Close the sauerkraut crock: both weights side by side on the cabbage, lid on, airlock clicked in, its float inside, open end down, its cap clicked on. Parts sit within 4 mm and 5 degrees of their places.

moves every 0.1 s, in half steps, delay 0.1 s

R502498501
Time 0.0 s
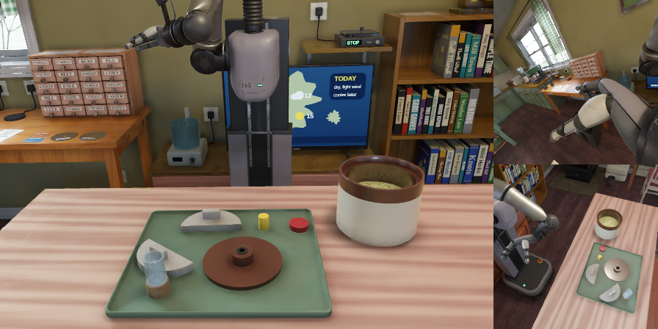C524 R424531514405529489488500599081t513490603i518589604m503590605r489590602e475493563

hold
Ri501500500r500491501
Rm501500500r500464495
Ri502500500m502500500r502446473
Rr502455456
Rr502478459
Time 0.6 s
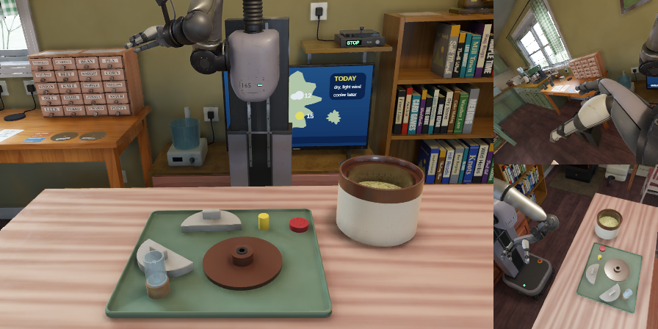C524 R424531514405529489488500599081t513490603i519589604m504590605r489556597e475493563

Rr501496477
hold
Rr500500497
B503498504
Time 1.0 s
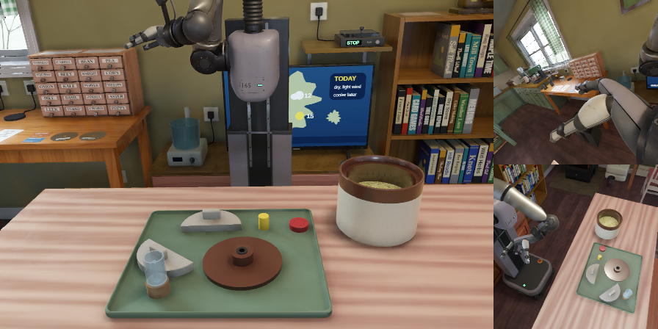C524 R424531514405529489488500599081t513489603i520589604m505590605r492534557e475493563

B512491515
B524483530
B534476544
B542471554
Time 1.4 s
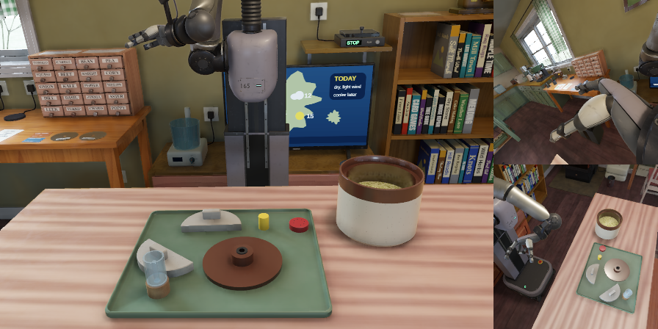C524 R426530507406529484484500599081t513489603i520589604m505590605r491534555e473493557

B548468560
B550467562
B547468560
B542471554
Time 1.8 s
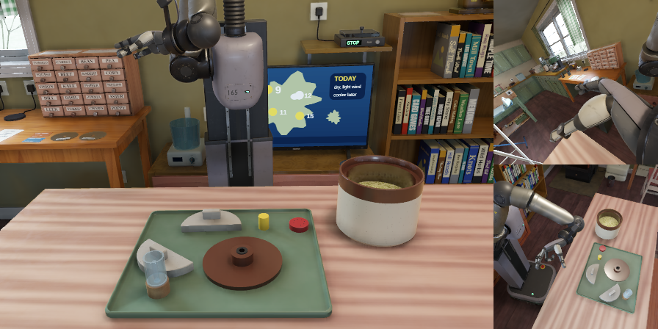C524 R429531474410529468467500594081t513489603i520589604m505590605r491534555e468493533

B535477545
B526483533
B514491518
hold
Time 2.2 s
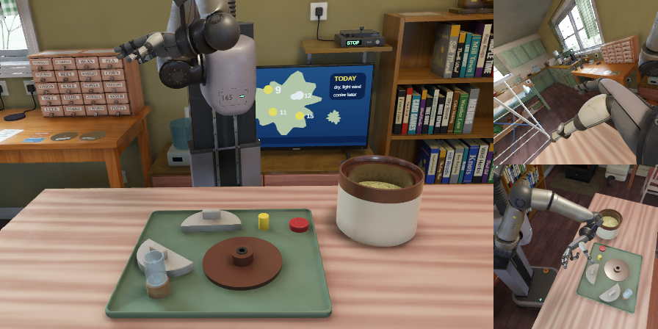C524 R438529453415529456454500589081t513489603i520589604m505590605r491534555e467493514

hold
hold
hold
hold
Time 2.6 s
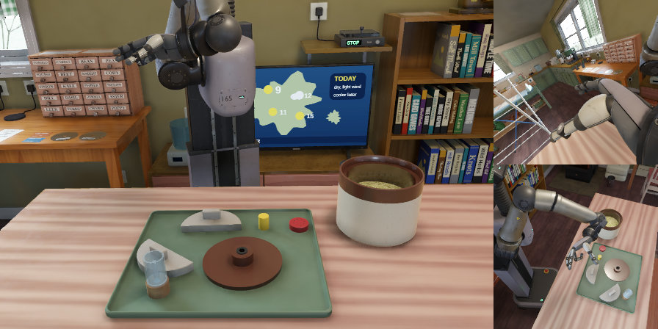C524 R438530451415529455453500588081t513489603i520589604m505590605r491534555e467493512

hold
hold
hold
R497504495
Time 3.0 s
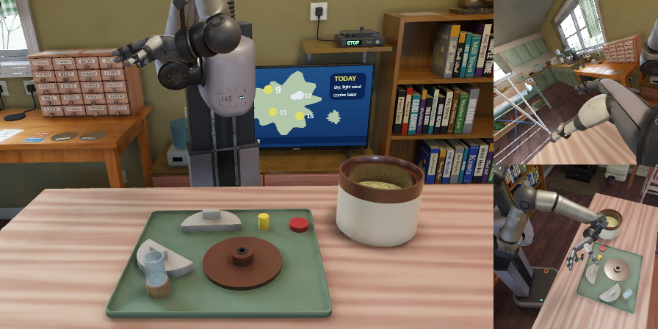C524 R438530450415529455453500588081t513489603i520589604m505590605r491534555e467493512

R496512486507494498500
R491528474518486495500e483498493
R489546461532476493500e468500482
R488568446545464489500e451502468
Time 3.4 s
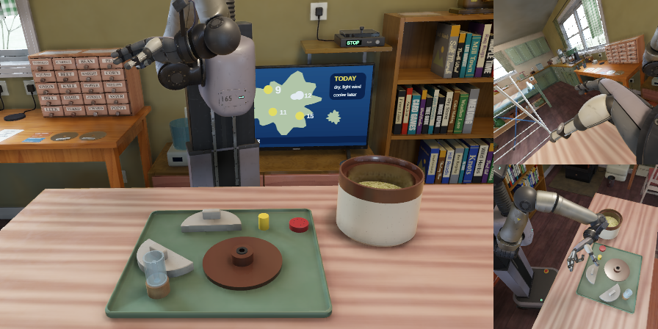C524 R437532448417532454450497587081t513489603i520589604m505590605r491534555e465493510

R488588431557452486500e438508457
R494608425564442483500e423516451
R503622423569432480500e411526444
R515632425570422478500e398536445
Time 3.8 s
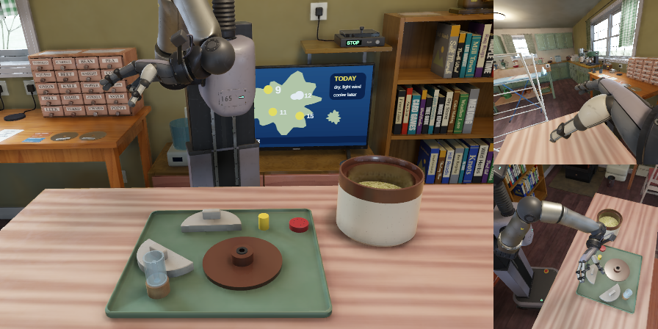C524 R436547437434554448428476566081t513489603i520589604m505590605r491534555e455496502

R526634431568414477500e389546446
R536628440562410478500e385556453
R542614448551410478500e382566463
R544596455540412481500e384572474
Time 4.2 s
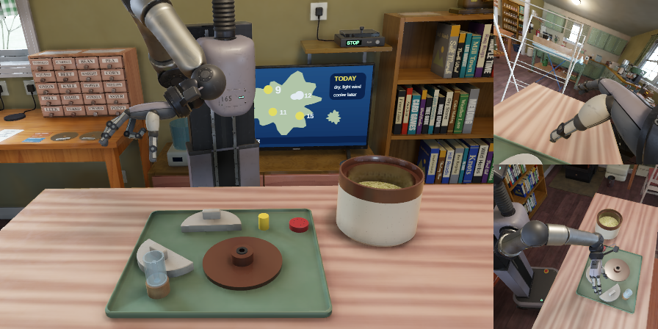C524 R441571425469583453405470510081t513489603i520589604m505590605r491534555e436504491

R540574460528416484500e387576485
R530554465519422487500e396574497
R520534471509432492500e405570508
R510520476499444496500e418564514
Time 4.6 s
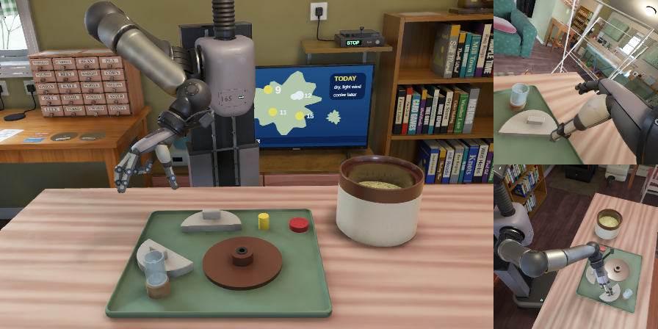C524 R450586419500593464412483455081t513489603i520589604m505590605r491534555e416518486

R502510480494456498500e434552517
R497504484494466500500e448540517
R495502488496476501500e464528516
R494500492
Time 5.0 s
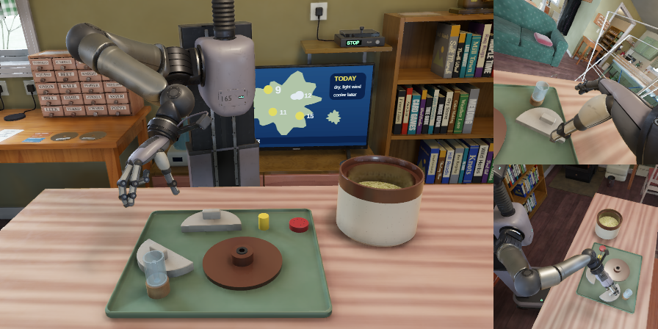C524 R451588415513593465429483431081t513489603i520589604m505590605r491534555e404529488

hold
R499502496
hold
R499504496500500500500
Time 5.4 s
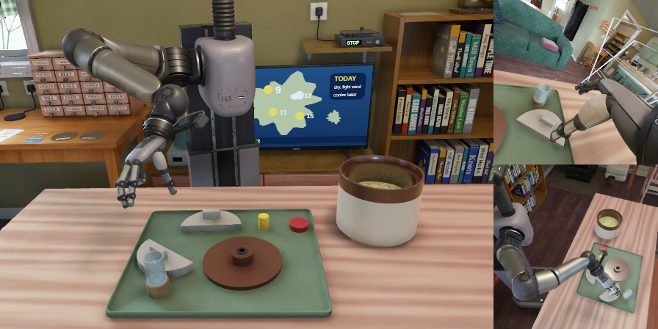C524 R451588415514592464433482428081t513489603i520589604m505590605r491534555e402531489

hold
R497504497t500507501i500490501m500493500
R497504497t500512501i500485501m500488500
R497516495t500512501m500488500
R496540492t500512500i500489500m500488500
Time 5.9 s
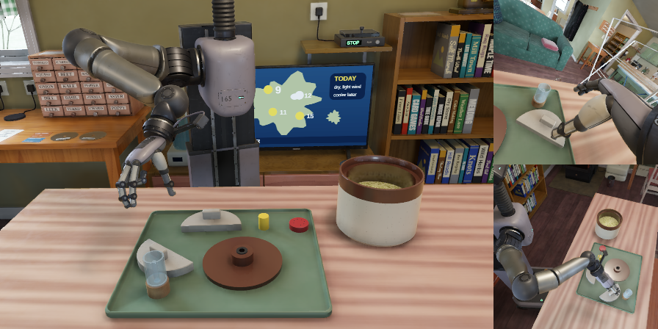C524 R451588415514592464433482428074t513495604i520580606m505584605r491534555e402531489

R497562489t500512500i500488500m500488500
R500572487t500512500i500488500m500488500
R502566488t500512500i500494500m500488500
R501550490t500504500i500495500m500495500
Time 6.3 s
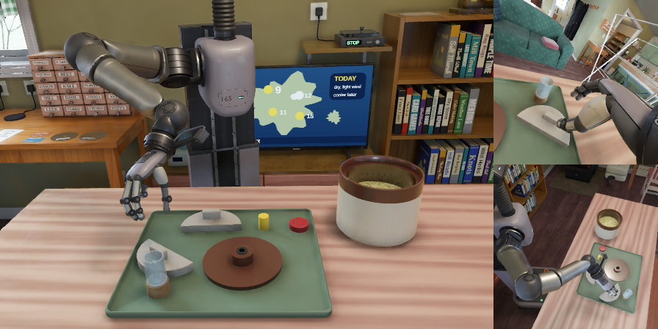C524 R451597413514592464433482428045t513510605i520566606m505569605r491534555e404533487

R501532492t500503500m500495500
R500518494t500503500
R499510496t500506499i500497499m500496499
Rt500502500i500499500m500499500
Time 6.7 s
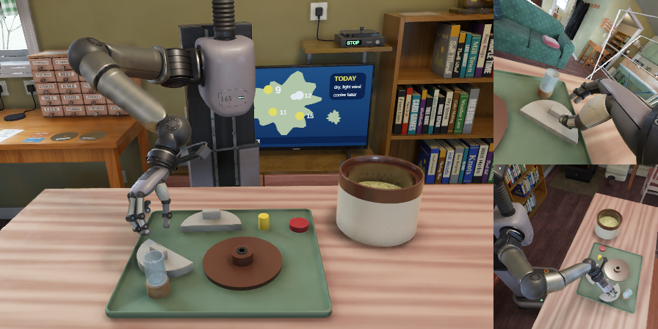C524 R451603412514592464433482428033t513515605i520561605m505562605r491534555e406535485

Rt500501500
Ri500501500
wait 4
R497506495
hold
hold
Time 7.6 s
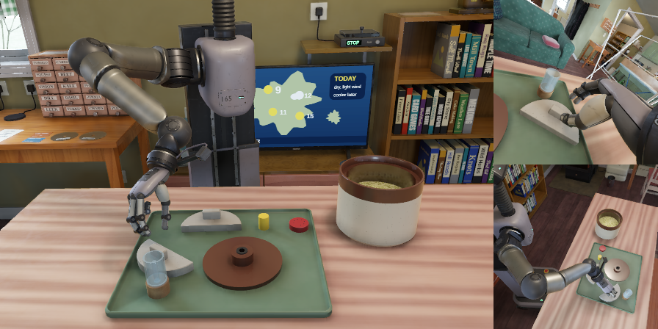C524 R451604412514592464433482428030t513518604i520560605m505560605r491534555e406536484

hold
R498516493
R499530489
R501546484
R503552484t500504500i500497500m500496500
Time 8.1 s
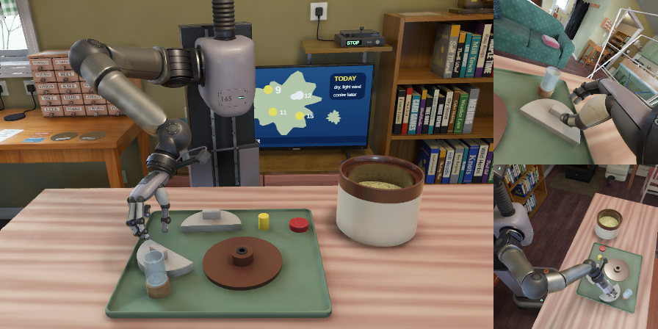C524 R451606411514592464433482428030t513518604i520560605m505560605r491534555e407537484

R502548486t500505500i500496500m500495500
R501536490t500505500m500495500
R501522492t500505500i500496500m500495500
Rt500504500i500496500m500495500
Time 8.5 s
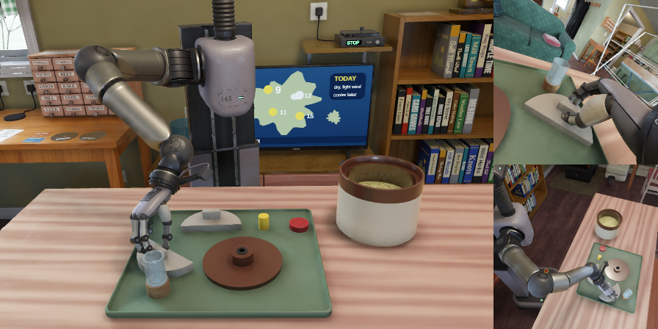C524 R452614409514592464433482428022t513522605i520557605m505556605r491534555e410540481

Rt500504500i500496500m500495500
Rt499504500i500496500m500495500
Rt499504500i500496500m500495500
Rt499499500i500496500m500500499
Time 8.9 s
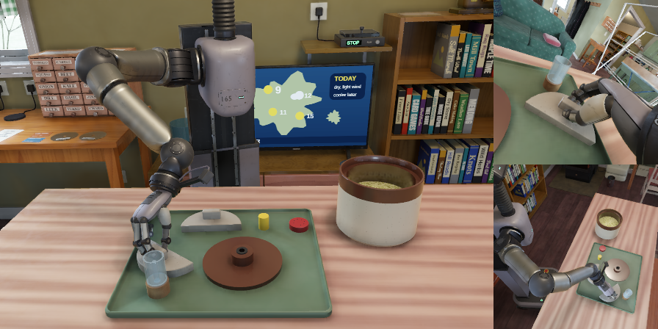C524 R452615409514592464433482428013t513527605i520552605m505551606r491534555e411540480

Rm500500499
R499502497t500508498m500495498
R499488497t501515495i499495498m500491497r500500498e489496507
R504470499t502520493i498493497m499489496
R523446501498496499500i498492497r500500497
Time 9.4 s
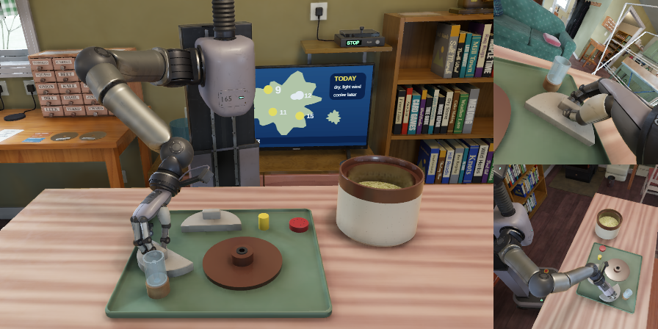C524 R452614409514592465433482428011t513527605i520551605m506550606r491534555e410540481

R548428507498492499500t502519493
R575422513500486500500r500500498
R593426517500482500500r500500498
R605434521500480500500
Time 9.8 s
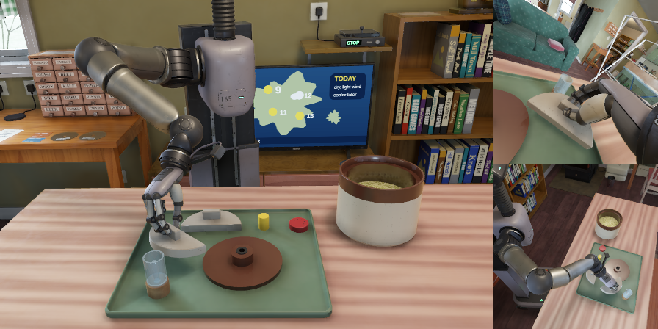C524 R462601411516592465438482424009t513528604i519551605m504549606r491534552e411535481

R609442520500478500500t501518493r500500498e545468489
R613448521500478500500
R613450521502478501500r500501498
R615454522500480500500
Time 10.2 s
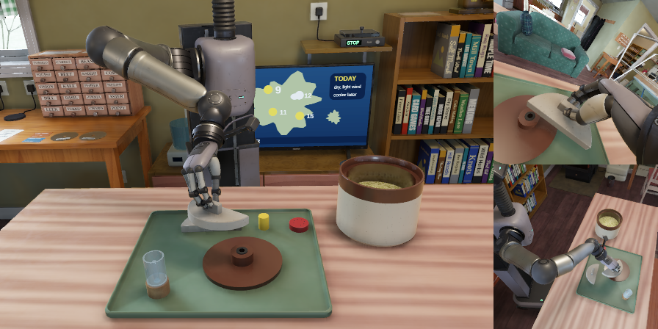C524 R482591415521592467448482416009t513529604i519551605m504549606r491534550e419529479

R617456522501480498500
R617460522501480498500r500501498
R617462522500478500500
R619464521500478500500e577490495
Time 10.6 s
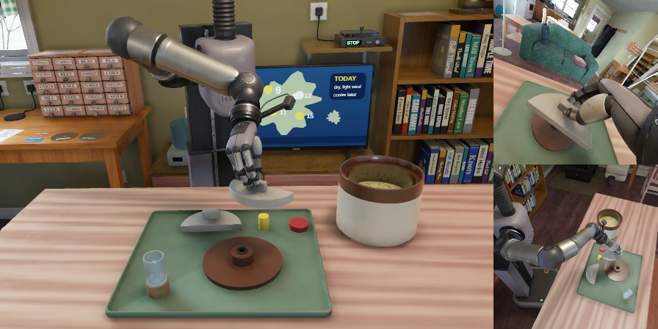C524 R503583420525592470459482410009t513529604i519551605m504549606r491535548e432525478

R621466522500478500500
R621470523501478498500
R621474523501478498500
R621476523501480498500
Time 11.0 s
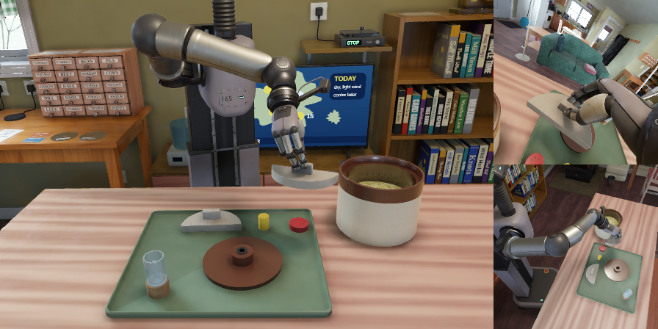C524 R525577424528592474472482406009t513529604i519551605m504549606r491535547e446524477

R621480522500480500500
R623488522500480500500
R621496523500480500500t500518494i499491497r500501500
R613508521499482497500
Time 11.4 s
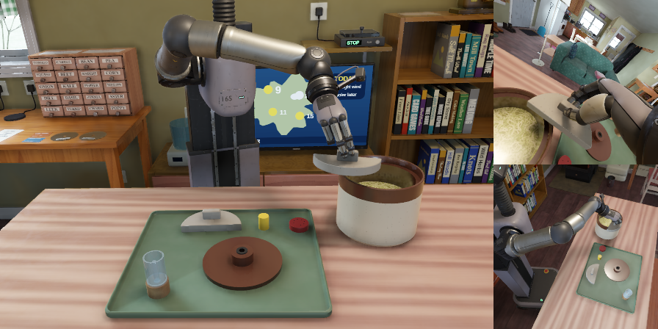C524 R548573429531593478484482403009t513529604i519551605m504549606r491535547e462525479

R599520519499486497500
R567528513
R536530505500496500500
R513522500
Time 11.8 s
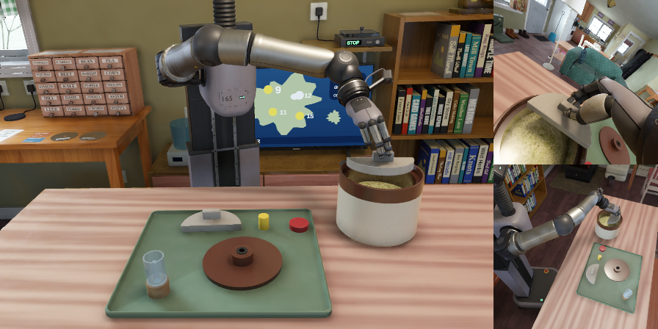C524 R564577433533592480491482402009t513528605i519550605m504549606r491536547e477531483

hold
hold
hold
R499506497503496499500
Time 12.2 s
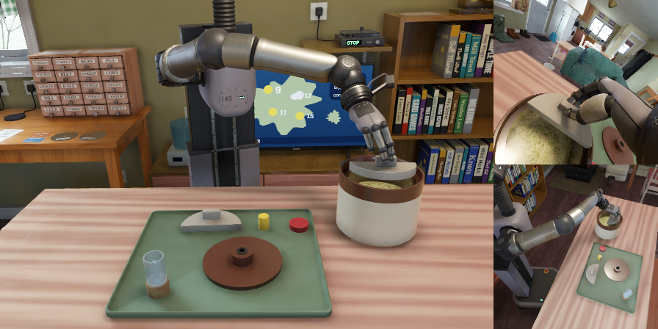C524 R565579433533592480492482402009t512528605i519550605m504549606r491536547e479533483

R499510497508492496500
R499524497512488495500
R499536496514486496500
R499550491511490497500
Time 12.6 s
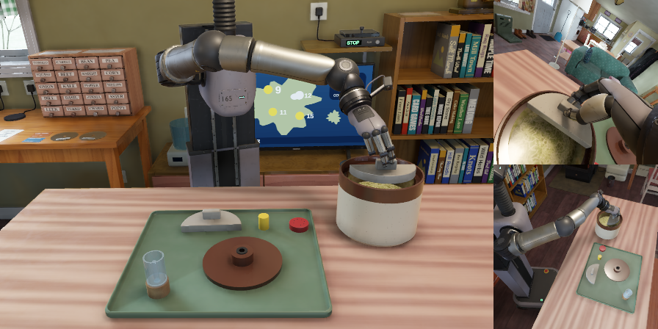C524 R566582433535593487497487401009t512528605i519550605m504549606r491536547e478534482

R498554487
R497554489
R498548493
R499538497
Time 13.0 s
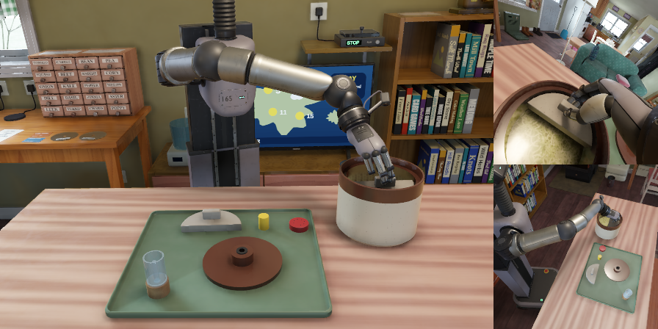C524 R566590431537593491500491400009t512528605i519550605m504549606r491536547e477539480

R497526497
R499514497
R499506497
hold
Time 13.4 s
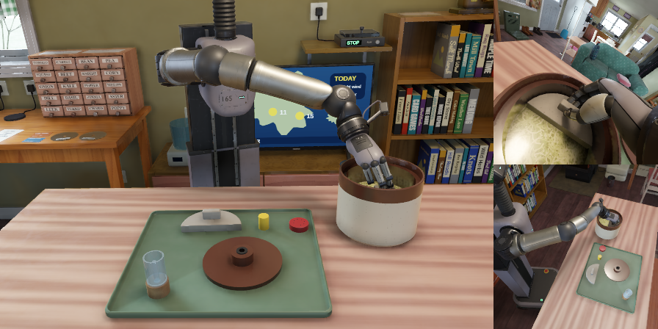C524 R566596431537593491500491400009t512528605i519550605m504549606r491536547e478542480

hold
Rt500509497i500496498m500495498
R499502497t500499500i500499500m500499500
Rt500498500i500502500m500502500
R499498497t500497500i500503500m500503500
R499486497t500497500i500504500m500504500
R499468497t500493500i500507500m500508500r500499502
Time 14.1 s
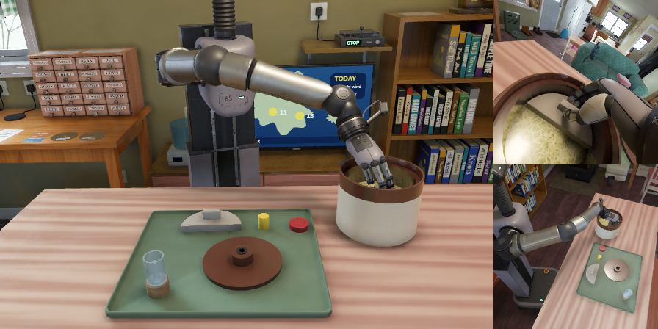C524 R566595431537593491500491400014t513526605i519552605m504551606r491536547e478542480

R497440497i500505500r500498505
R490420499t500498500i500502500m501503499r500498506
R458420501501500498500t500497500i501503500m501503499r500499505e449450490
R421438504504498495500r500499504
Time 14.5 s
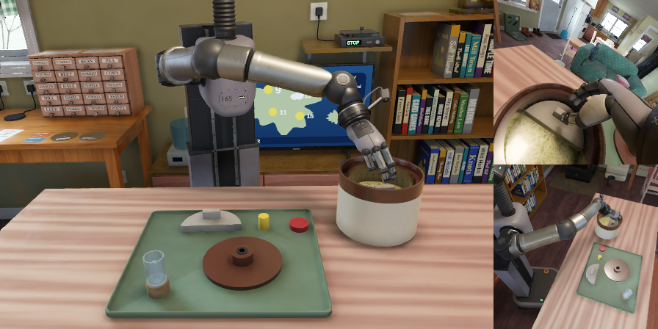C524 R565586431537593491500491400026t512520605i519558605m505558606r491534551e477537481

R389464507505498491500
R376488507507498490500
R373506510507500490500
R373516510507500492500
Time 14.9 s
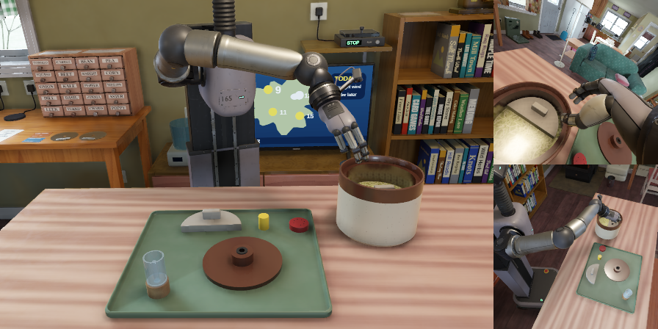C524 R549577433541591493500493400030t512518605i520560605m505560605r491533555e457529476

R373522510507500492500
R373528510507498490500
R375530511506498489500e370522520
R375534511506498489500
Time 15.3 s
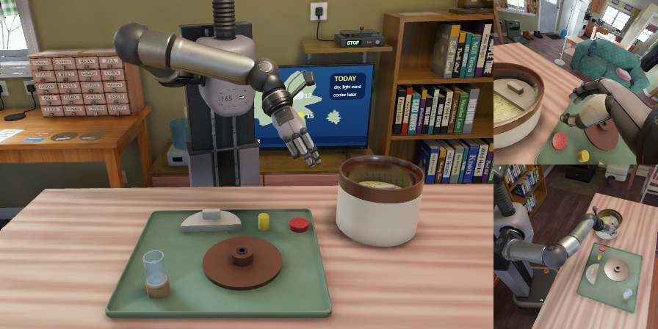C524 R526580435546589497500496400030t512518605i520560605m505560605r491533555e433528476

R377536509507498490500
R377538509507498492500
R379542510505498491500
R379546510505498491500
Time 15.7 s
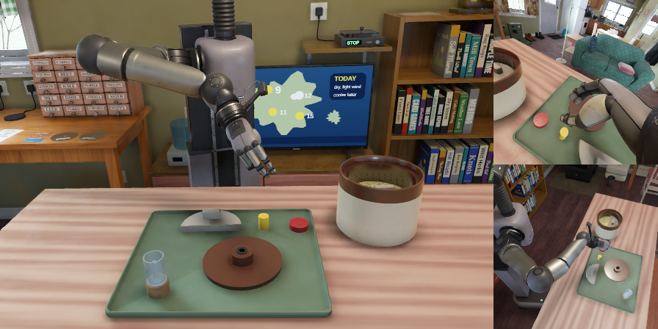C524 R504586438552585500501500400030t512518605i520560605m505560605r491533555e410534482

R381550511506498489500
R384552509507498490500
R395556509505498491500
R412556508504498493500
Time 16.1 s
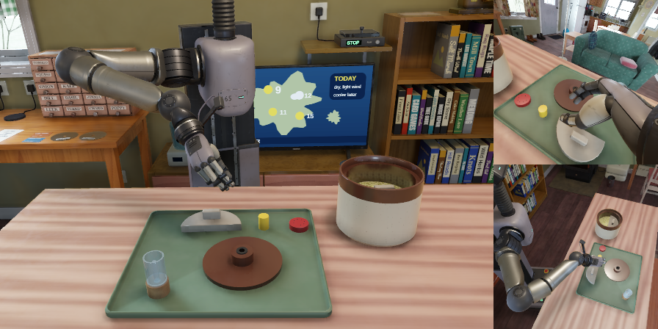C524 R483594440558582503502502400030t512518605i520560605m505560605r491533555e391543495

R439550506
R464540501
R484526499
hold
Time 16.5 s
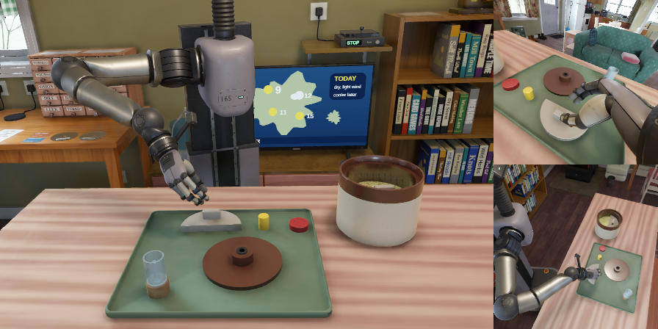C524 R471603442560580505503504400030t512518605i520560605m505560605r491533555e384549504

R497508497
hold
hold
hold
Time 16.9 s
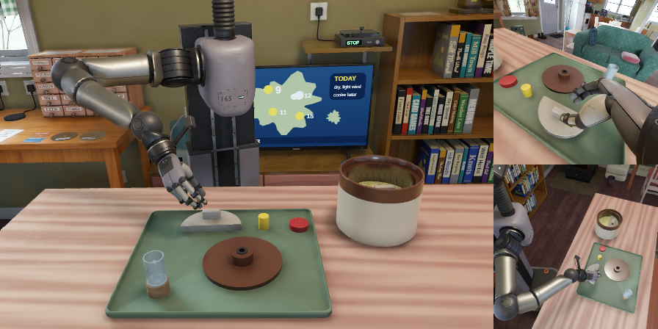C524 R470604442560580505503504400030t512518605i520560605m505560605r491533555e384549504

R503514497
R509528497
R514544496
R518550497t500506500i500496500m500496500
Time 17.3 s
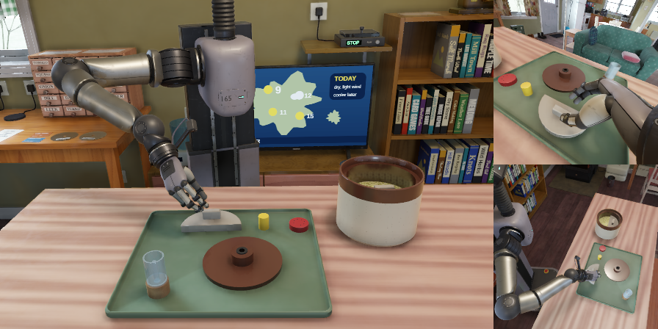C524 R471607442560580505503504400030t512518605i520560605m505560605r491533555e385549503

R515546498t500507500i500495500m500495500
R513534500i500495500
R506520500t500506500i500495500m500495500
Rt500505500i500495500m500495500
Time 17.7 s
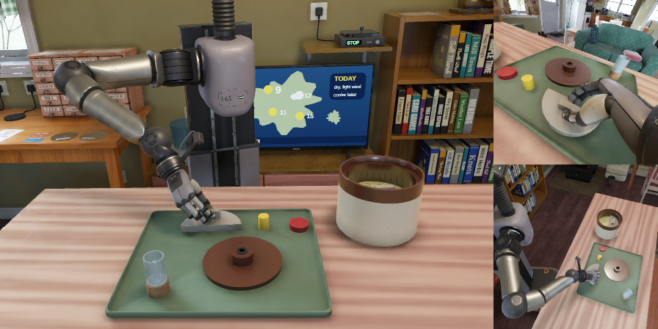C524 R474614442560580505503504400019t512524605i520556605m505555605r491533555e388550499

Rt500501500i500495500
R499508497i500495500m500496500
Ri500495500m500495500
R499506497
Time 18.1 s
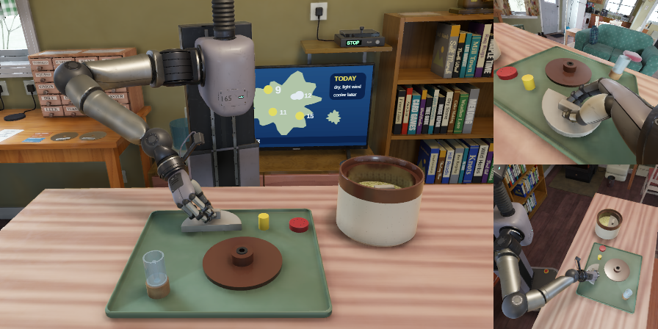C524 R474614442560580505503503400013t512525605i520550606m506551605r491533555e388550498

R498490499t500503499i499499499m499498500e493504510
R501470498t501511497i499496498m499499499
R513438498t502517495i498493498m499497498r500500498
R532412498t503520493i498491497m500494497
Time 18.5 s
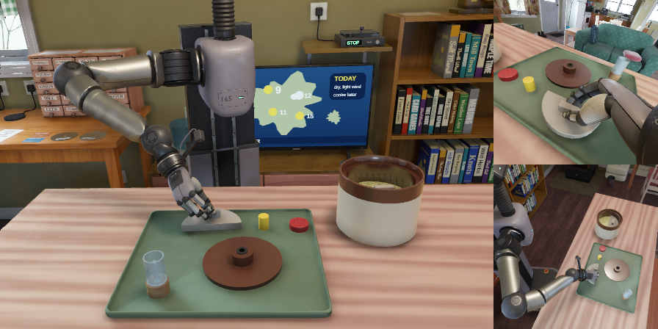C524 R475611442560580505503504400011t512526605i520549605m505550605r491533555e388551499

R557400499i498490496m500492496r500500497
R578402499t504518494i498489496m500491496
R595412499r500500498
R605422500r500500498
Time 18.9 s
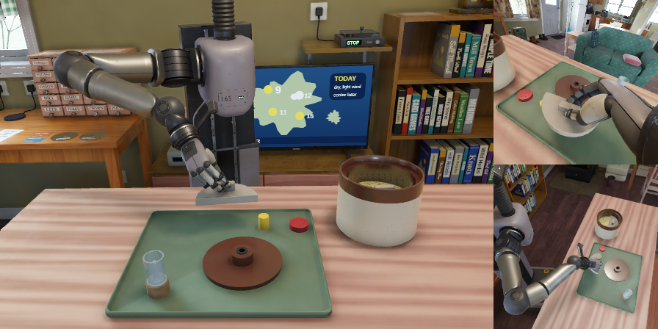C524 R486594442560580505503504400009t511528604i520549606m506550605r491534552e391544496

R611430500e581450442
R615436501t504519493r500500498e593454444
R619446502501502498500
R623452501r500501498
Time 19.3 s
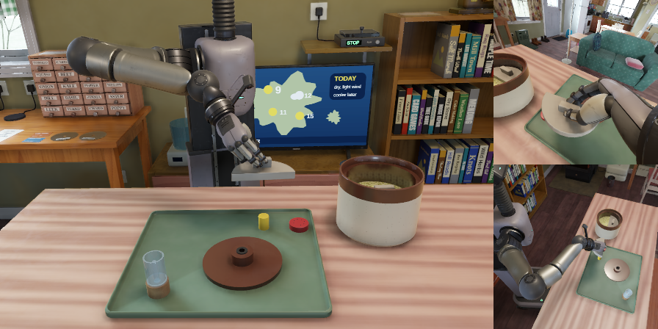C524 R506582443560580505503504400009t511528604i520549606m506550605r491534550e405535485

R625458502
R626462500
R628470501e625478475
R628476501m499491496r500501499e627488482
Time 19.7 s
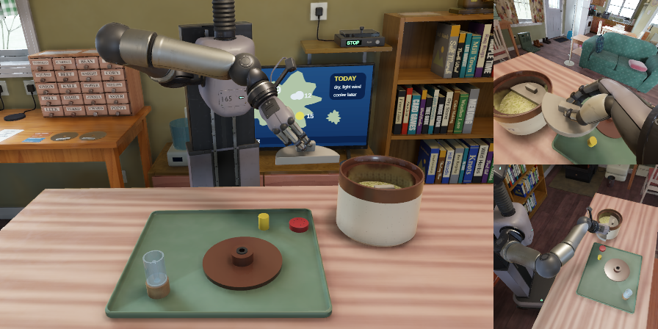C524 R529574443560580505502504400009t511528604i520549606m506550605r491534548e425528478

R630486501
R628494501
R619512502
R602526501
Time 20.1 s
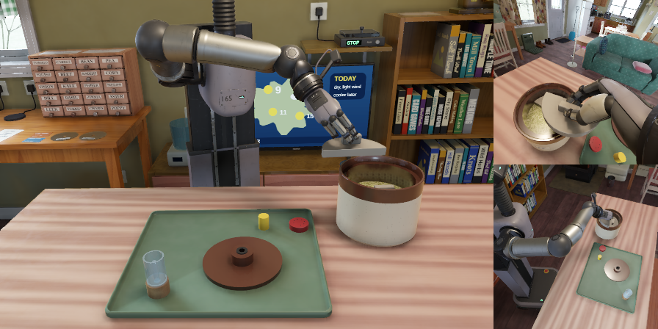C524 R553572444560580505502505400009t511528604i520549606m506550605r491535548e448527476

R570536499
R537536497
R512526495
hold
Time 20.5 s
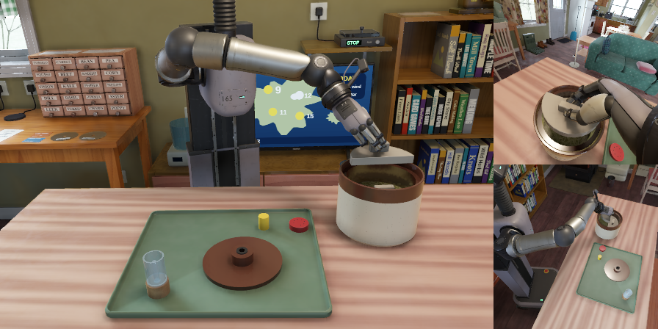C524 R565578445560580505503504400009t511528604i520549606m506550605r491535547e463531477

R499506497500502500500
R499502497
hold
hold
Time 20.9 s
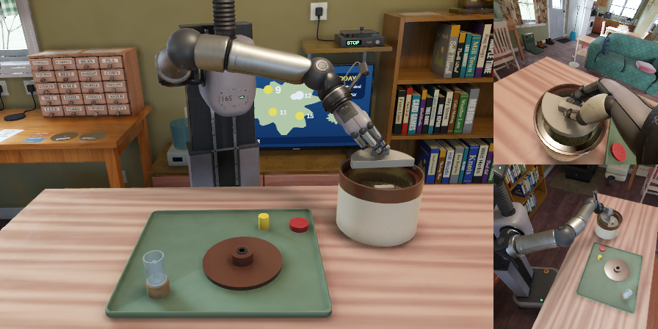C524 R566579445560580505502504400009t511528604i520549606m506550605r491535547e464532477

hold
Rt505518493m499491495r500501499
R497498497
hold
hold
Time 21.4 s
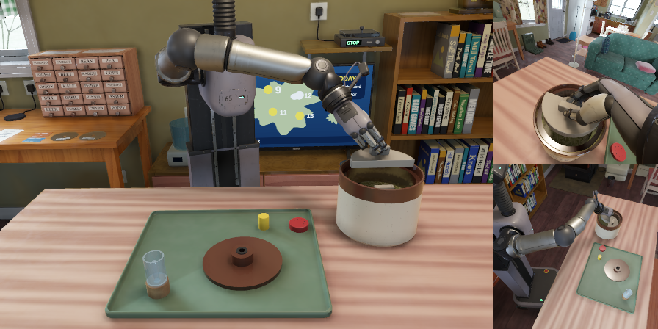C524 R565579444560580504502504400009t512528604i520549606m505549605r491536547e464532477

hold
R496506499497502497500
R494516498494504494500
R494532500492508491500
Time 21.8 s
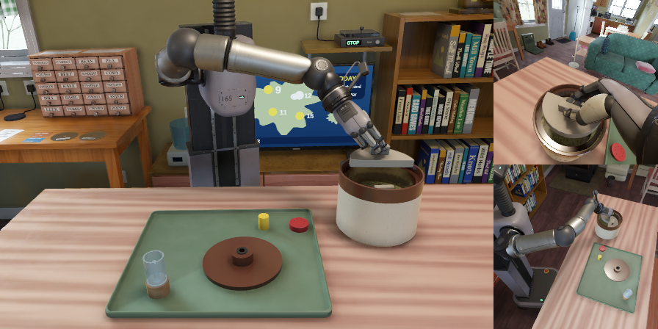C524 R565579444560580504501504400009t513528604i520549606m505549604r491536547e464532477

R495548503492508491500
R498556508
R499556510497502497500
R498552508
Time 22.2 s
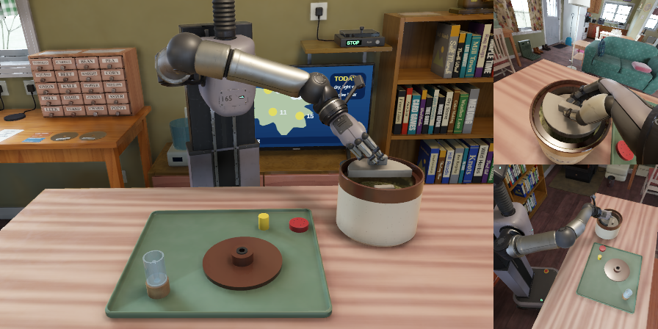C524 R565586445564577498497499400009t513528604i520549606m505549604r491536547e464534476

R497546501
R496536499
R499524497t503518494
R499512497
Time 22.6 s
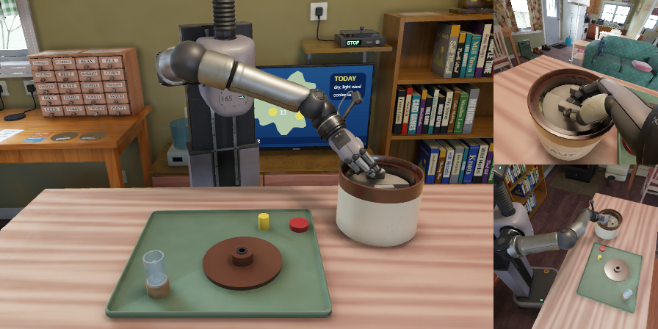C524 R565595446564576497497498400009t513528604i520549606m505549604r491536547e465539475

R499504497
hold
hold
R499498497
R499496497
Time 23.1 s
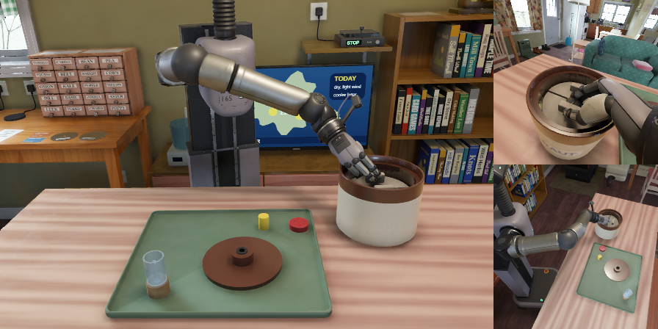C524 R565596446564576497497498400009t512527605i520549606m505549604r491536547e465539475

R501496498501500498500e502502501
Re504508499
R499502496503502499500
R497504495
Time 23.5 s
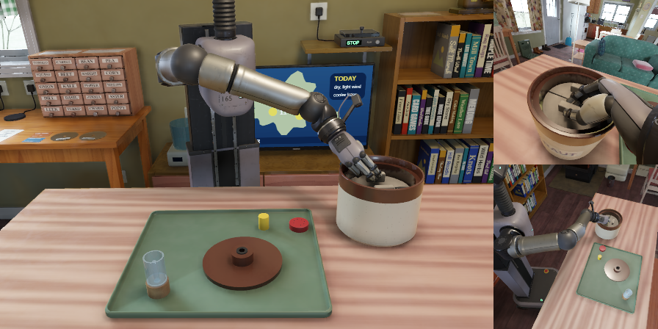C524 R565596446565576497497499400009t512527605i520549606m505549604r491536547e465540475

hold
hold
R498502499
hold
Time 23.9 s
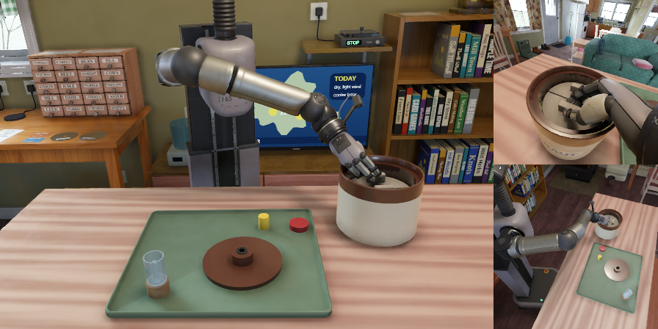C524 R565596446565576497496500400009t512527605i520549606m505549604r491536547e465541475

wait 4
R499502497
hold
hold
Rt501509497i499494498m500496498
Rt499500500i500499500m500499500
R499500497t500498500i500502500m500502500
R499498497t500498500i500503500m500503500
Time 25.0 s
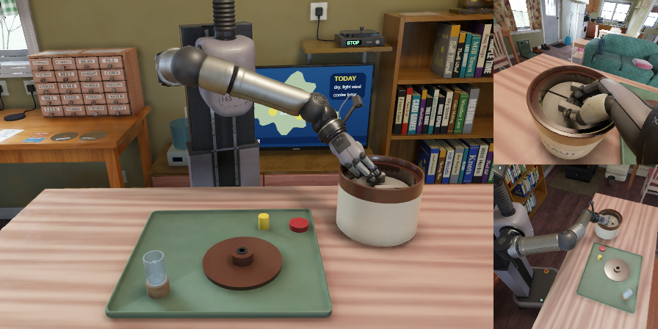C524 R565596446565576497496500400010t512526605i520549606m506549604r491536547e465541475

R499486497t500497500i500504500m500504500
R499468497t501493499i500509499m500508500r500499502
R497438497t501495500m500506501r500499504
R492418493500502500500t500499500i500504500m500503501r500499504
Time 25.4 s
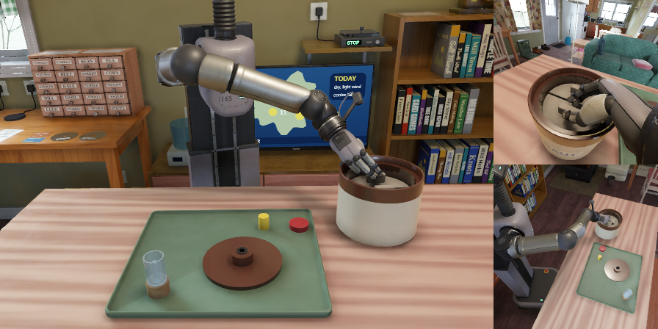C524 R565594446565576497496499400019t512523605i520553606m506554604r491536547e465539475

R462420482500510500500t500493500i500509500m500508500r500499505
R427440471501520503500t500485500i500515500m500516500r500499504
R399470460501528503500t500483500i500516500m500517500r500499504
R389494454501532503500i500511500r500499503
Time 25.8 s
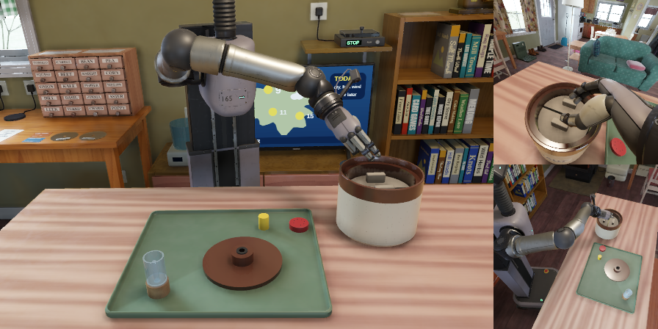C524 R560580444564576493491499400037t512515605i520564605m506564605r491535552e459531476

R385512451501534503500e437492495
R385524451501534504500e439500495
R387532452501534504500
R387536452501534504500
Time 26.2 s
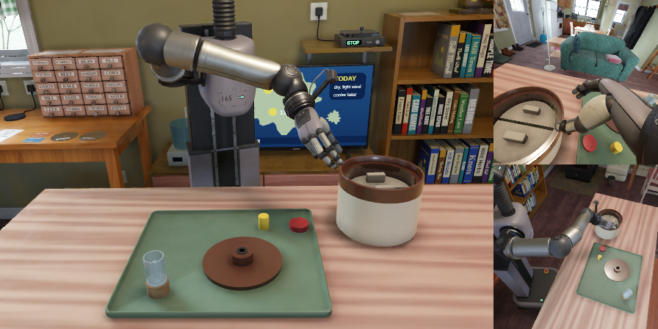C524 R539580435561577481471500404060t512503605i520575605m506575605r491534555e447529475

R389538452503534503500
R391542453503534503500
R391548453503536503500
R394552452503536503500
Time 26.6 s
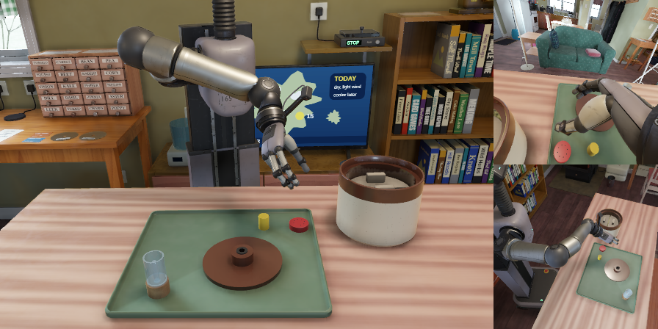C524 R519587427554579470451500413060t512502605i520575605m506575605r491534555e437530475

R396554450503536503500e467526498
R400558452503534503500
R411562455501530503500
R423560457501524503500
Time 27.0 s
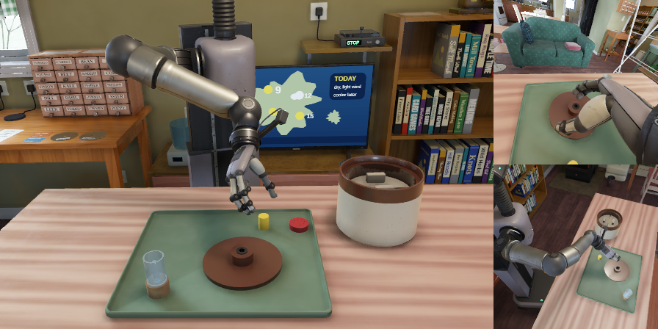C524 R500596418545580460433500426060t512502605i520575605m506575605r491534555e430535474

R448552467
R470540476502508501500
R490526486
R496514492
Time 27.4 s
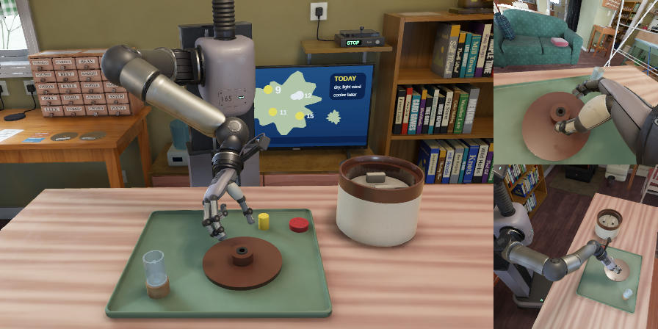C524 R489605412539581456425500433060t512503605i520575605m506575605r491534555e428539474

hold
hold
R502516492
R507530490
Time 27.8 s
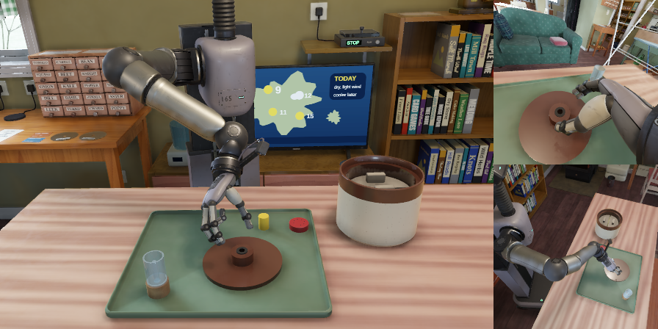C524 R489607411539581456425500434060t512503605i520575605m506575605r491534555e428540474

R511546485
R512552483t500503500i500497500m500496500
R511546485t500511500i500489500m500488500
R508536488t500511500i500489500m500488500
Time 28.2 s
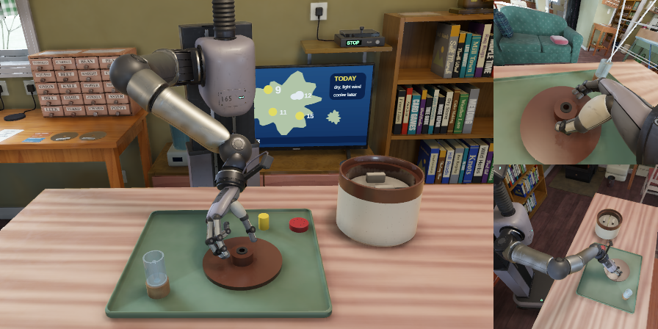C524 R491614409539581456425500434058t512504605i520574605m506573605r491534555e432544472

R504520493t500511500i500489500m500488500
Rt500510500i500495500m500495500
Rt500498500i500494500m499500500
R501508496t501503499i500497499m499497499
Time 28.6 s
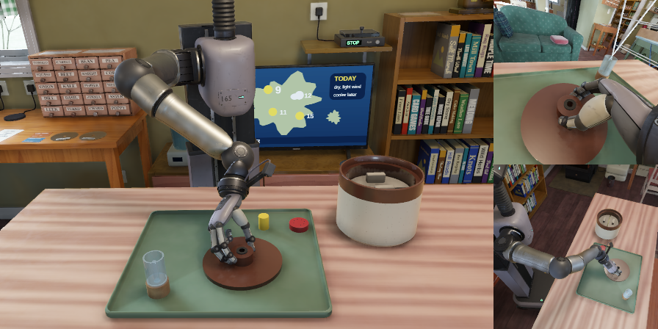C524 R492617408539581456425500434038t512513605i520563606m506564606r491534555e434546471

Rt501514497i499493498m499492497r500500498
R501506498t502525494i499489497m499488497
R501492498t502526494i499489498m499488497r500500497
R501474498500498500500t503526493i499487497m499487497
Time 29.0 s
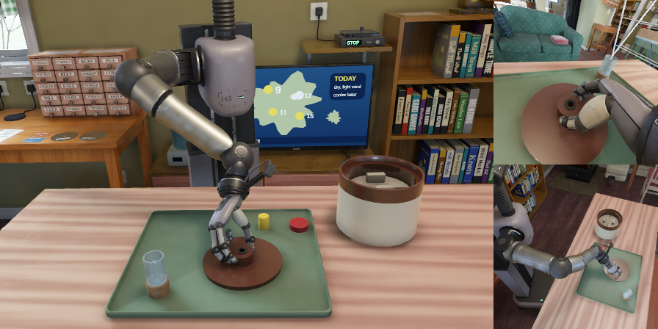C524 R492617408539581456425500434036t512514604i520562605m506563604r492534554e434546471

R504442499500496500500t503522495i499488498m500488497r500500498
R511414504498494499500t503524494i498487497m500487496r500500498e480454510
R526396510501490498500t503525493i498486497r500500498
R541392515500486500500i498487497r500500498
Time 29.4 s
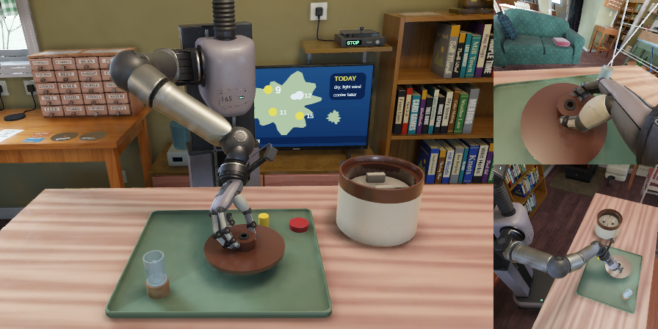C524 R493606409540581457427500432036t512514604i520561605m505562605r492534551e432542472

R560398521500484500500t504526493r500500498
R574410530500484500500
R586422533500484500500r500501498
R593434538500484500500
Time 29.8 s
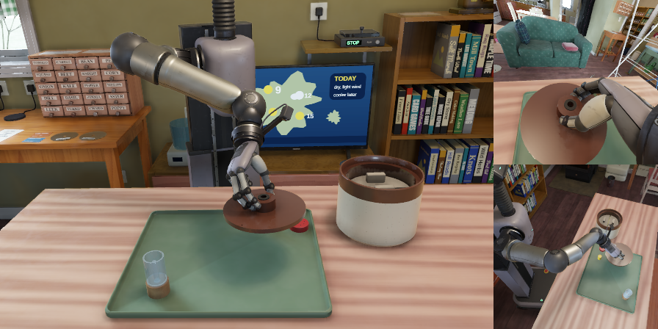C524 R505589413544581461434500425035t512514604i520561605m505562605r492534549e434533474

R599446540500484500500
R604456541501484498500e566484504
R608466543501482498500r500501499
R608474543501482498500
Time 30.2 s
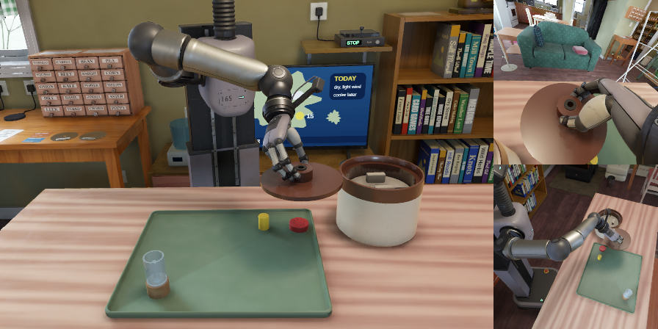C524 R523579421547581465441500419035t512514604i520561605m505562605r492535548e444528475

R609482545500484500500
R609488545500484500500
R611496546500484500500
R610504543500484500500
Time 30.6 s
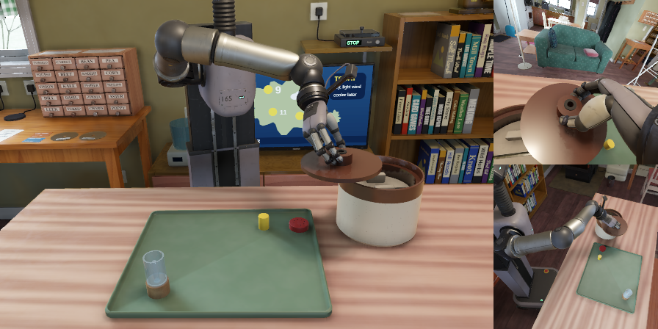C524 R544576430551581471450500413035t512514604i520561605m505562605r491536547e458527477

R601516540501486498500
R587524536501488498500
R559528525
R533526515
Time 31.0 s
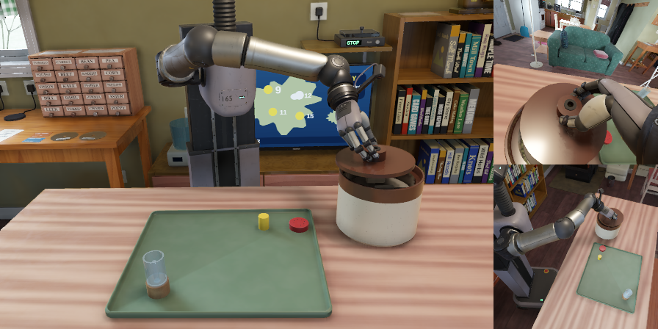C524 R562579437553581475458500409035t512514604i520561605m505562605r491536547e473531481

R513518504
hold
R499502497
hold
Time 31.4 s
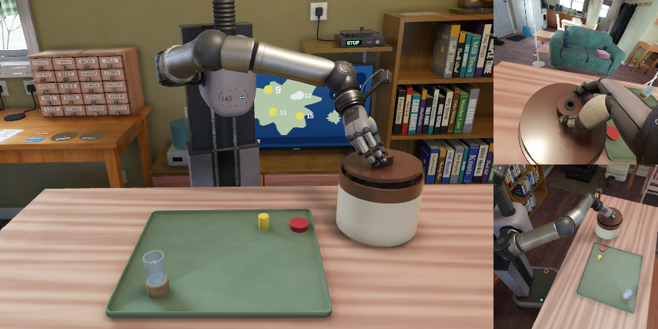C524 R565582439553581476458500409035t512514604i520561605m505562605r491536547e477533482

hold
R499506497499500504500
R499510497500500506500
R500516500500500506500
R498520499
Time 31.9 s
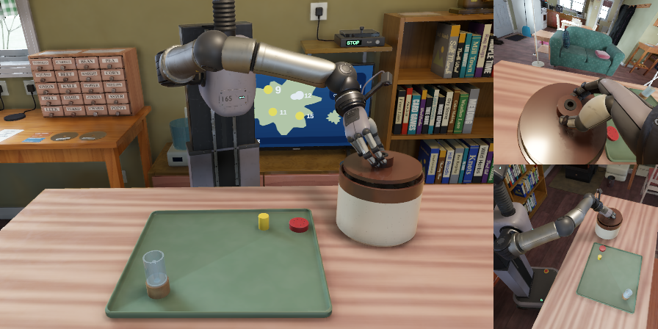C524 R565583439552582475458499409035t512514604i520561605m505562605r491536547e478534482

R497522497
R497522497
R499518497
R498512499
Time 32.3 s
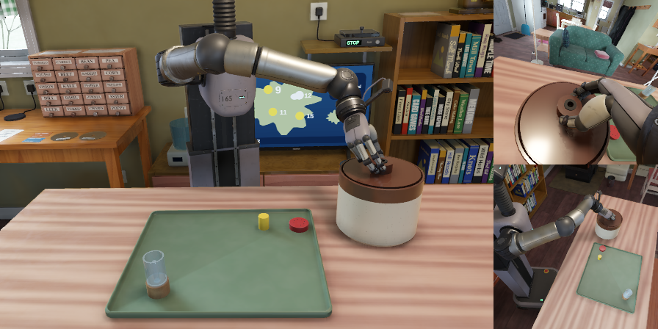C524 R565587439550583475458499409035t512514604i520561605m505562605r491536547e479536482

R498508499
hold
hold
R499504497t502520496i499490498m500491498r500501500
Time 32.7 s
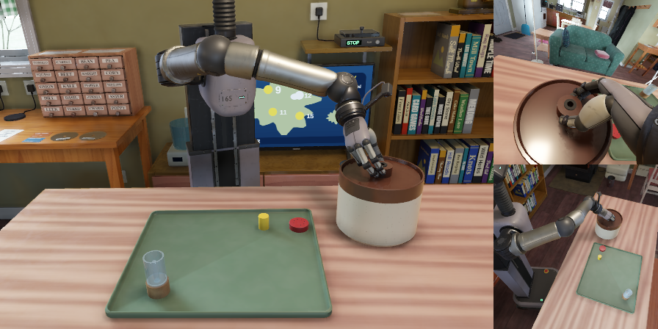C524 R565588439551583475458498409036t513514604i520561605m505562605r491536547e479536482

R499502497t500507499i500496499m500497499r500501500
Rt500499500i500501500m500501500r500499500
R499500497t500498500i500502500m500502500r500499500
R495486496t500497500i500503500m500503500
R487470496t500496500i500504500m500504500
R461456490500504500500t500492500i500510500m500509500r500499504
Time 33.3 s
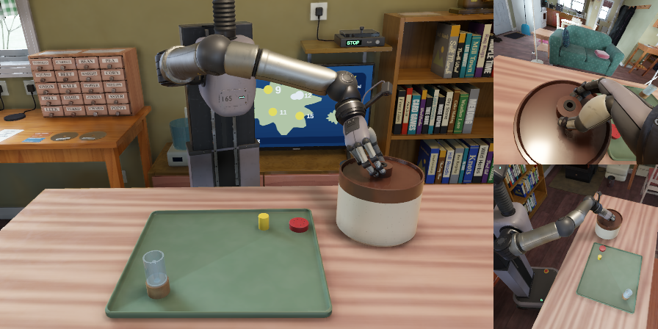C524 R565587439551583475458498409042t512510605i520564605m505565605r491535547e479536482

R430450482501508498500t500498500i500505500m500504500
R404458472499514497500t500497500i500505500m500505500r500500506e425464478
R387468464499516496500r500499505
R380482460499518496500t500499500
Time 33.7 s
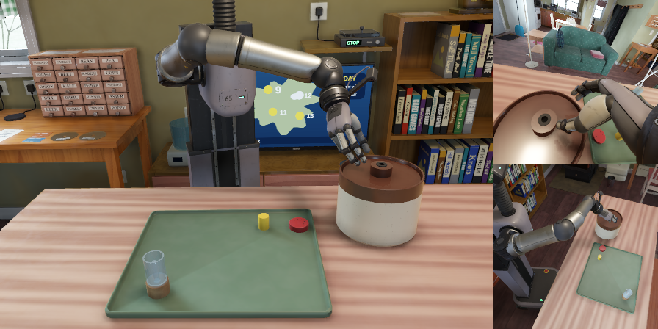C524 R552579436550582472453498412053t512506605i520571605m505571605r492534552e470530480

R377490459499520496500
R377496459499520497500t500501500r500500501
R377500457499520497500
R378504455499520497500
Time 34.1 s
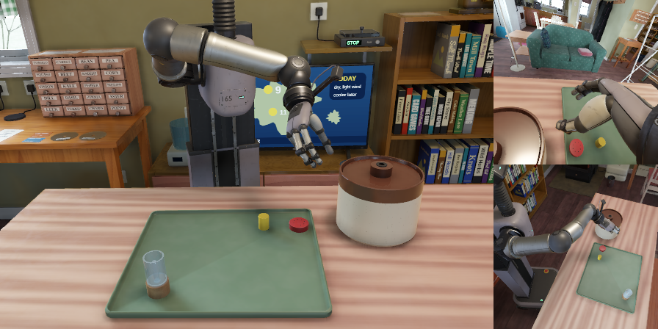C524 R530576428548580465443499418054t512506605i520572606m505572605r492533555e452526476

R378508455499520497500
R378512455499520497500
R378514455497520497500e420508508
R378518455497520497500e421514511
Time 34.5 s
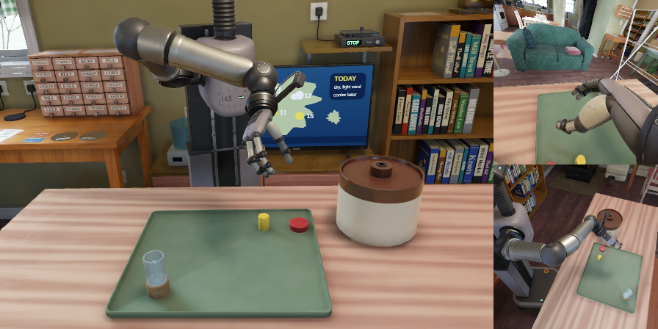C524 R508577420545579458433499426054t512506605i520572606m505572605r492534555e436525477

R380520454497520497500
R381522452499520497500
R383524452499520497500
R383528451497520497500
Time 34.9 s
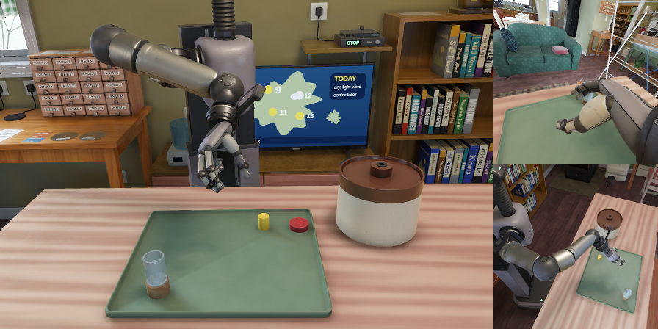C524 R487580412541577452425499434054t512506605i520572606m505573605r492534555e422528479

R383532451497520497500
R384538449497520497500
R391544447497520497500e458532512
R403552448497516497500
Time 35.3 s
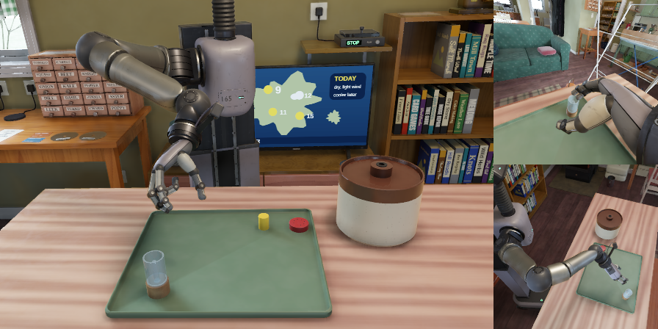C524 R466586403537575445417500444054t512506605i520572606m505573605r492534555e412532482

R419558451498514499500
R448552460
R474542471
R493526483
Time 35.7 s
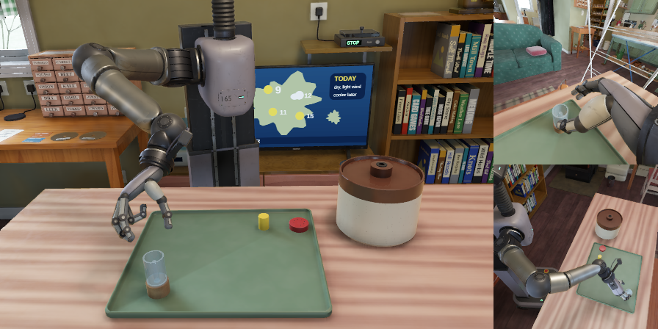C524 R453595395533574442413500451054t512506605i520572606m505573605r492534555e409538482

R497516491
hold
hold
hold
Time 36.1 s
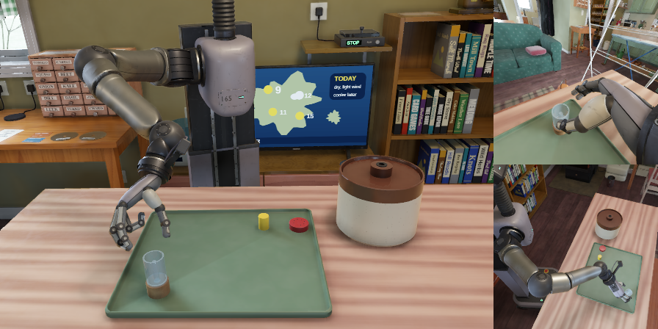C524 R452597394533574442413500451054t512506605i520572606m505573605r492534555e410540481

R502516492
R504530487
R508546482
R509552478t500504500i500496500m500496500
R508546482t500512500i500489500m500488500
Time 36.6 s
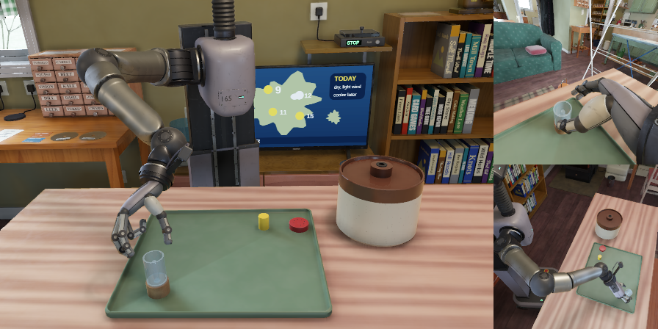C524 R453601393533574442413500451054t512506605i520572606m505573605r492534555e412541479

R507536485i500489500m500488500
R503520490t500511500i500489500m500489500
Rt500502500i500498500m500499500
Rt501507499i499496499m500498499r500500499
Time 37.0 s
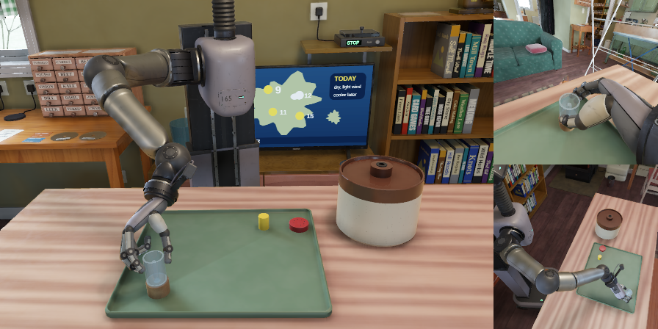C524 R455608390533574442413500451033t513516605i520562606m505561605r492534555e416544477

Rt501513497i499494498m500496498r500500497
Rt501515496i499493498m500494498
Rt501516496i499491498m500492498
Ri499490498r500500498
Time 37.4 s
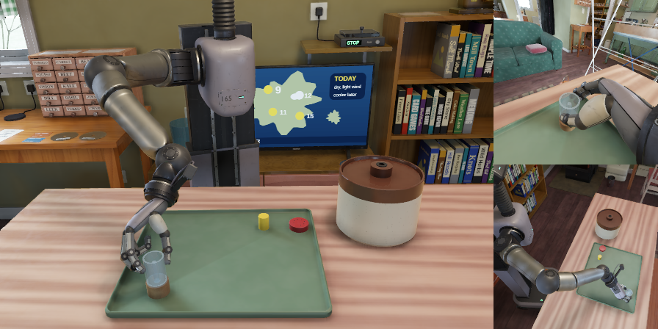C524 R455608390533574442413500451030t513518604i520561605m506561605r492534553e416545477

R497504495t501514497r500500498
Rr500500498
hold
Rt501515496i499491498r500501498
R499506496
hold
Rr500501498
R499496496
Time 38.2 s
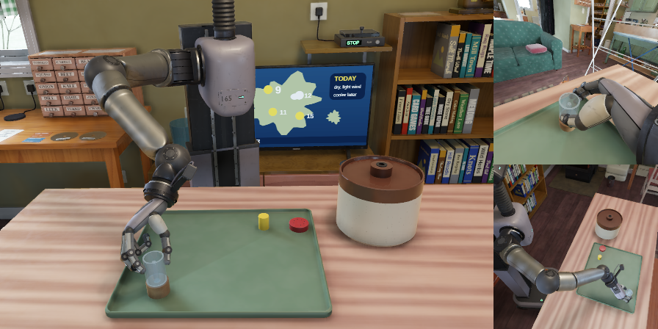C524 R454608390533574442413500451030t513518604i520560605m506560605r492535549e416545477

R499482496
R505458497
R515432505
R536420513500494500500
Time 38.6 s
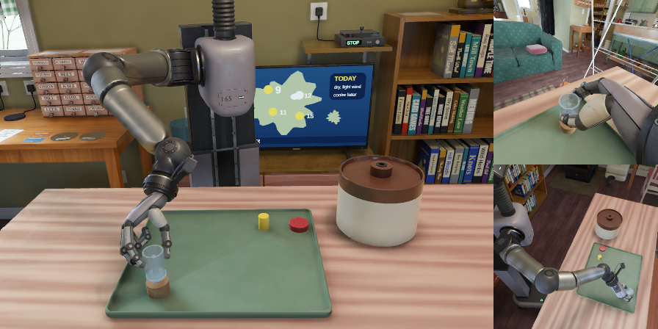C524 R455603390533574442413500451030t512518604i520560605m506560605r492535547e415543477

R562420524500488500500
R582428532500484500500e506464506
R595438538500482500500
R598446541501482498500
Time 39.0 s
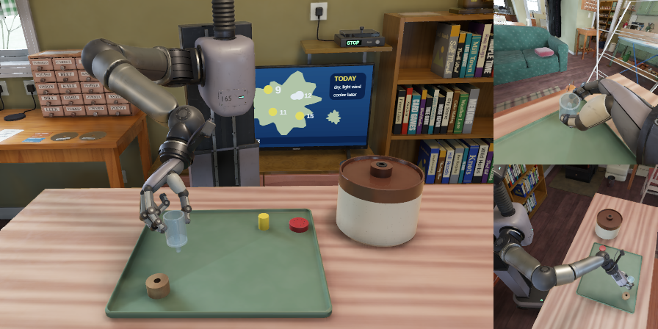C524 R467588395537574444417499445030t512518604i520560605m506560605r492535547e416536479

R602450543501482498500
R604454541500482500500
R606460542502480501500
R608462545502480501500
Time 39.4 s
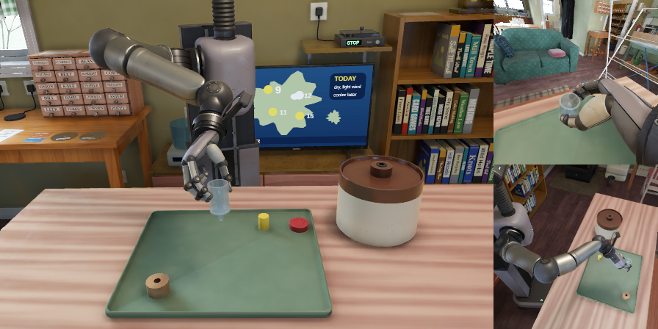C524 R486579404543574448423500436030t512518604i520560605m506560605r492535547e421530478

R608464545500480500500
R608466545500480500500e556480495
R608470545501482498500
R608472545501482498500
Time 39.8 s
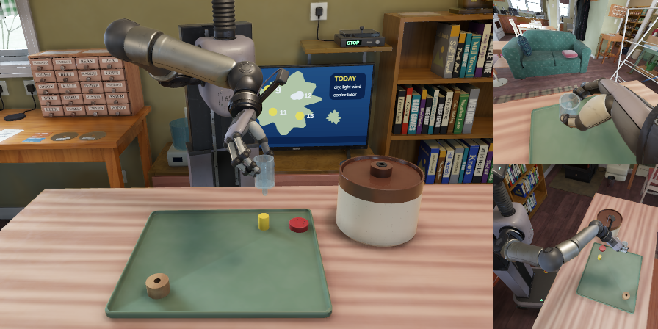C524 R506572413549574454432500427030t512518604i520560605m506560605r492535547e431526477

R609474545501480498500
R611474546500480500500
R609478545500480500500
R611482546500482500500
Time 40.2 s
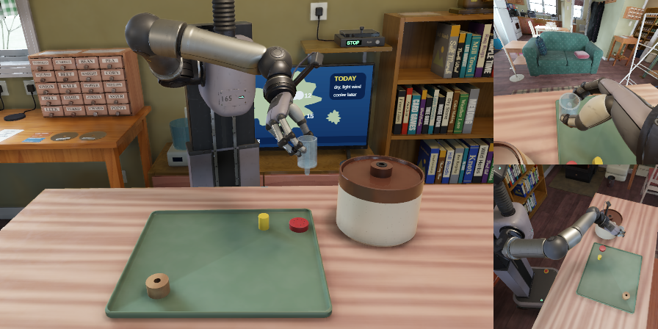C524 R526567421554574461441500419030t512518604i520560605m506560605r492535547e442523477

R611486546500480500500
R611490546501480498500
R611496546501480498500
R606506544500484500500
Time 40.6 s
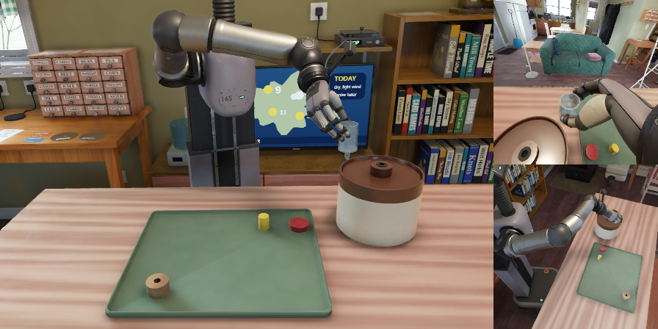C524 R546564431558574467451500413030t512518604i520560605m506560605r492535547e457522479

R596520541500488500500e584524518
R576530532500492500500
R546534519
R521528507501498498500
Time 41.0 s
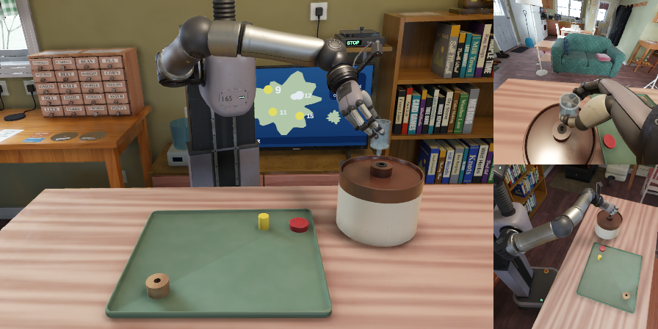C524 R563568438560575472458500409030t512518604i520560605m506560605r492535547e471526482

R504518499
hold
R499504497
hold
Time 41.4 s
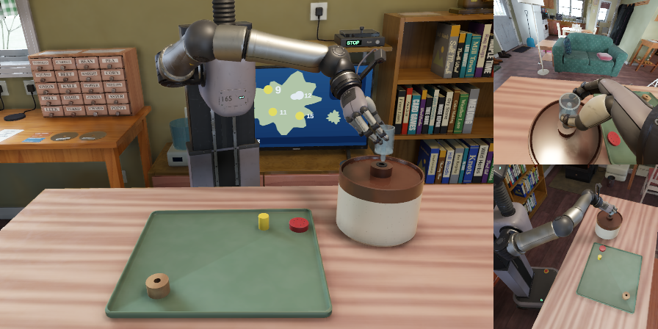C524 R565570439561574472458500409030t512518604i520560605m506560605r492535547e473528482

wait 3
R499500497
hold
hold
R498502499501500504500
R499504502502500507500
R500508500
R499512497
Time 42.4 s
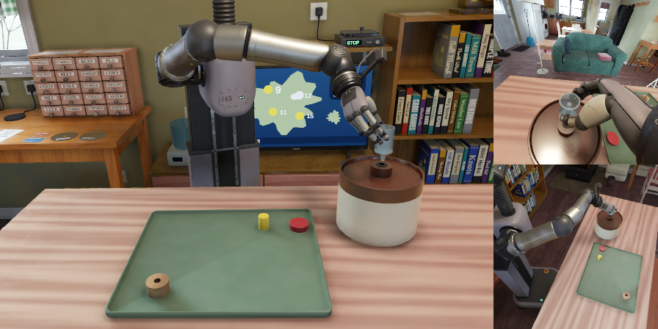C524 R565570439559576472458500409030t512518604i520560605m506560605r492535547e474528482

R497514497
R497514497
R499516497
R499518497
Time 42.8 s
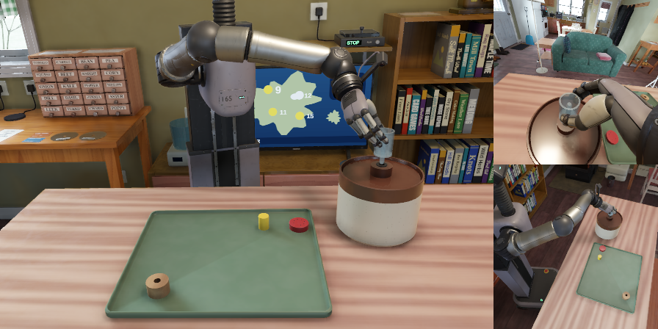C524 R565572439559576473458500409030t512518604i520560605m506560605r492535547e474529482

R499522497
R499522497
R499520497
R499514497
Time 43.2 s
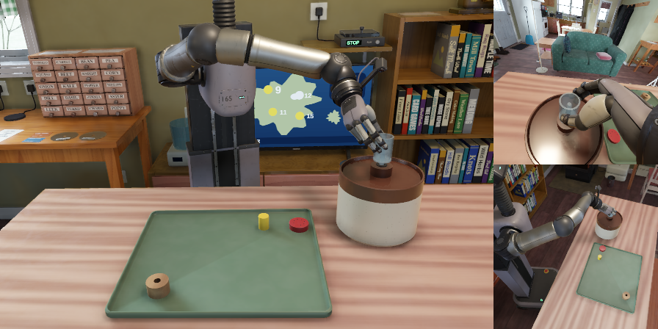C524 R565576439559576473458500409030t512518604i520560605m506560605r492535547e475530482

hold
hold
hold
R499506497t502519496i498490498m499492498r500501500
R499510497t503527491i498486496m499487495
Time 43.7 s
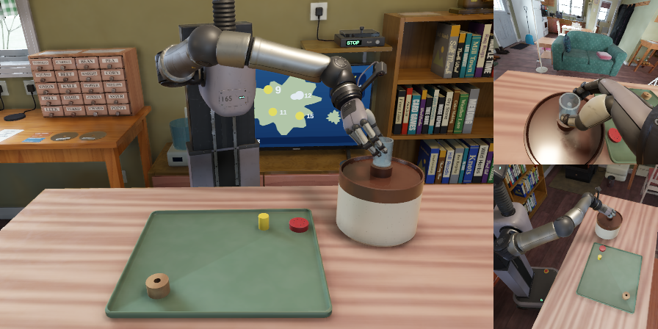C524 R565577439559576473458500409030t512518604i520560605m506560605r492535547e475531482

R499516496t504529490i498485496
R501524496t503529490i498484496m499486495
R501530496
R501534496
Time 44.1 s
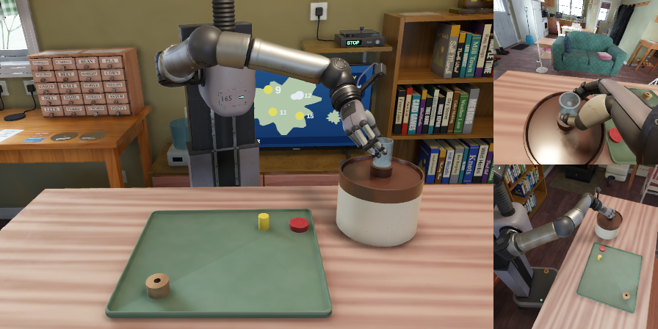C524 R565578439559576472458499409029t514518604i520560605m505559604r492536547e475531482

R504538495
R504540495
R504540495
hold
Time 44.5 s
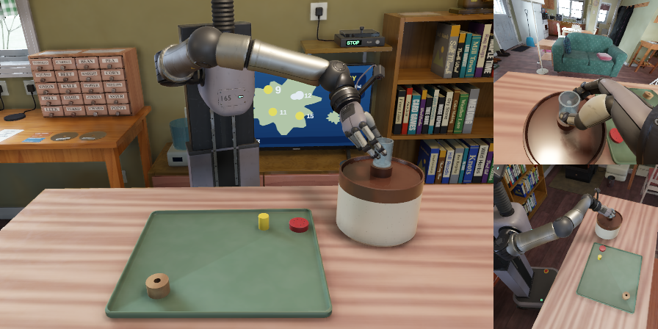C524 R565579439560575471458498409029t516519604i521560605m505559604r492536547e476532481

hold
R504524495
R502512494
R501500496
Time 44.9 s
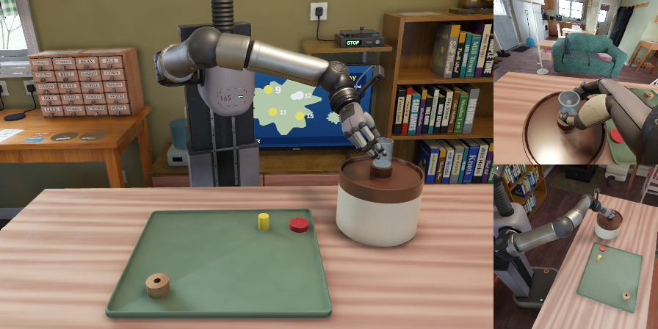C524 R565579439560575471458498409029t516519604i521560605m505559604r492536547e476532481

R501490496
R499490497
R499490497
Rt503527491i499485496m500487495
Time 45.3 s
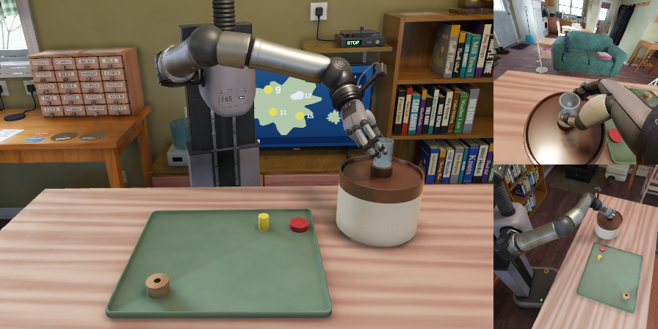C524 R565578439558576473458499409029t513519604i520560605m504559605r492536547e475531482

Rt504525492i499486496m500488496
Rt504523493i499487497m500489496
Rt505522494
Rt505521494i498488497m500490497
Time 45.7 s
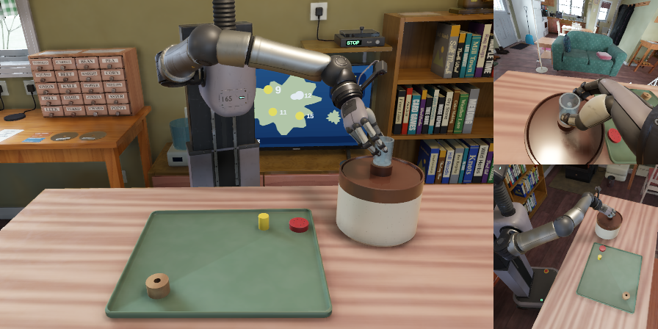C524 R565577439559576473458500409029t513519604i520560605m504559605r492536547e475530482

hold
hold
Rt503523493i499487497
R497502497t503522494i499488497
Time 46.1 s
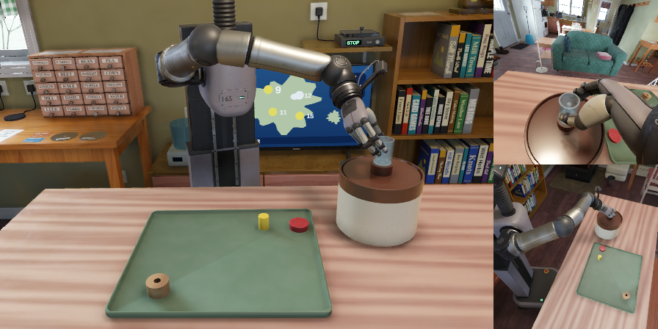C524 R565577439559576473458500409029t514518604i520560605m504559605r492536547e475530482

R497504497
R497508497t503520494m500491497
Rt502515496i499491498m500493498
Rt501505499i500497499m500498499
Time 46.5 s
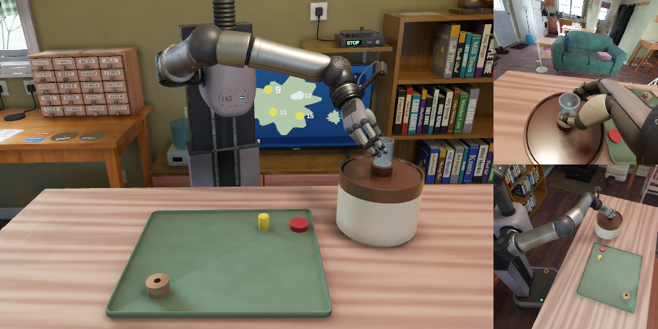C524 R565577439559576473458500409029t514518604i520560605m504559605r492536547e475531482

Rt500499500i500501500m500501500
R499500497t500498500i500503500m500502500
R497498497t500497500i500504500m500503500
R492488499t501497500i500504500m500504500
R484476503t500492500i500508500m500509500r500499504
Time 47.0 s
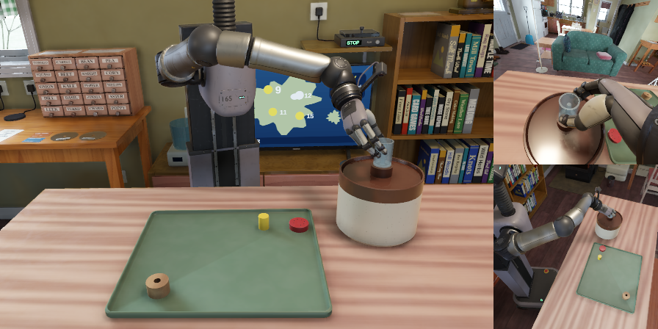C524 R565577439559576473458500409035t514515604i520563605m504561605r492536547e475531482

R474458511t499493500
R467446513t499495500m501506500r500499504
R467448511r500499504
R475460507t499500500r500499504
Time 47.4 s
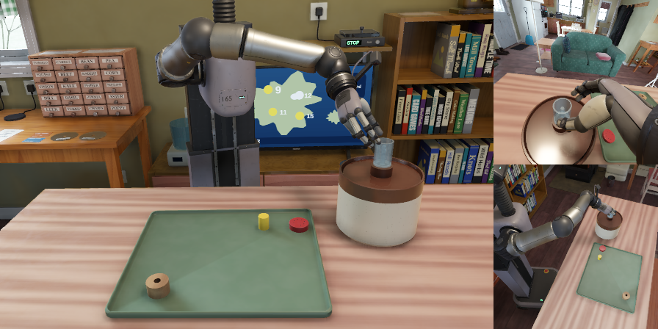C524 R561570441559576473458500409049t513508604i520570605m505569605r492535551e470526482

R487480502
R494492500r500499502
hold
hold
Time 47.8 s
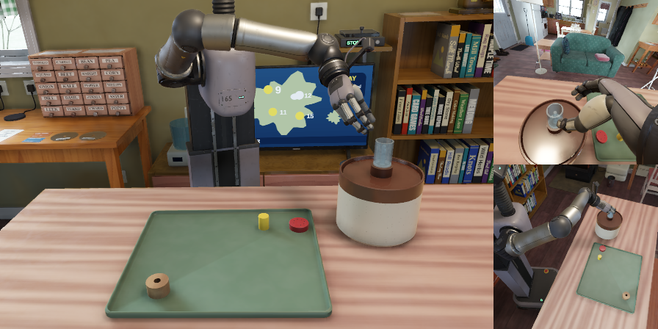C524 R558565442559576473458500409050t513508604i520571605m505570605r492534555e467522482

hold
Ri500501500
Rt500496501i498505501m499491498
Rt500489500i496512500m499475484
Rt500484499i495515499m499469468
Rt500485498i495512498m500476464
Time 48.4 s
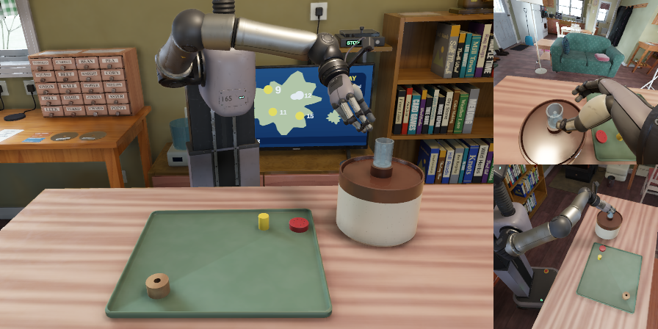C524 R558565442559576473458500409052t512504605i518576606m505560602r492534555e467522482

Ri496507498
Rt500496499m501497489
Rm501499495
Rm500500496
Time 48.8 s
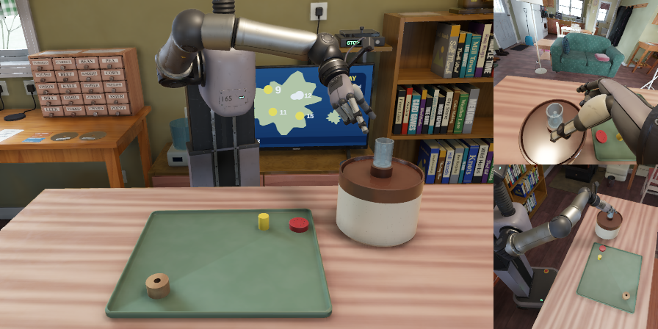C524 R558565442559576473458500409061t512490603i513588604m505537566r492534555e467522482

Rm500500497
R497502497t500507501i500493501
R484498497t500516501i500484501
R466492495i500484501
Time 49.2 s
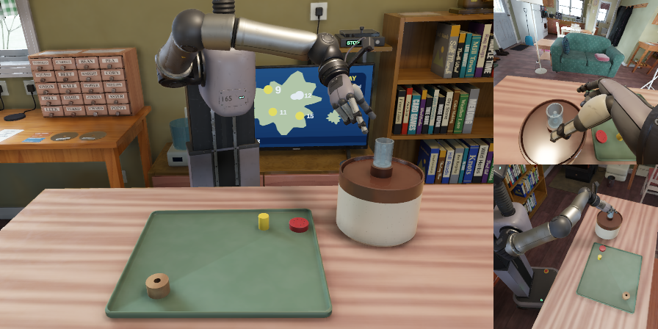C524 R558565442559576473458500409059t512491604i513587604m505537563r492534555e467522482

R436496497502504501500t500512500i500487500
R409504496501508503500t500512500i500488500
R389524499501510503500t500505500i500496500e418490489
R381542498501510503500t501510500i501491500m500500498r500500499
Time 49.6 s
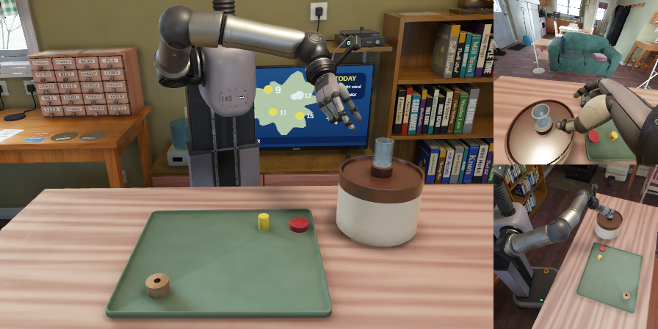C524 R548564442558577472456500410033t512508604i513569605m505536563r492534555e458520480

R381558498502512501500t500503500i500497500m500500499r500501500
R385568499502512501500t500503500
R391576499501512503500t500502500i500496500r500500501
R396584498501512503500t501509498i501490498m500500499r500500498
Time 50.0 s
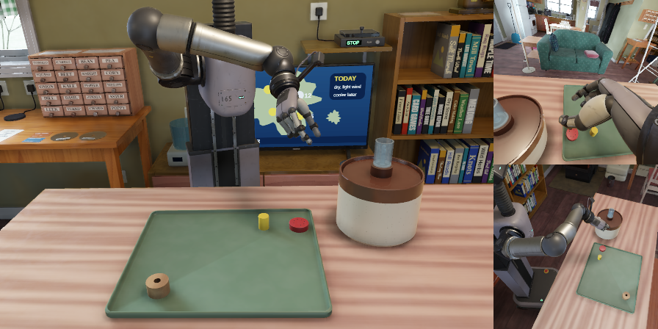C524 R527573442555577468450500413023t513514605i513563605m505536562r492534555e442521478

R400590498503512503500t500502500i500498500m500500501r500499500
R406594498503512503500t499499500i499504500e450538493
R418596495501510503500t499496501r500500501
R433596493502510501500
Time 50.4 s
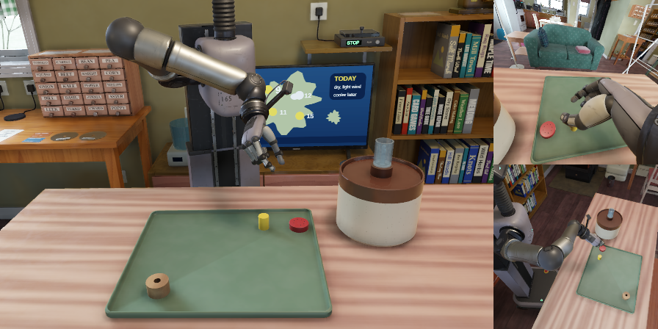C524 R511586442552578465445500417016t513519604i513558605m505536562r492534554e430526477

R457580491
R478558491
R492534491
R497518495
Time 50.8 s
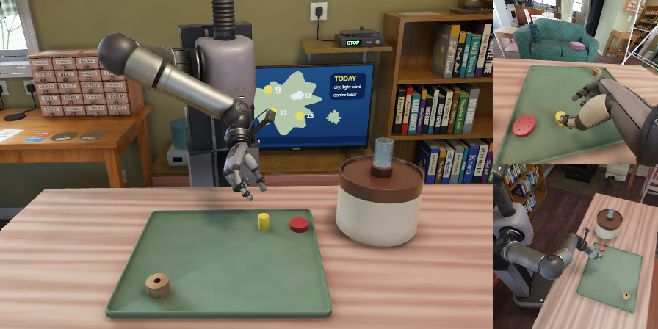C524 R500603441550579463441500420022t512515605i512563605m505536562r492534555e426533476

hold
hold
hold
R504516495
R509530490
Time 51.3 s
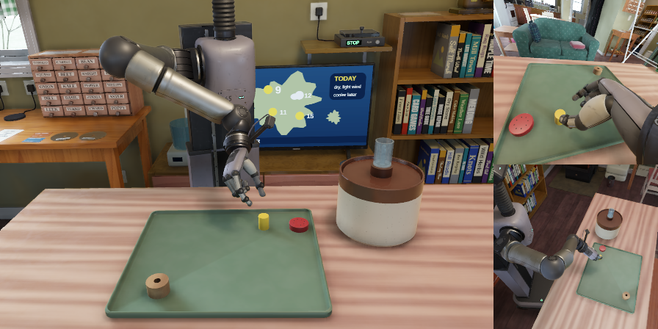C524 R500605441550579463440500420022t512515605i512563605m505536562r492534555e427534475

R514544488
R515548486t500506500i500497500
R512544487t500512500i500489501
R507536490t500506500
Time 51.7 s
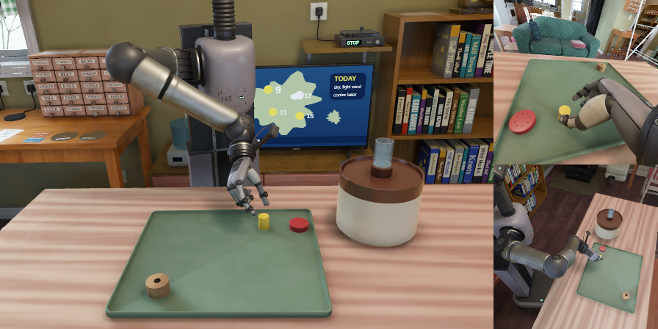C524 R502611439550579463440500420021t512516605i512563605m505536562r492534555e431538473

R504522493t500505500i500495500
Rt500501499i500497499
Rt500507498i501494498m500500499r500500499
Rt501511497i502490497m500500497r500500497
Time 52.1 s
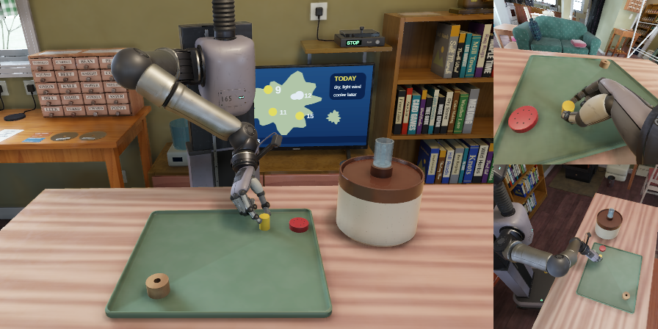C524 R503615438550579463440500420011t513523605i512555606m505536562r492534555e433541472

Rt501512497i502488497
Rm500500497
Rt500507498i501492498m500500497r500500498
R499492497t499504499i500496499r500500498
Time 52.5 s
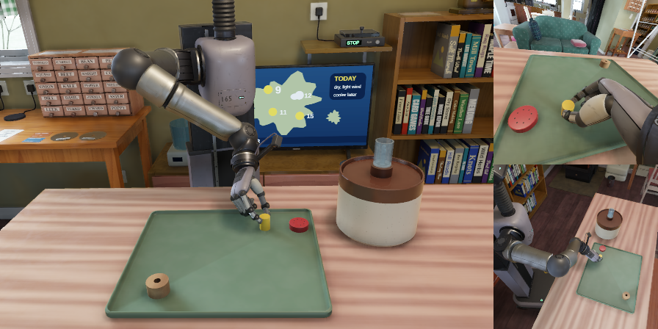C524 R503615438550579463440500420009t513524604i513554605m505537560r492534552e433541472

R499476497t500505499m500500497r500500498
R506448495r500501498e489472507
R516420497500496500500
R532400498500494500500
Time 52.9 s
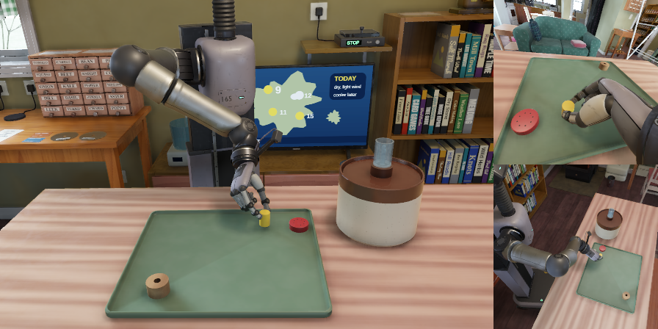C524 R504611438550579463440500420010t512524604i513554606m505537556r492534550e432538473

R551392497500490500500
R568394496500490500500
R583398497500490500500
R591406497500490500500
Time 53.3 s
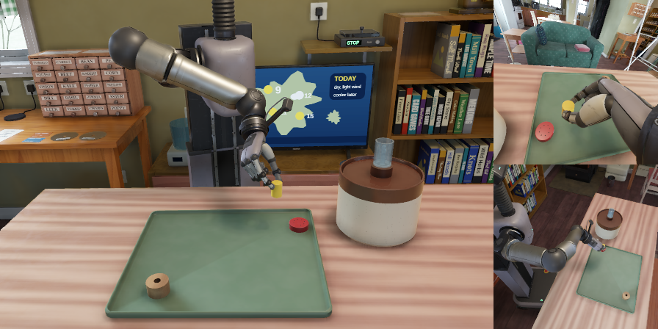C524 R512592438551579466445500417009t512524604i513554606m505537556r492535549e434529476

R599412498500490500500t501506498i501494498
R604420497500488500500t501507498i501493498e579476510
R608426498500490500500t501509498i501492498m500501498r500501499e584484512
R612434498500490500500t501510498i501491498r500501498
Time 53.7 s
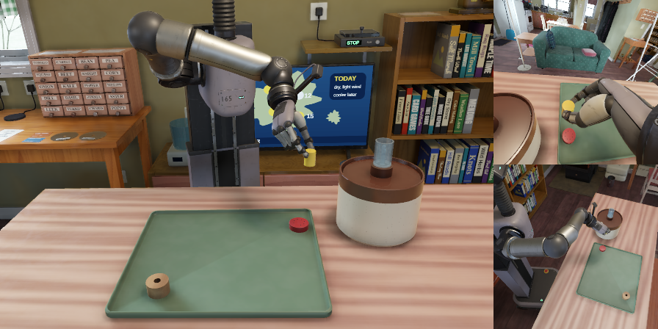C524 R530575438553579469450500414009t513524604i513554605m505537556r492535549e445522478

R616440499501490498500t501511497i502490497
R618450498501490498500i502489497m500500498
R614464498501490498500
R595484499
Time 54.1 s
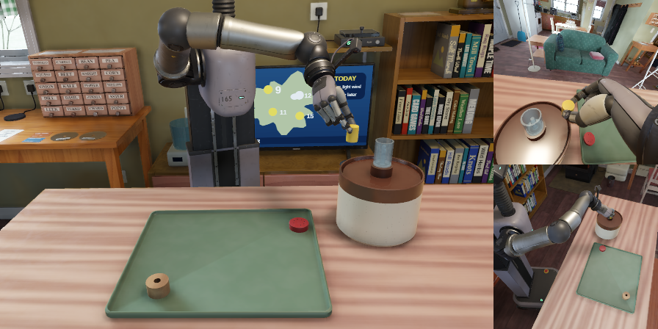C524 R551564439555579473455500411009t513525604i513554605m505538554r492536548e462521481

R564502497498496499500
R535514496
R514512496
hold
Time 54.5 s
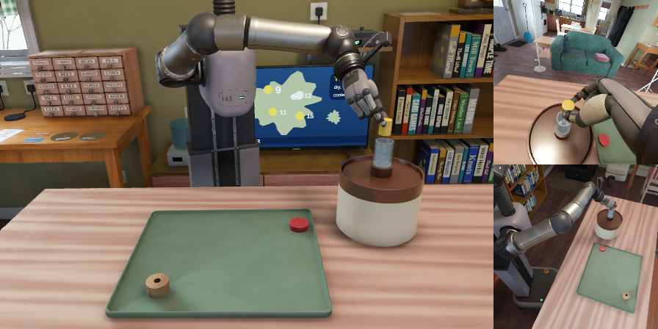C524 R565563439556579474458500409009t513525604i513554605m505537553r492536547e475525484

hold
hold
R496508499505500497500
R496514501508500496500
R496522501506500495500
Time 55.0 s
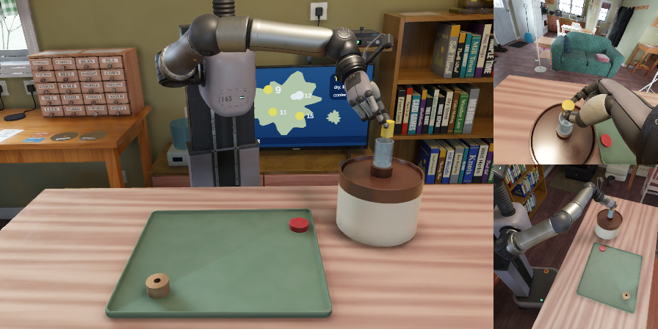C524 R565563439556579474458500409009t513525604i513554605m505537553r492536547e475525484

R498526499503500497500
R499528497
R499528497
R499524497
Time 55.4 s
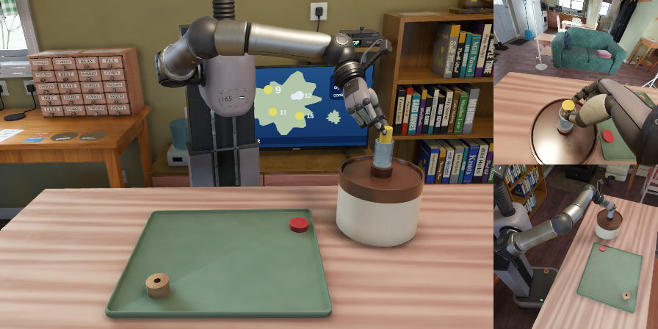C524 R565567439558578476458503409009t513525604i513554605m505537553r492536547e475527483

R499518497
R499512497
hold
hold
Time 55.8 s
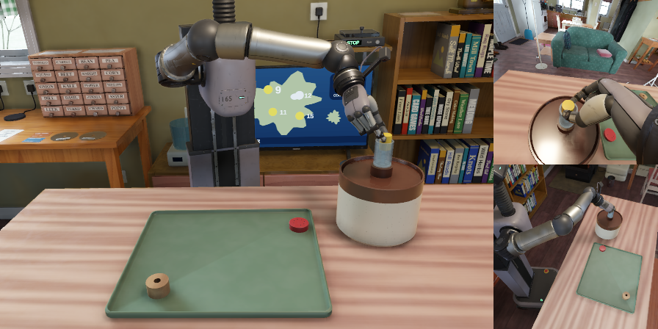C524 R565571439558578476458503409009t513525604i513554605m505537553r492536547e475528483

hold
Rt501508498i501492498
R497500497t500503499i500497499
Rt500499500i500501500
R497498497t500498500i500502500
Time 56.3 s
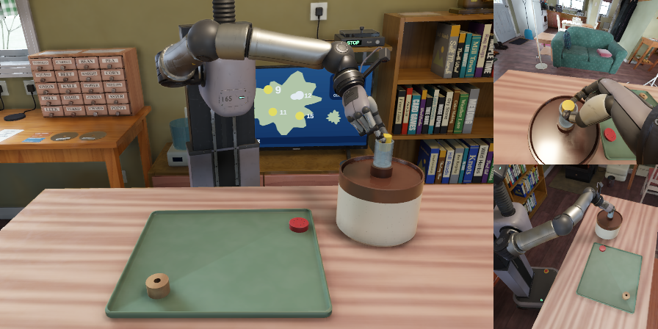C524 R565571439558578476458503409010t513524604i513555605m505537553r492536547e475528483

R494488498t500497500i500503500
R486480498t501500500i501500500
R460490500500502500500t500496500i500505500
R432512502500506500500t500487500i500512500m500499504r500499504
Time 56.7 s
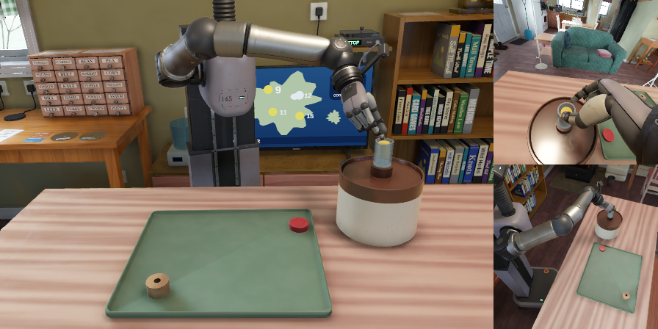C524 R564568440558578476458503409013t513522604i513557606m505537553r492536547e474527483

R411540501499510502500t500483500i500517500m500500505
R403558503499512502500t500485500m500500505r500499505
R403570503499512502500i500508500m500500505r500499504e440506479
R405576503499512502500m500500505r500499504
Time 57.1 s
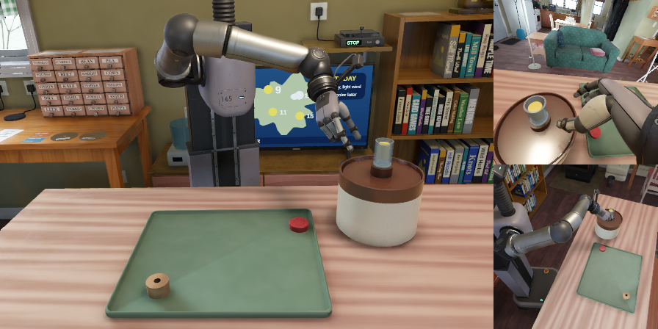C524 R548575440556578472453502412036t513506604i513573606m505537557r492535552e463524479

R409582503499512502500
R411586501499512502500
R416588501499512502500m500500501
R421590498499512502500
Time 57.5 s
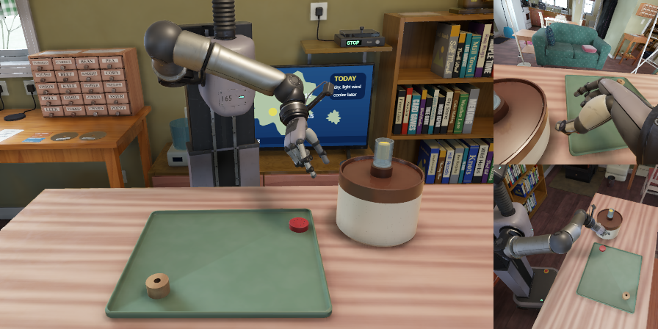C524 R532590441553578468446501416040t513504604i513575606m505537562r492534555e452527476

R432590497499510502500
R445584495499510502500
R466566494
R483548493
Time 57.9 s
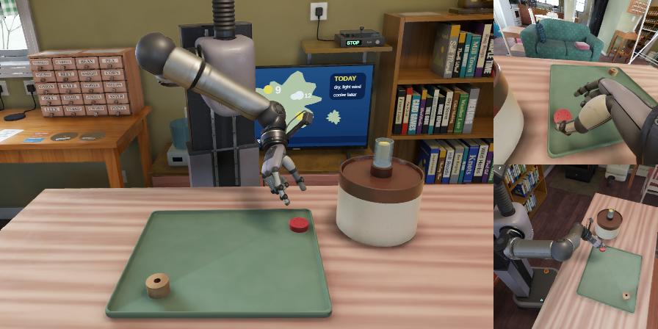C524 R520605441550579464441500419040t513504604i513575606m505537562r492534555e448533473

R495528494
hold
R499506496
hold
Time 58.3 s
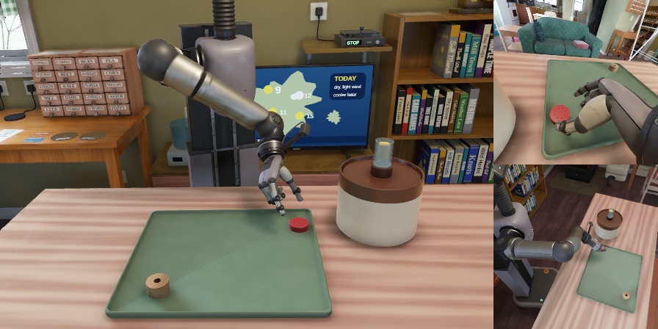C524 R519610440549579463440500420040t513504604i513575606m505537562r492534555e448536473

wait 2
R504514495
R507528492
R512544487
R515550486t500505500i500498499
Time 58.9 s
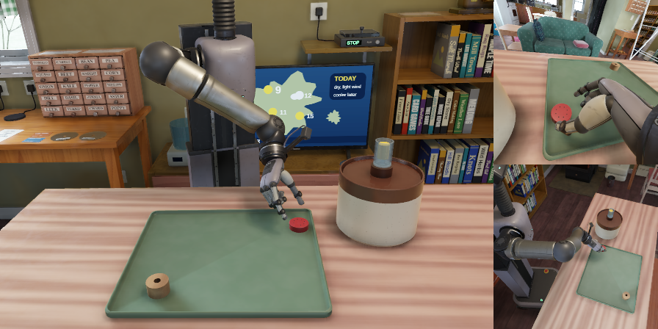C524 R520612439549579463440500420040t513504604i513575606m505537562r492534555e449538472

R514544488t500512500i500490499
R509534490t500512500i500489500
R504520493t500501500i500498500
Rt500503500i500495500m500500499r500500499
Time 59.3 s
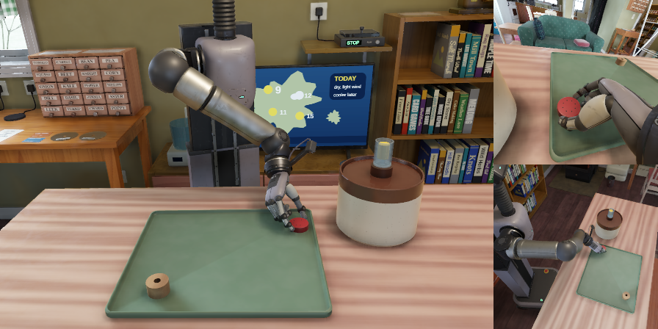C524 R523619438549579463440500420026t513513604i513566605m505537562r492534555e454543472

Rt500508499i500491499m500500497r500500498
Rt501513498i501487498r500500497
Rt500512498i501489498m500500497
R499500497t500509499i501491499m500500497r500500498
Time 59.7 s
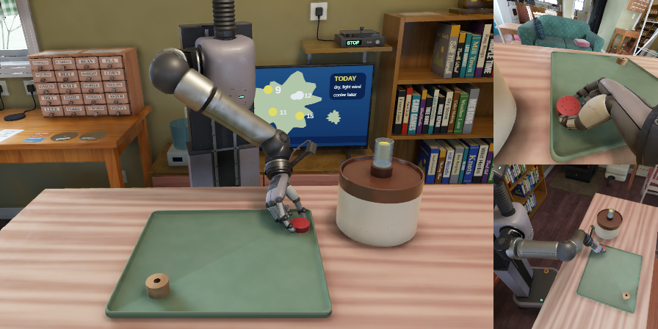C524 R523620437549579464441500420024t513514604i513564605m505537560r492534554e454544472

R499488497t499505500i500495500r500500498
R499470497m500500497r500500498e493484502
R501444498500498500500r500500498
R505420497500494500500t501506499r500501498
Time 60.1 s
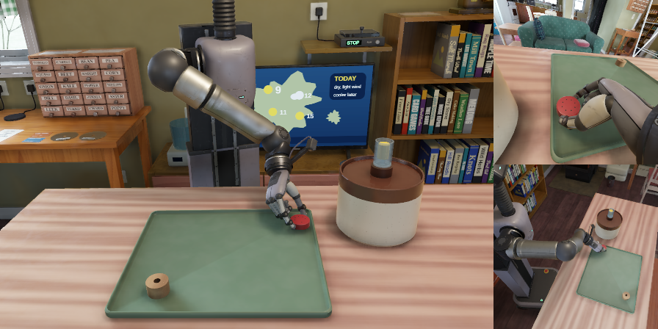C524 R523616437549579464441500420025t512514605i512564605m505537556r492534551e453542472

R513400498500492500500
R522392496500490500500
R534388498500490500500
R545390497500490500500
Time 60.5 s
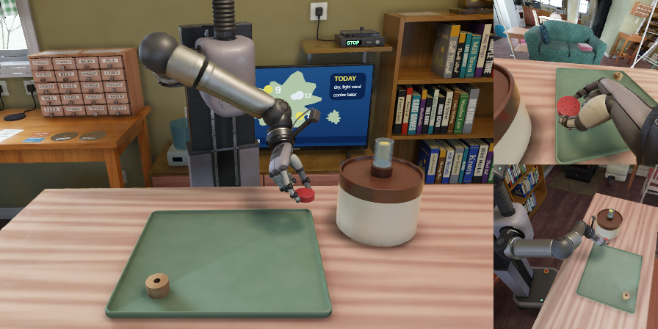C524 R525601437551579465444500417024t513514604i512565606m505537555r492535549e449533474

R557396499500490500500
R565402500500490500500e534466517
R576410499500490500500
R584418499501490498500i501493499
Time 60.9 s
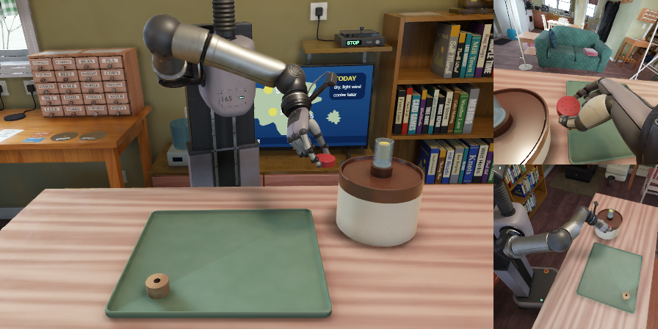C524 R536579438553579469450500413024t513514604i512565606m505537555r492535549e452524477

R594430500501488498500t500508499i501492499m500500499
R601442500501488498500t500509499i501490498r500501499
R599464500500490500500t500511498i501489498m500501498
R590486499500494500500t500512498i501488498r500501498
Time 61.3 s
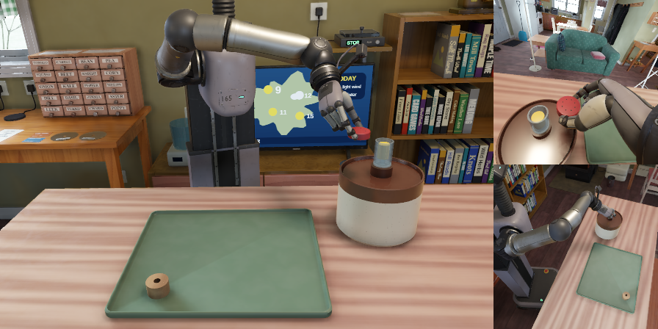C524 R554567438555579473456500410024t513514604i512564605m505537555r492535549e463522480

R565508500500496500500t501514498i502488498
R536520499t501513498m500500499
R513518498t501511498i502490498
R503512497t500507499i500494499
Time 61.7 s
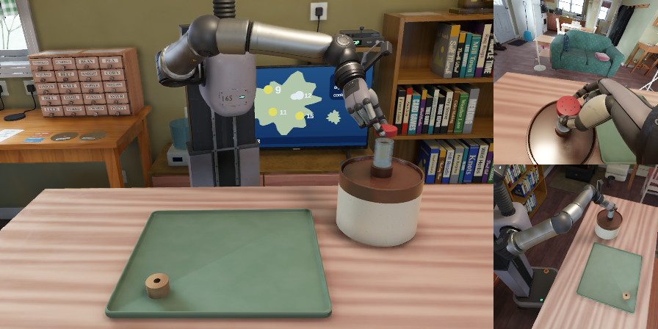C524 R565568439555579474458500409024t513514604i513564605m505538553r492536547e475526484

Rt500505499i500495499m500500501r500500501
hold
Rm500500502r500499502
Rt501506500
hold
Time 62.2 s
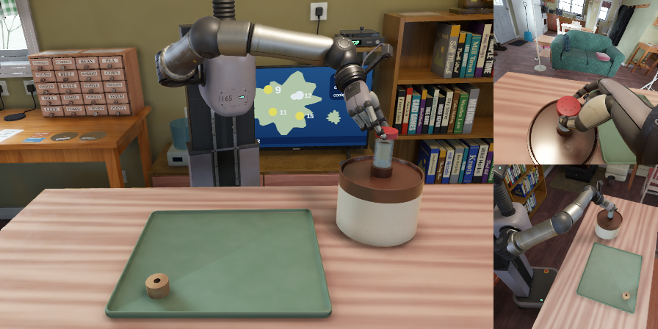C524 R565568439556579474458500409025t512514604i513564605m505538554r492536548e476526484

R497502497
R494504498499500496500
R494508498
R494512498499500496500
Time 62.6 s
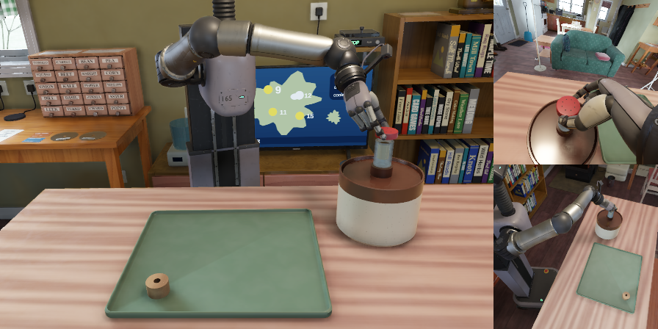C524 R565568439556579474458500409025t513514605i513564605m505538555r492535549e476526484

R498514499
R499514497
R499514497
R499514497
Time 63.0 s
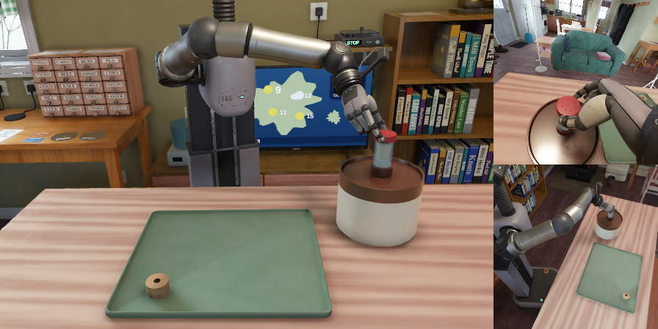C524 R565570439558577474458501409025t513514605i513564605m505538555r492535549e475527483

R499516497
R499514497
R499512497
hold
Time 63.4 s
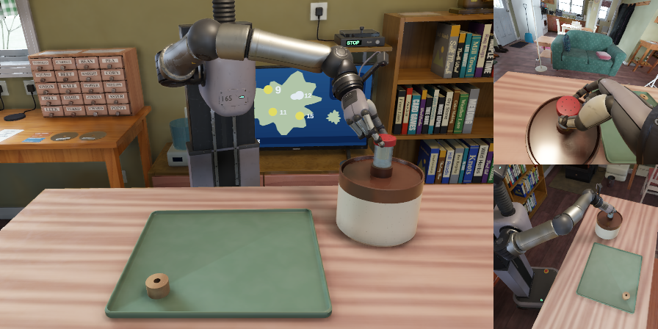C524 R565573439558577474458501409025t513514605i513564605m505538555r492535549e475528483

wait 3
R499502497t500505500i500496500
Rt500502500i500499500
R499500497t500499500i500501500
R499498497t500498500i500502500
R499486497t500496500i500503500
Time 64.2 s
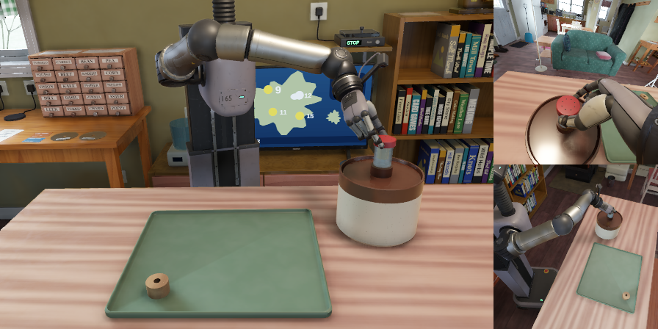C524 R565573439558577474458501409026t513513605i513565605m505538555r492535549e475528483

R500476500t500495500i500504500
R509474518t500495500i500504500m500499503r500499503
R519484533i500503500m500500505r500499504
R521496538i500502500m500500505r500499505
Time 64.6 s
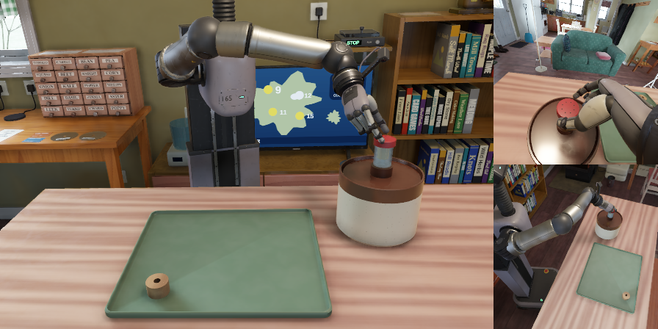C524 R565570440558578474458501409032t513509605i513569605m505537555r492535549e475526484

R516508530m500500504
R510518516m500499503r500500503
R503524505
R501528498
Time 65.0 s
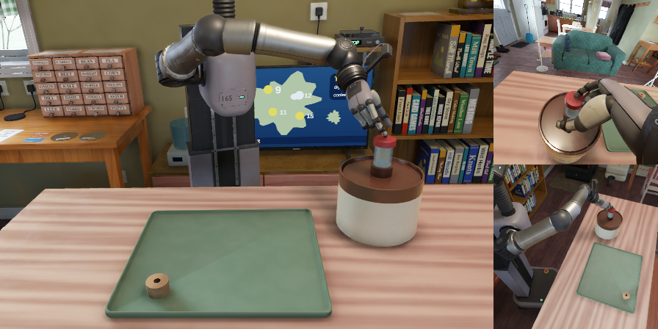C524 R569570446558577474458500409035t513507605i513571605m505537561r492534554e478526486

R501536496i499500500
R504542495
R504546493
R506546494
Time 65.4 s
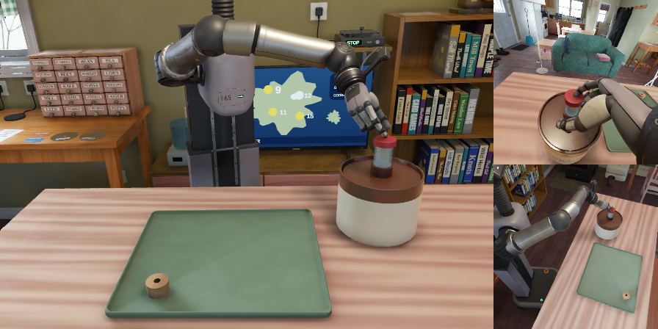C524 R568571447558576471458498409035t513507605i517572605m505536562r492534556e479526486

Ri494499501
Ri493498501
R506538489i492497501
R506530487i491496501
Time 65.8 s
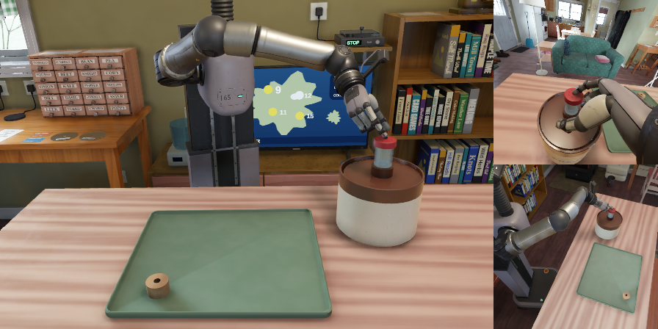C524 R568571447558576470458496410036t513507605i519574605m505536562r492534556e479527486

R505520485i491495500
R505512485i491495500
R504506487i492496499
R503506490i492497499
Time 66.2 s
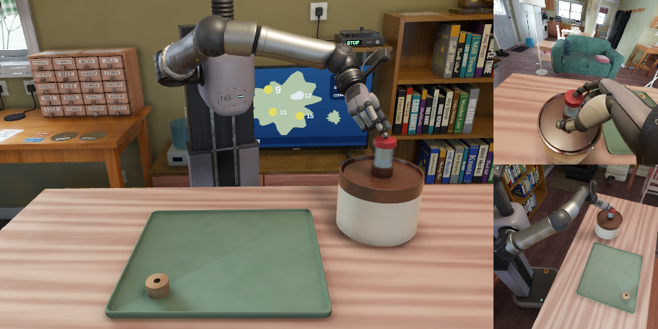C524 R568570446557576470458497409035t513507605i514571606m505536562r492534556e479526486

hold
R499510497i495500499
hold
Ri496501499
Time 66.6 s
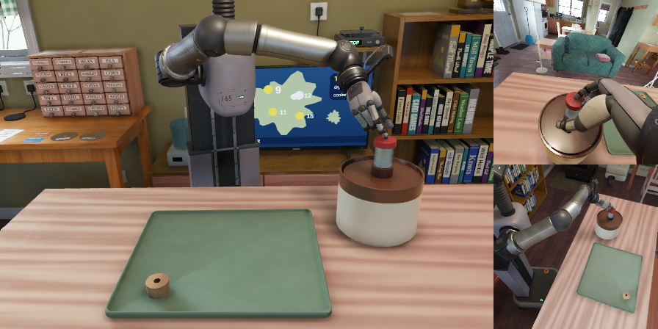C524 R569570445557577472458499409034t513507605i511569606m505536562r492534556e479526486

Ri497501499
Ri497502499
hold
R499508497i498502500
R497504497
R497498497
R497492495i499502500
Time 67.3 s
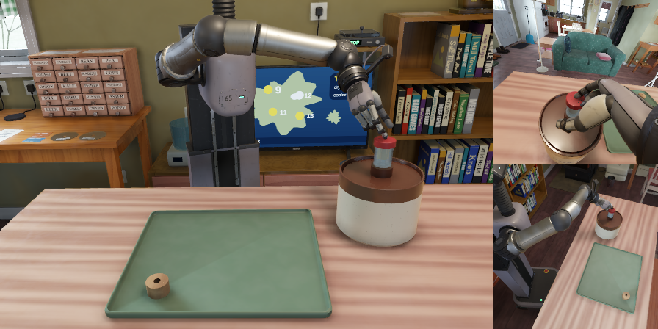C524 R569570446558577473458500409034t513507605i511571605m505536562r492534556e479526486

R497490495
R499490497i501500500
R499494497i502499500
hold
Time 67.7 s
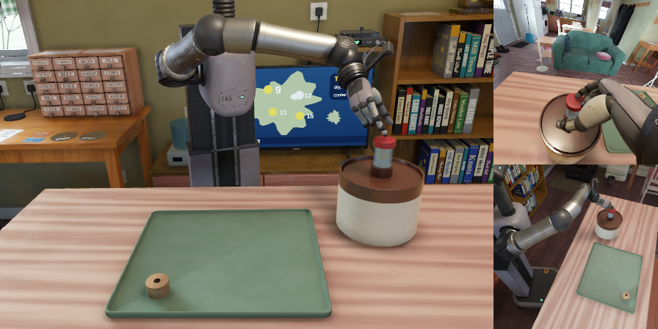C524 R569568446558577474458501409035t513507605i511572605m505536562r492534556e478525486

hold
hold
R496486499
R491468501t499496500i500505500
R470444509t499491500i500509500
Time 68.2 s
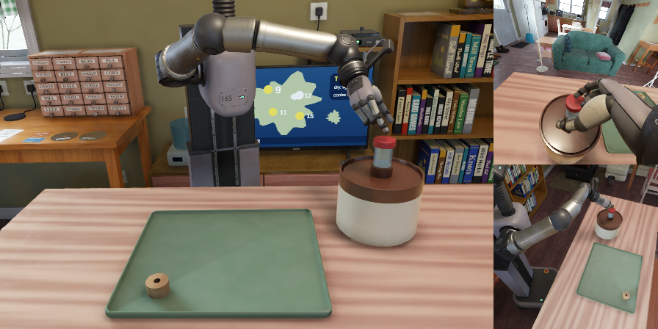C524 R569566446558578474458500409035t513507605i512571605m505536562r492534556e478525486

R448432519
R428428528
R423434532
R435452526
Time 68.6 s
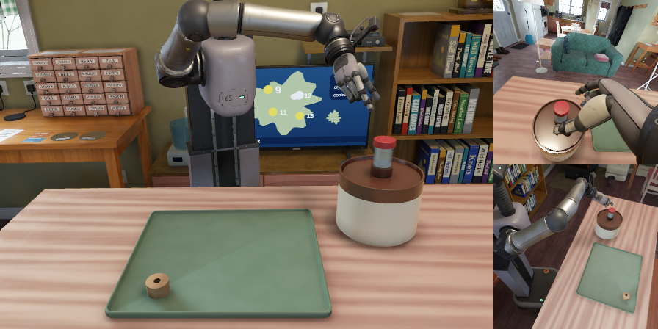C524 R559554450558577474458500409048t512498605i512580605m505536562r492534556e470517486

R455468517e461480502
R475484507
R489494501
hold
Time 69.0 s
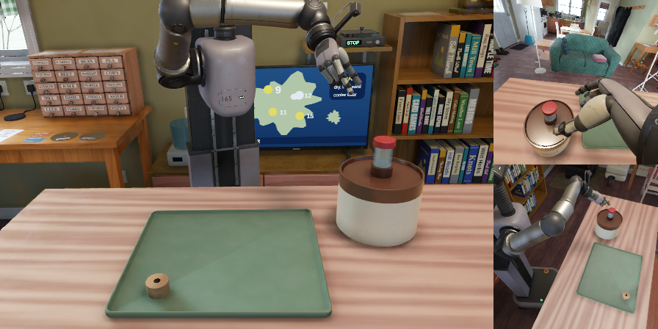C524 R552548453558577474458501409048t512498605i512580605m505536562r492534556e460513486

hold
hold
hold
hold
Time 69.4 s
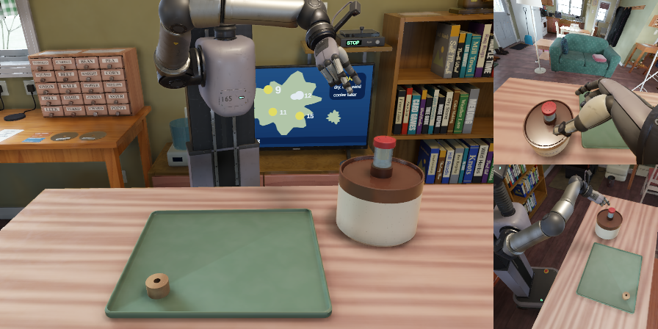C524 R552548453558577474458500409048t512498605i512580605m505536562r492534556e460513486

hold
hold
hold
hold
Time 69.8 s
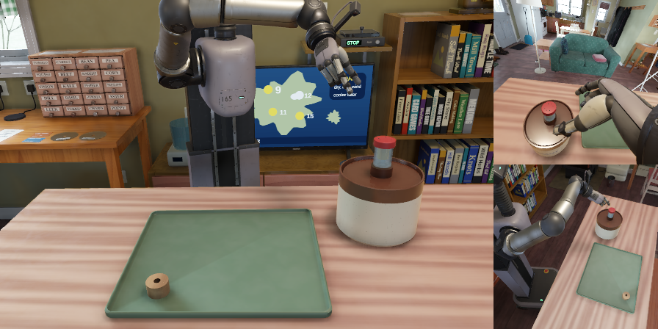C524 R552548453558577474458501409048t512498605i512580605m505536562r492534556e460513486

done
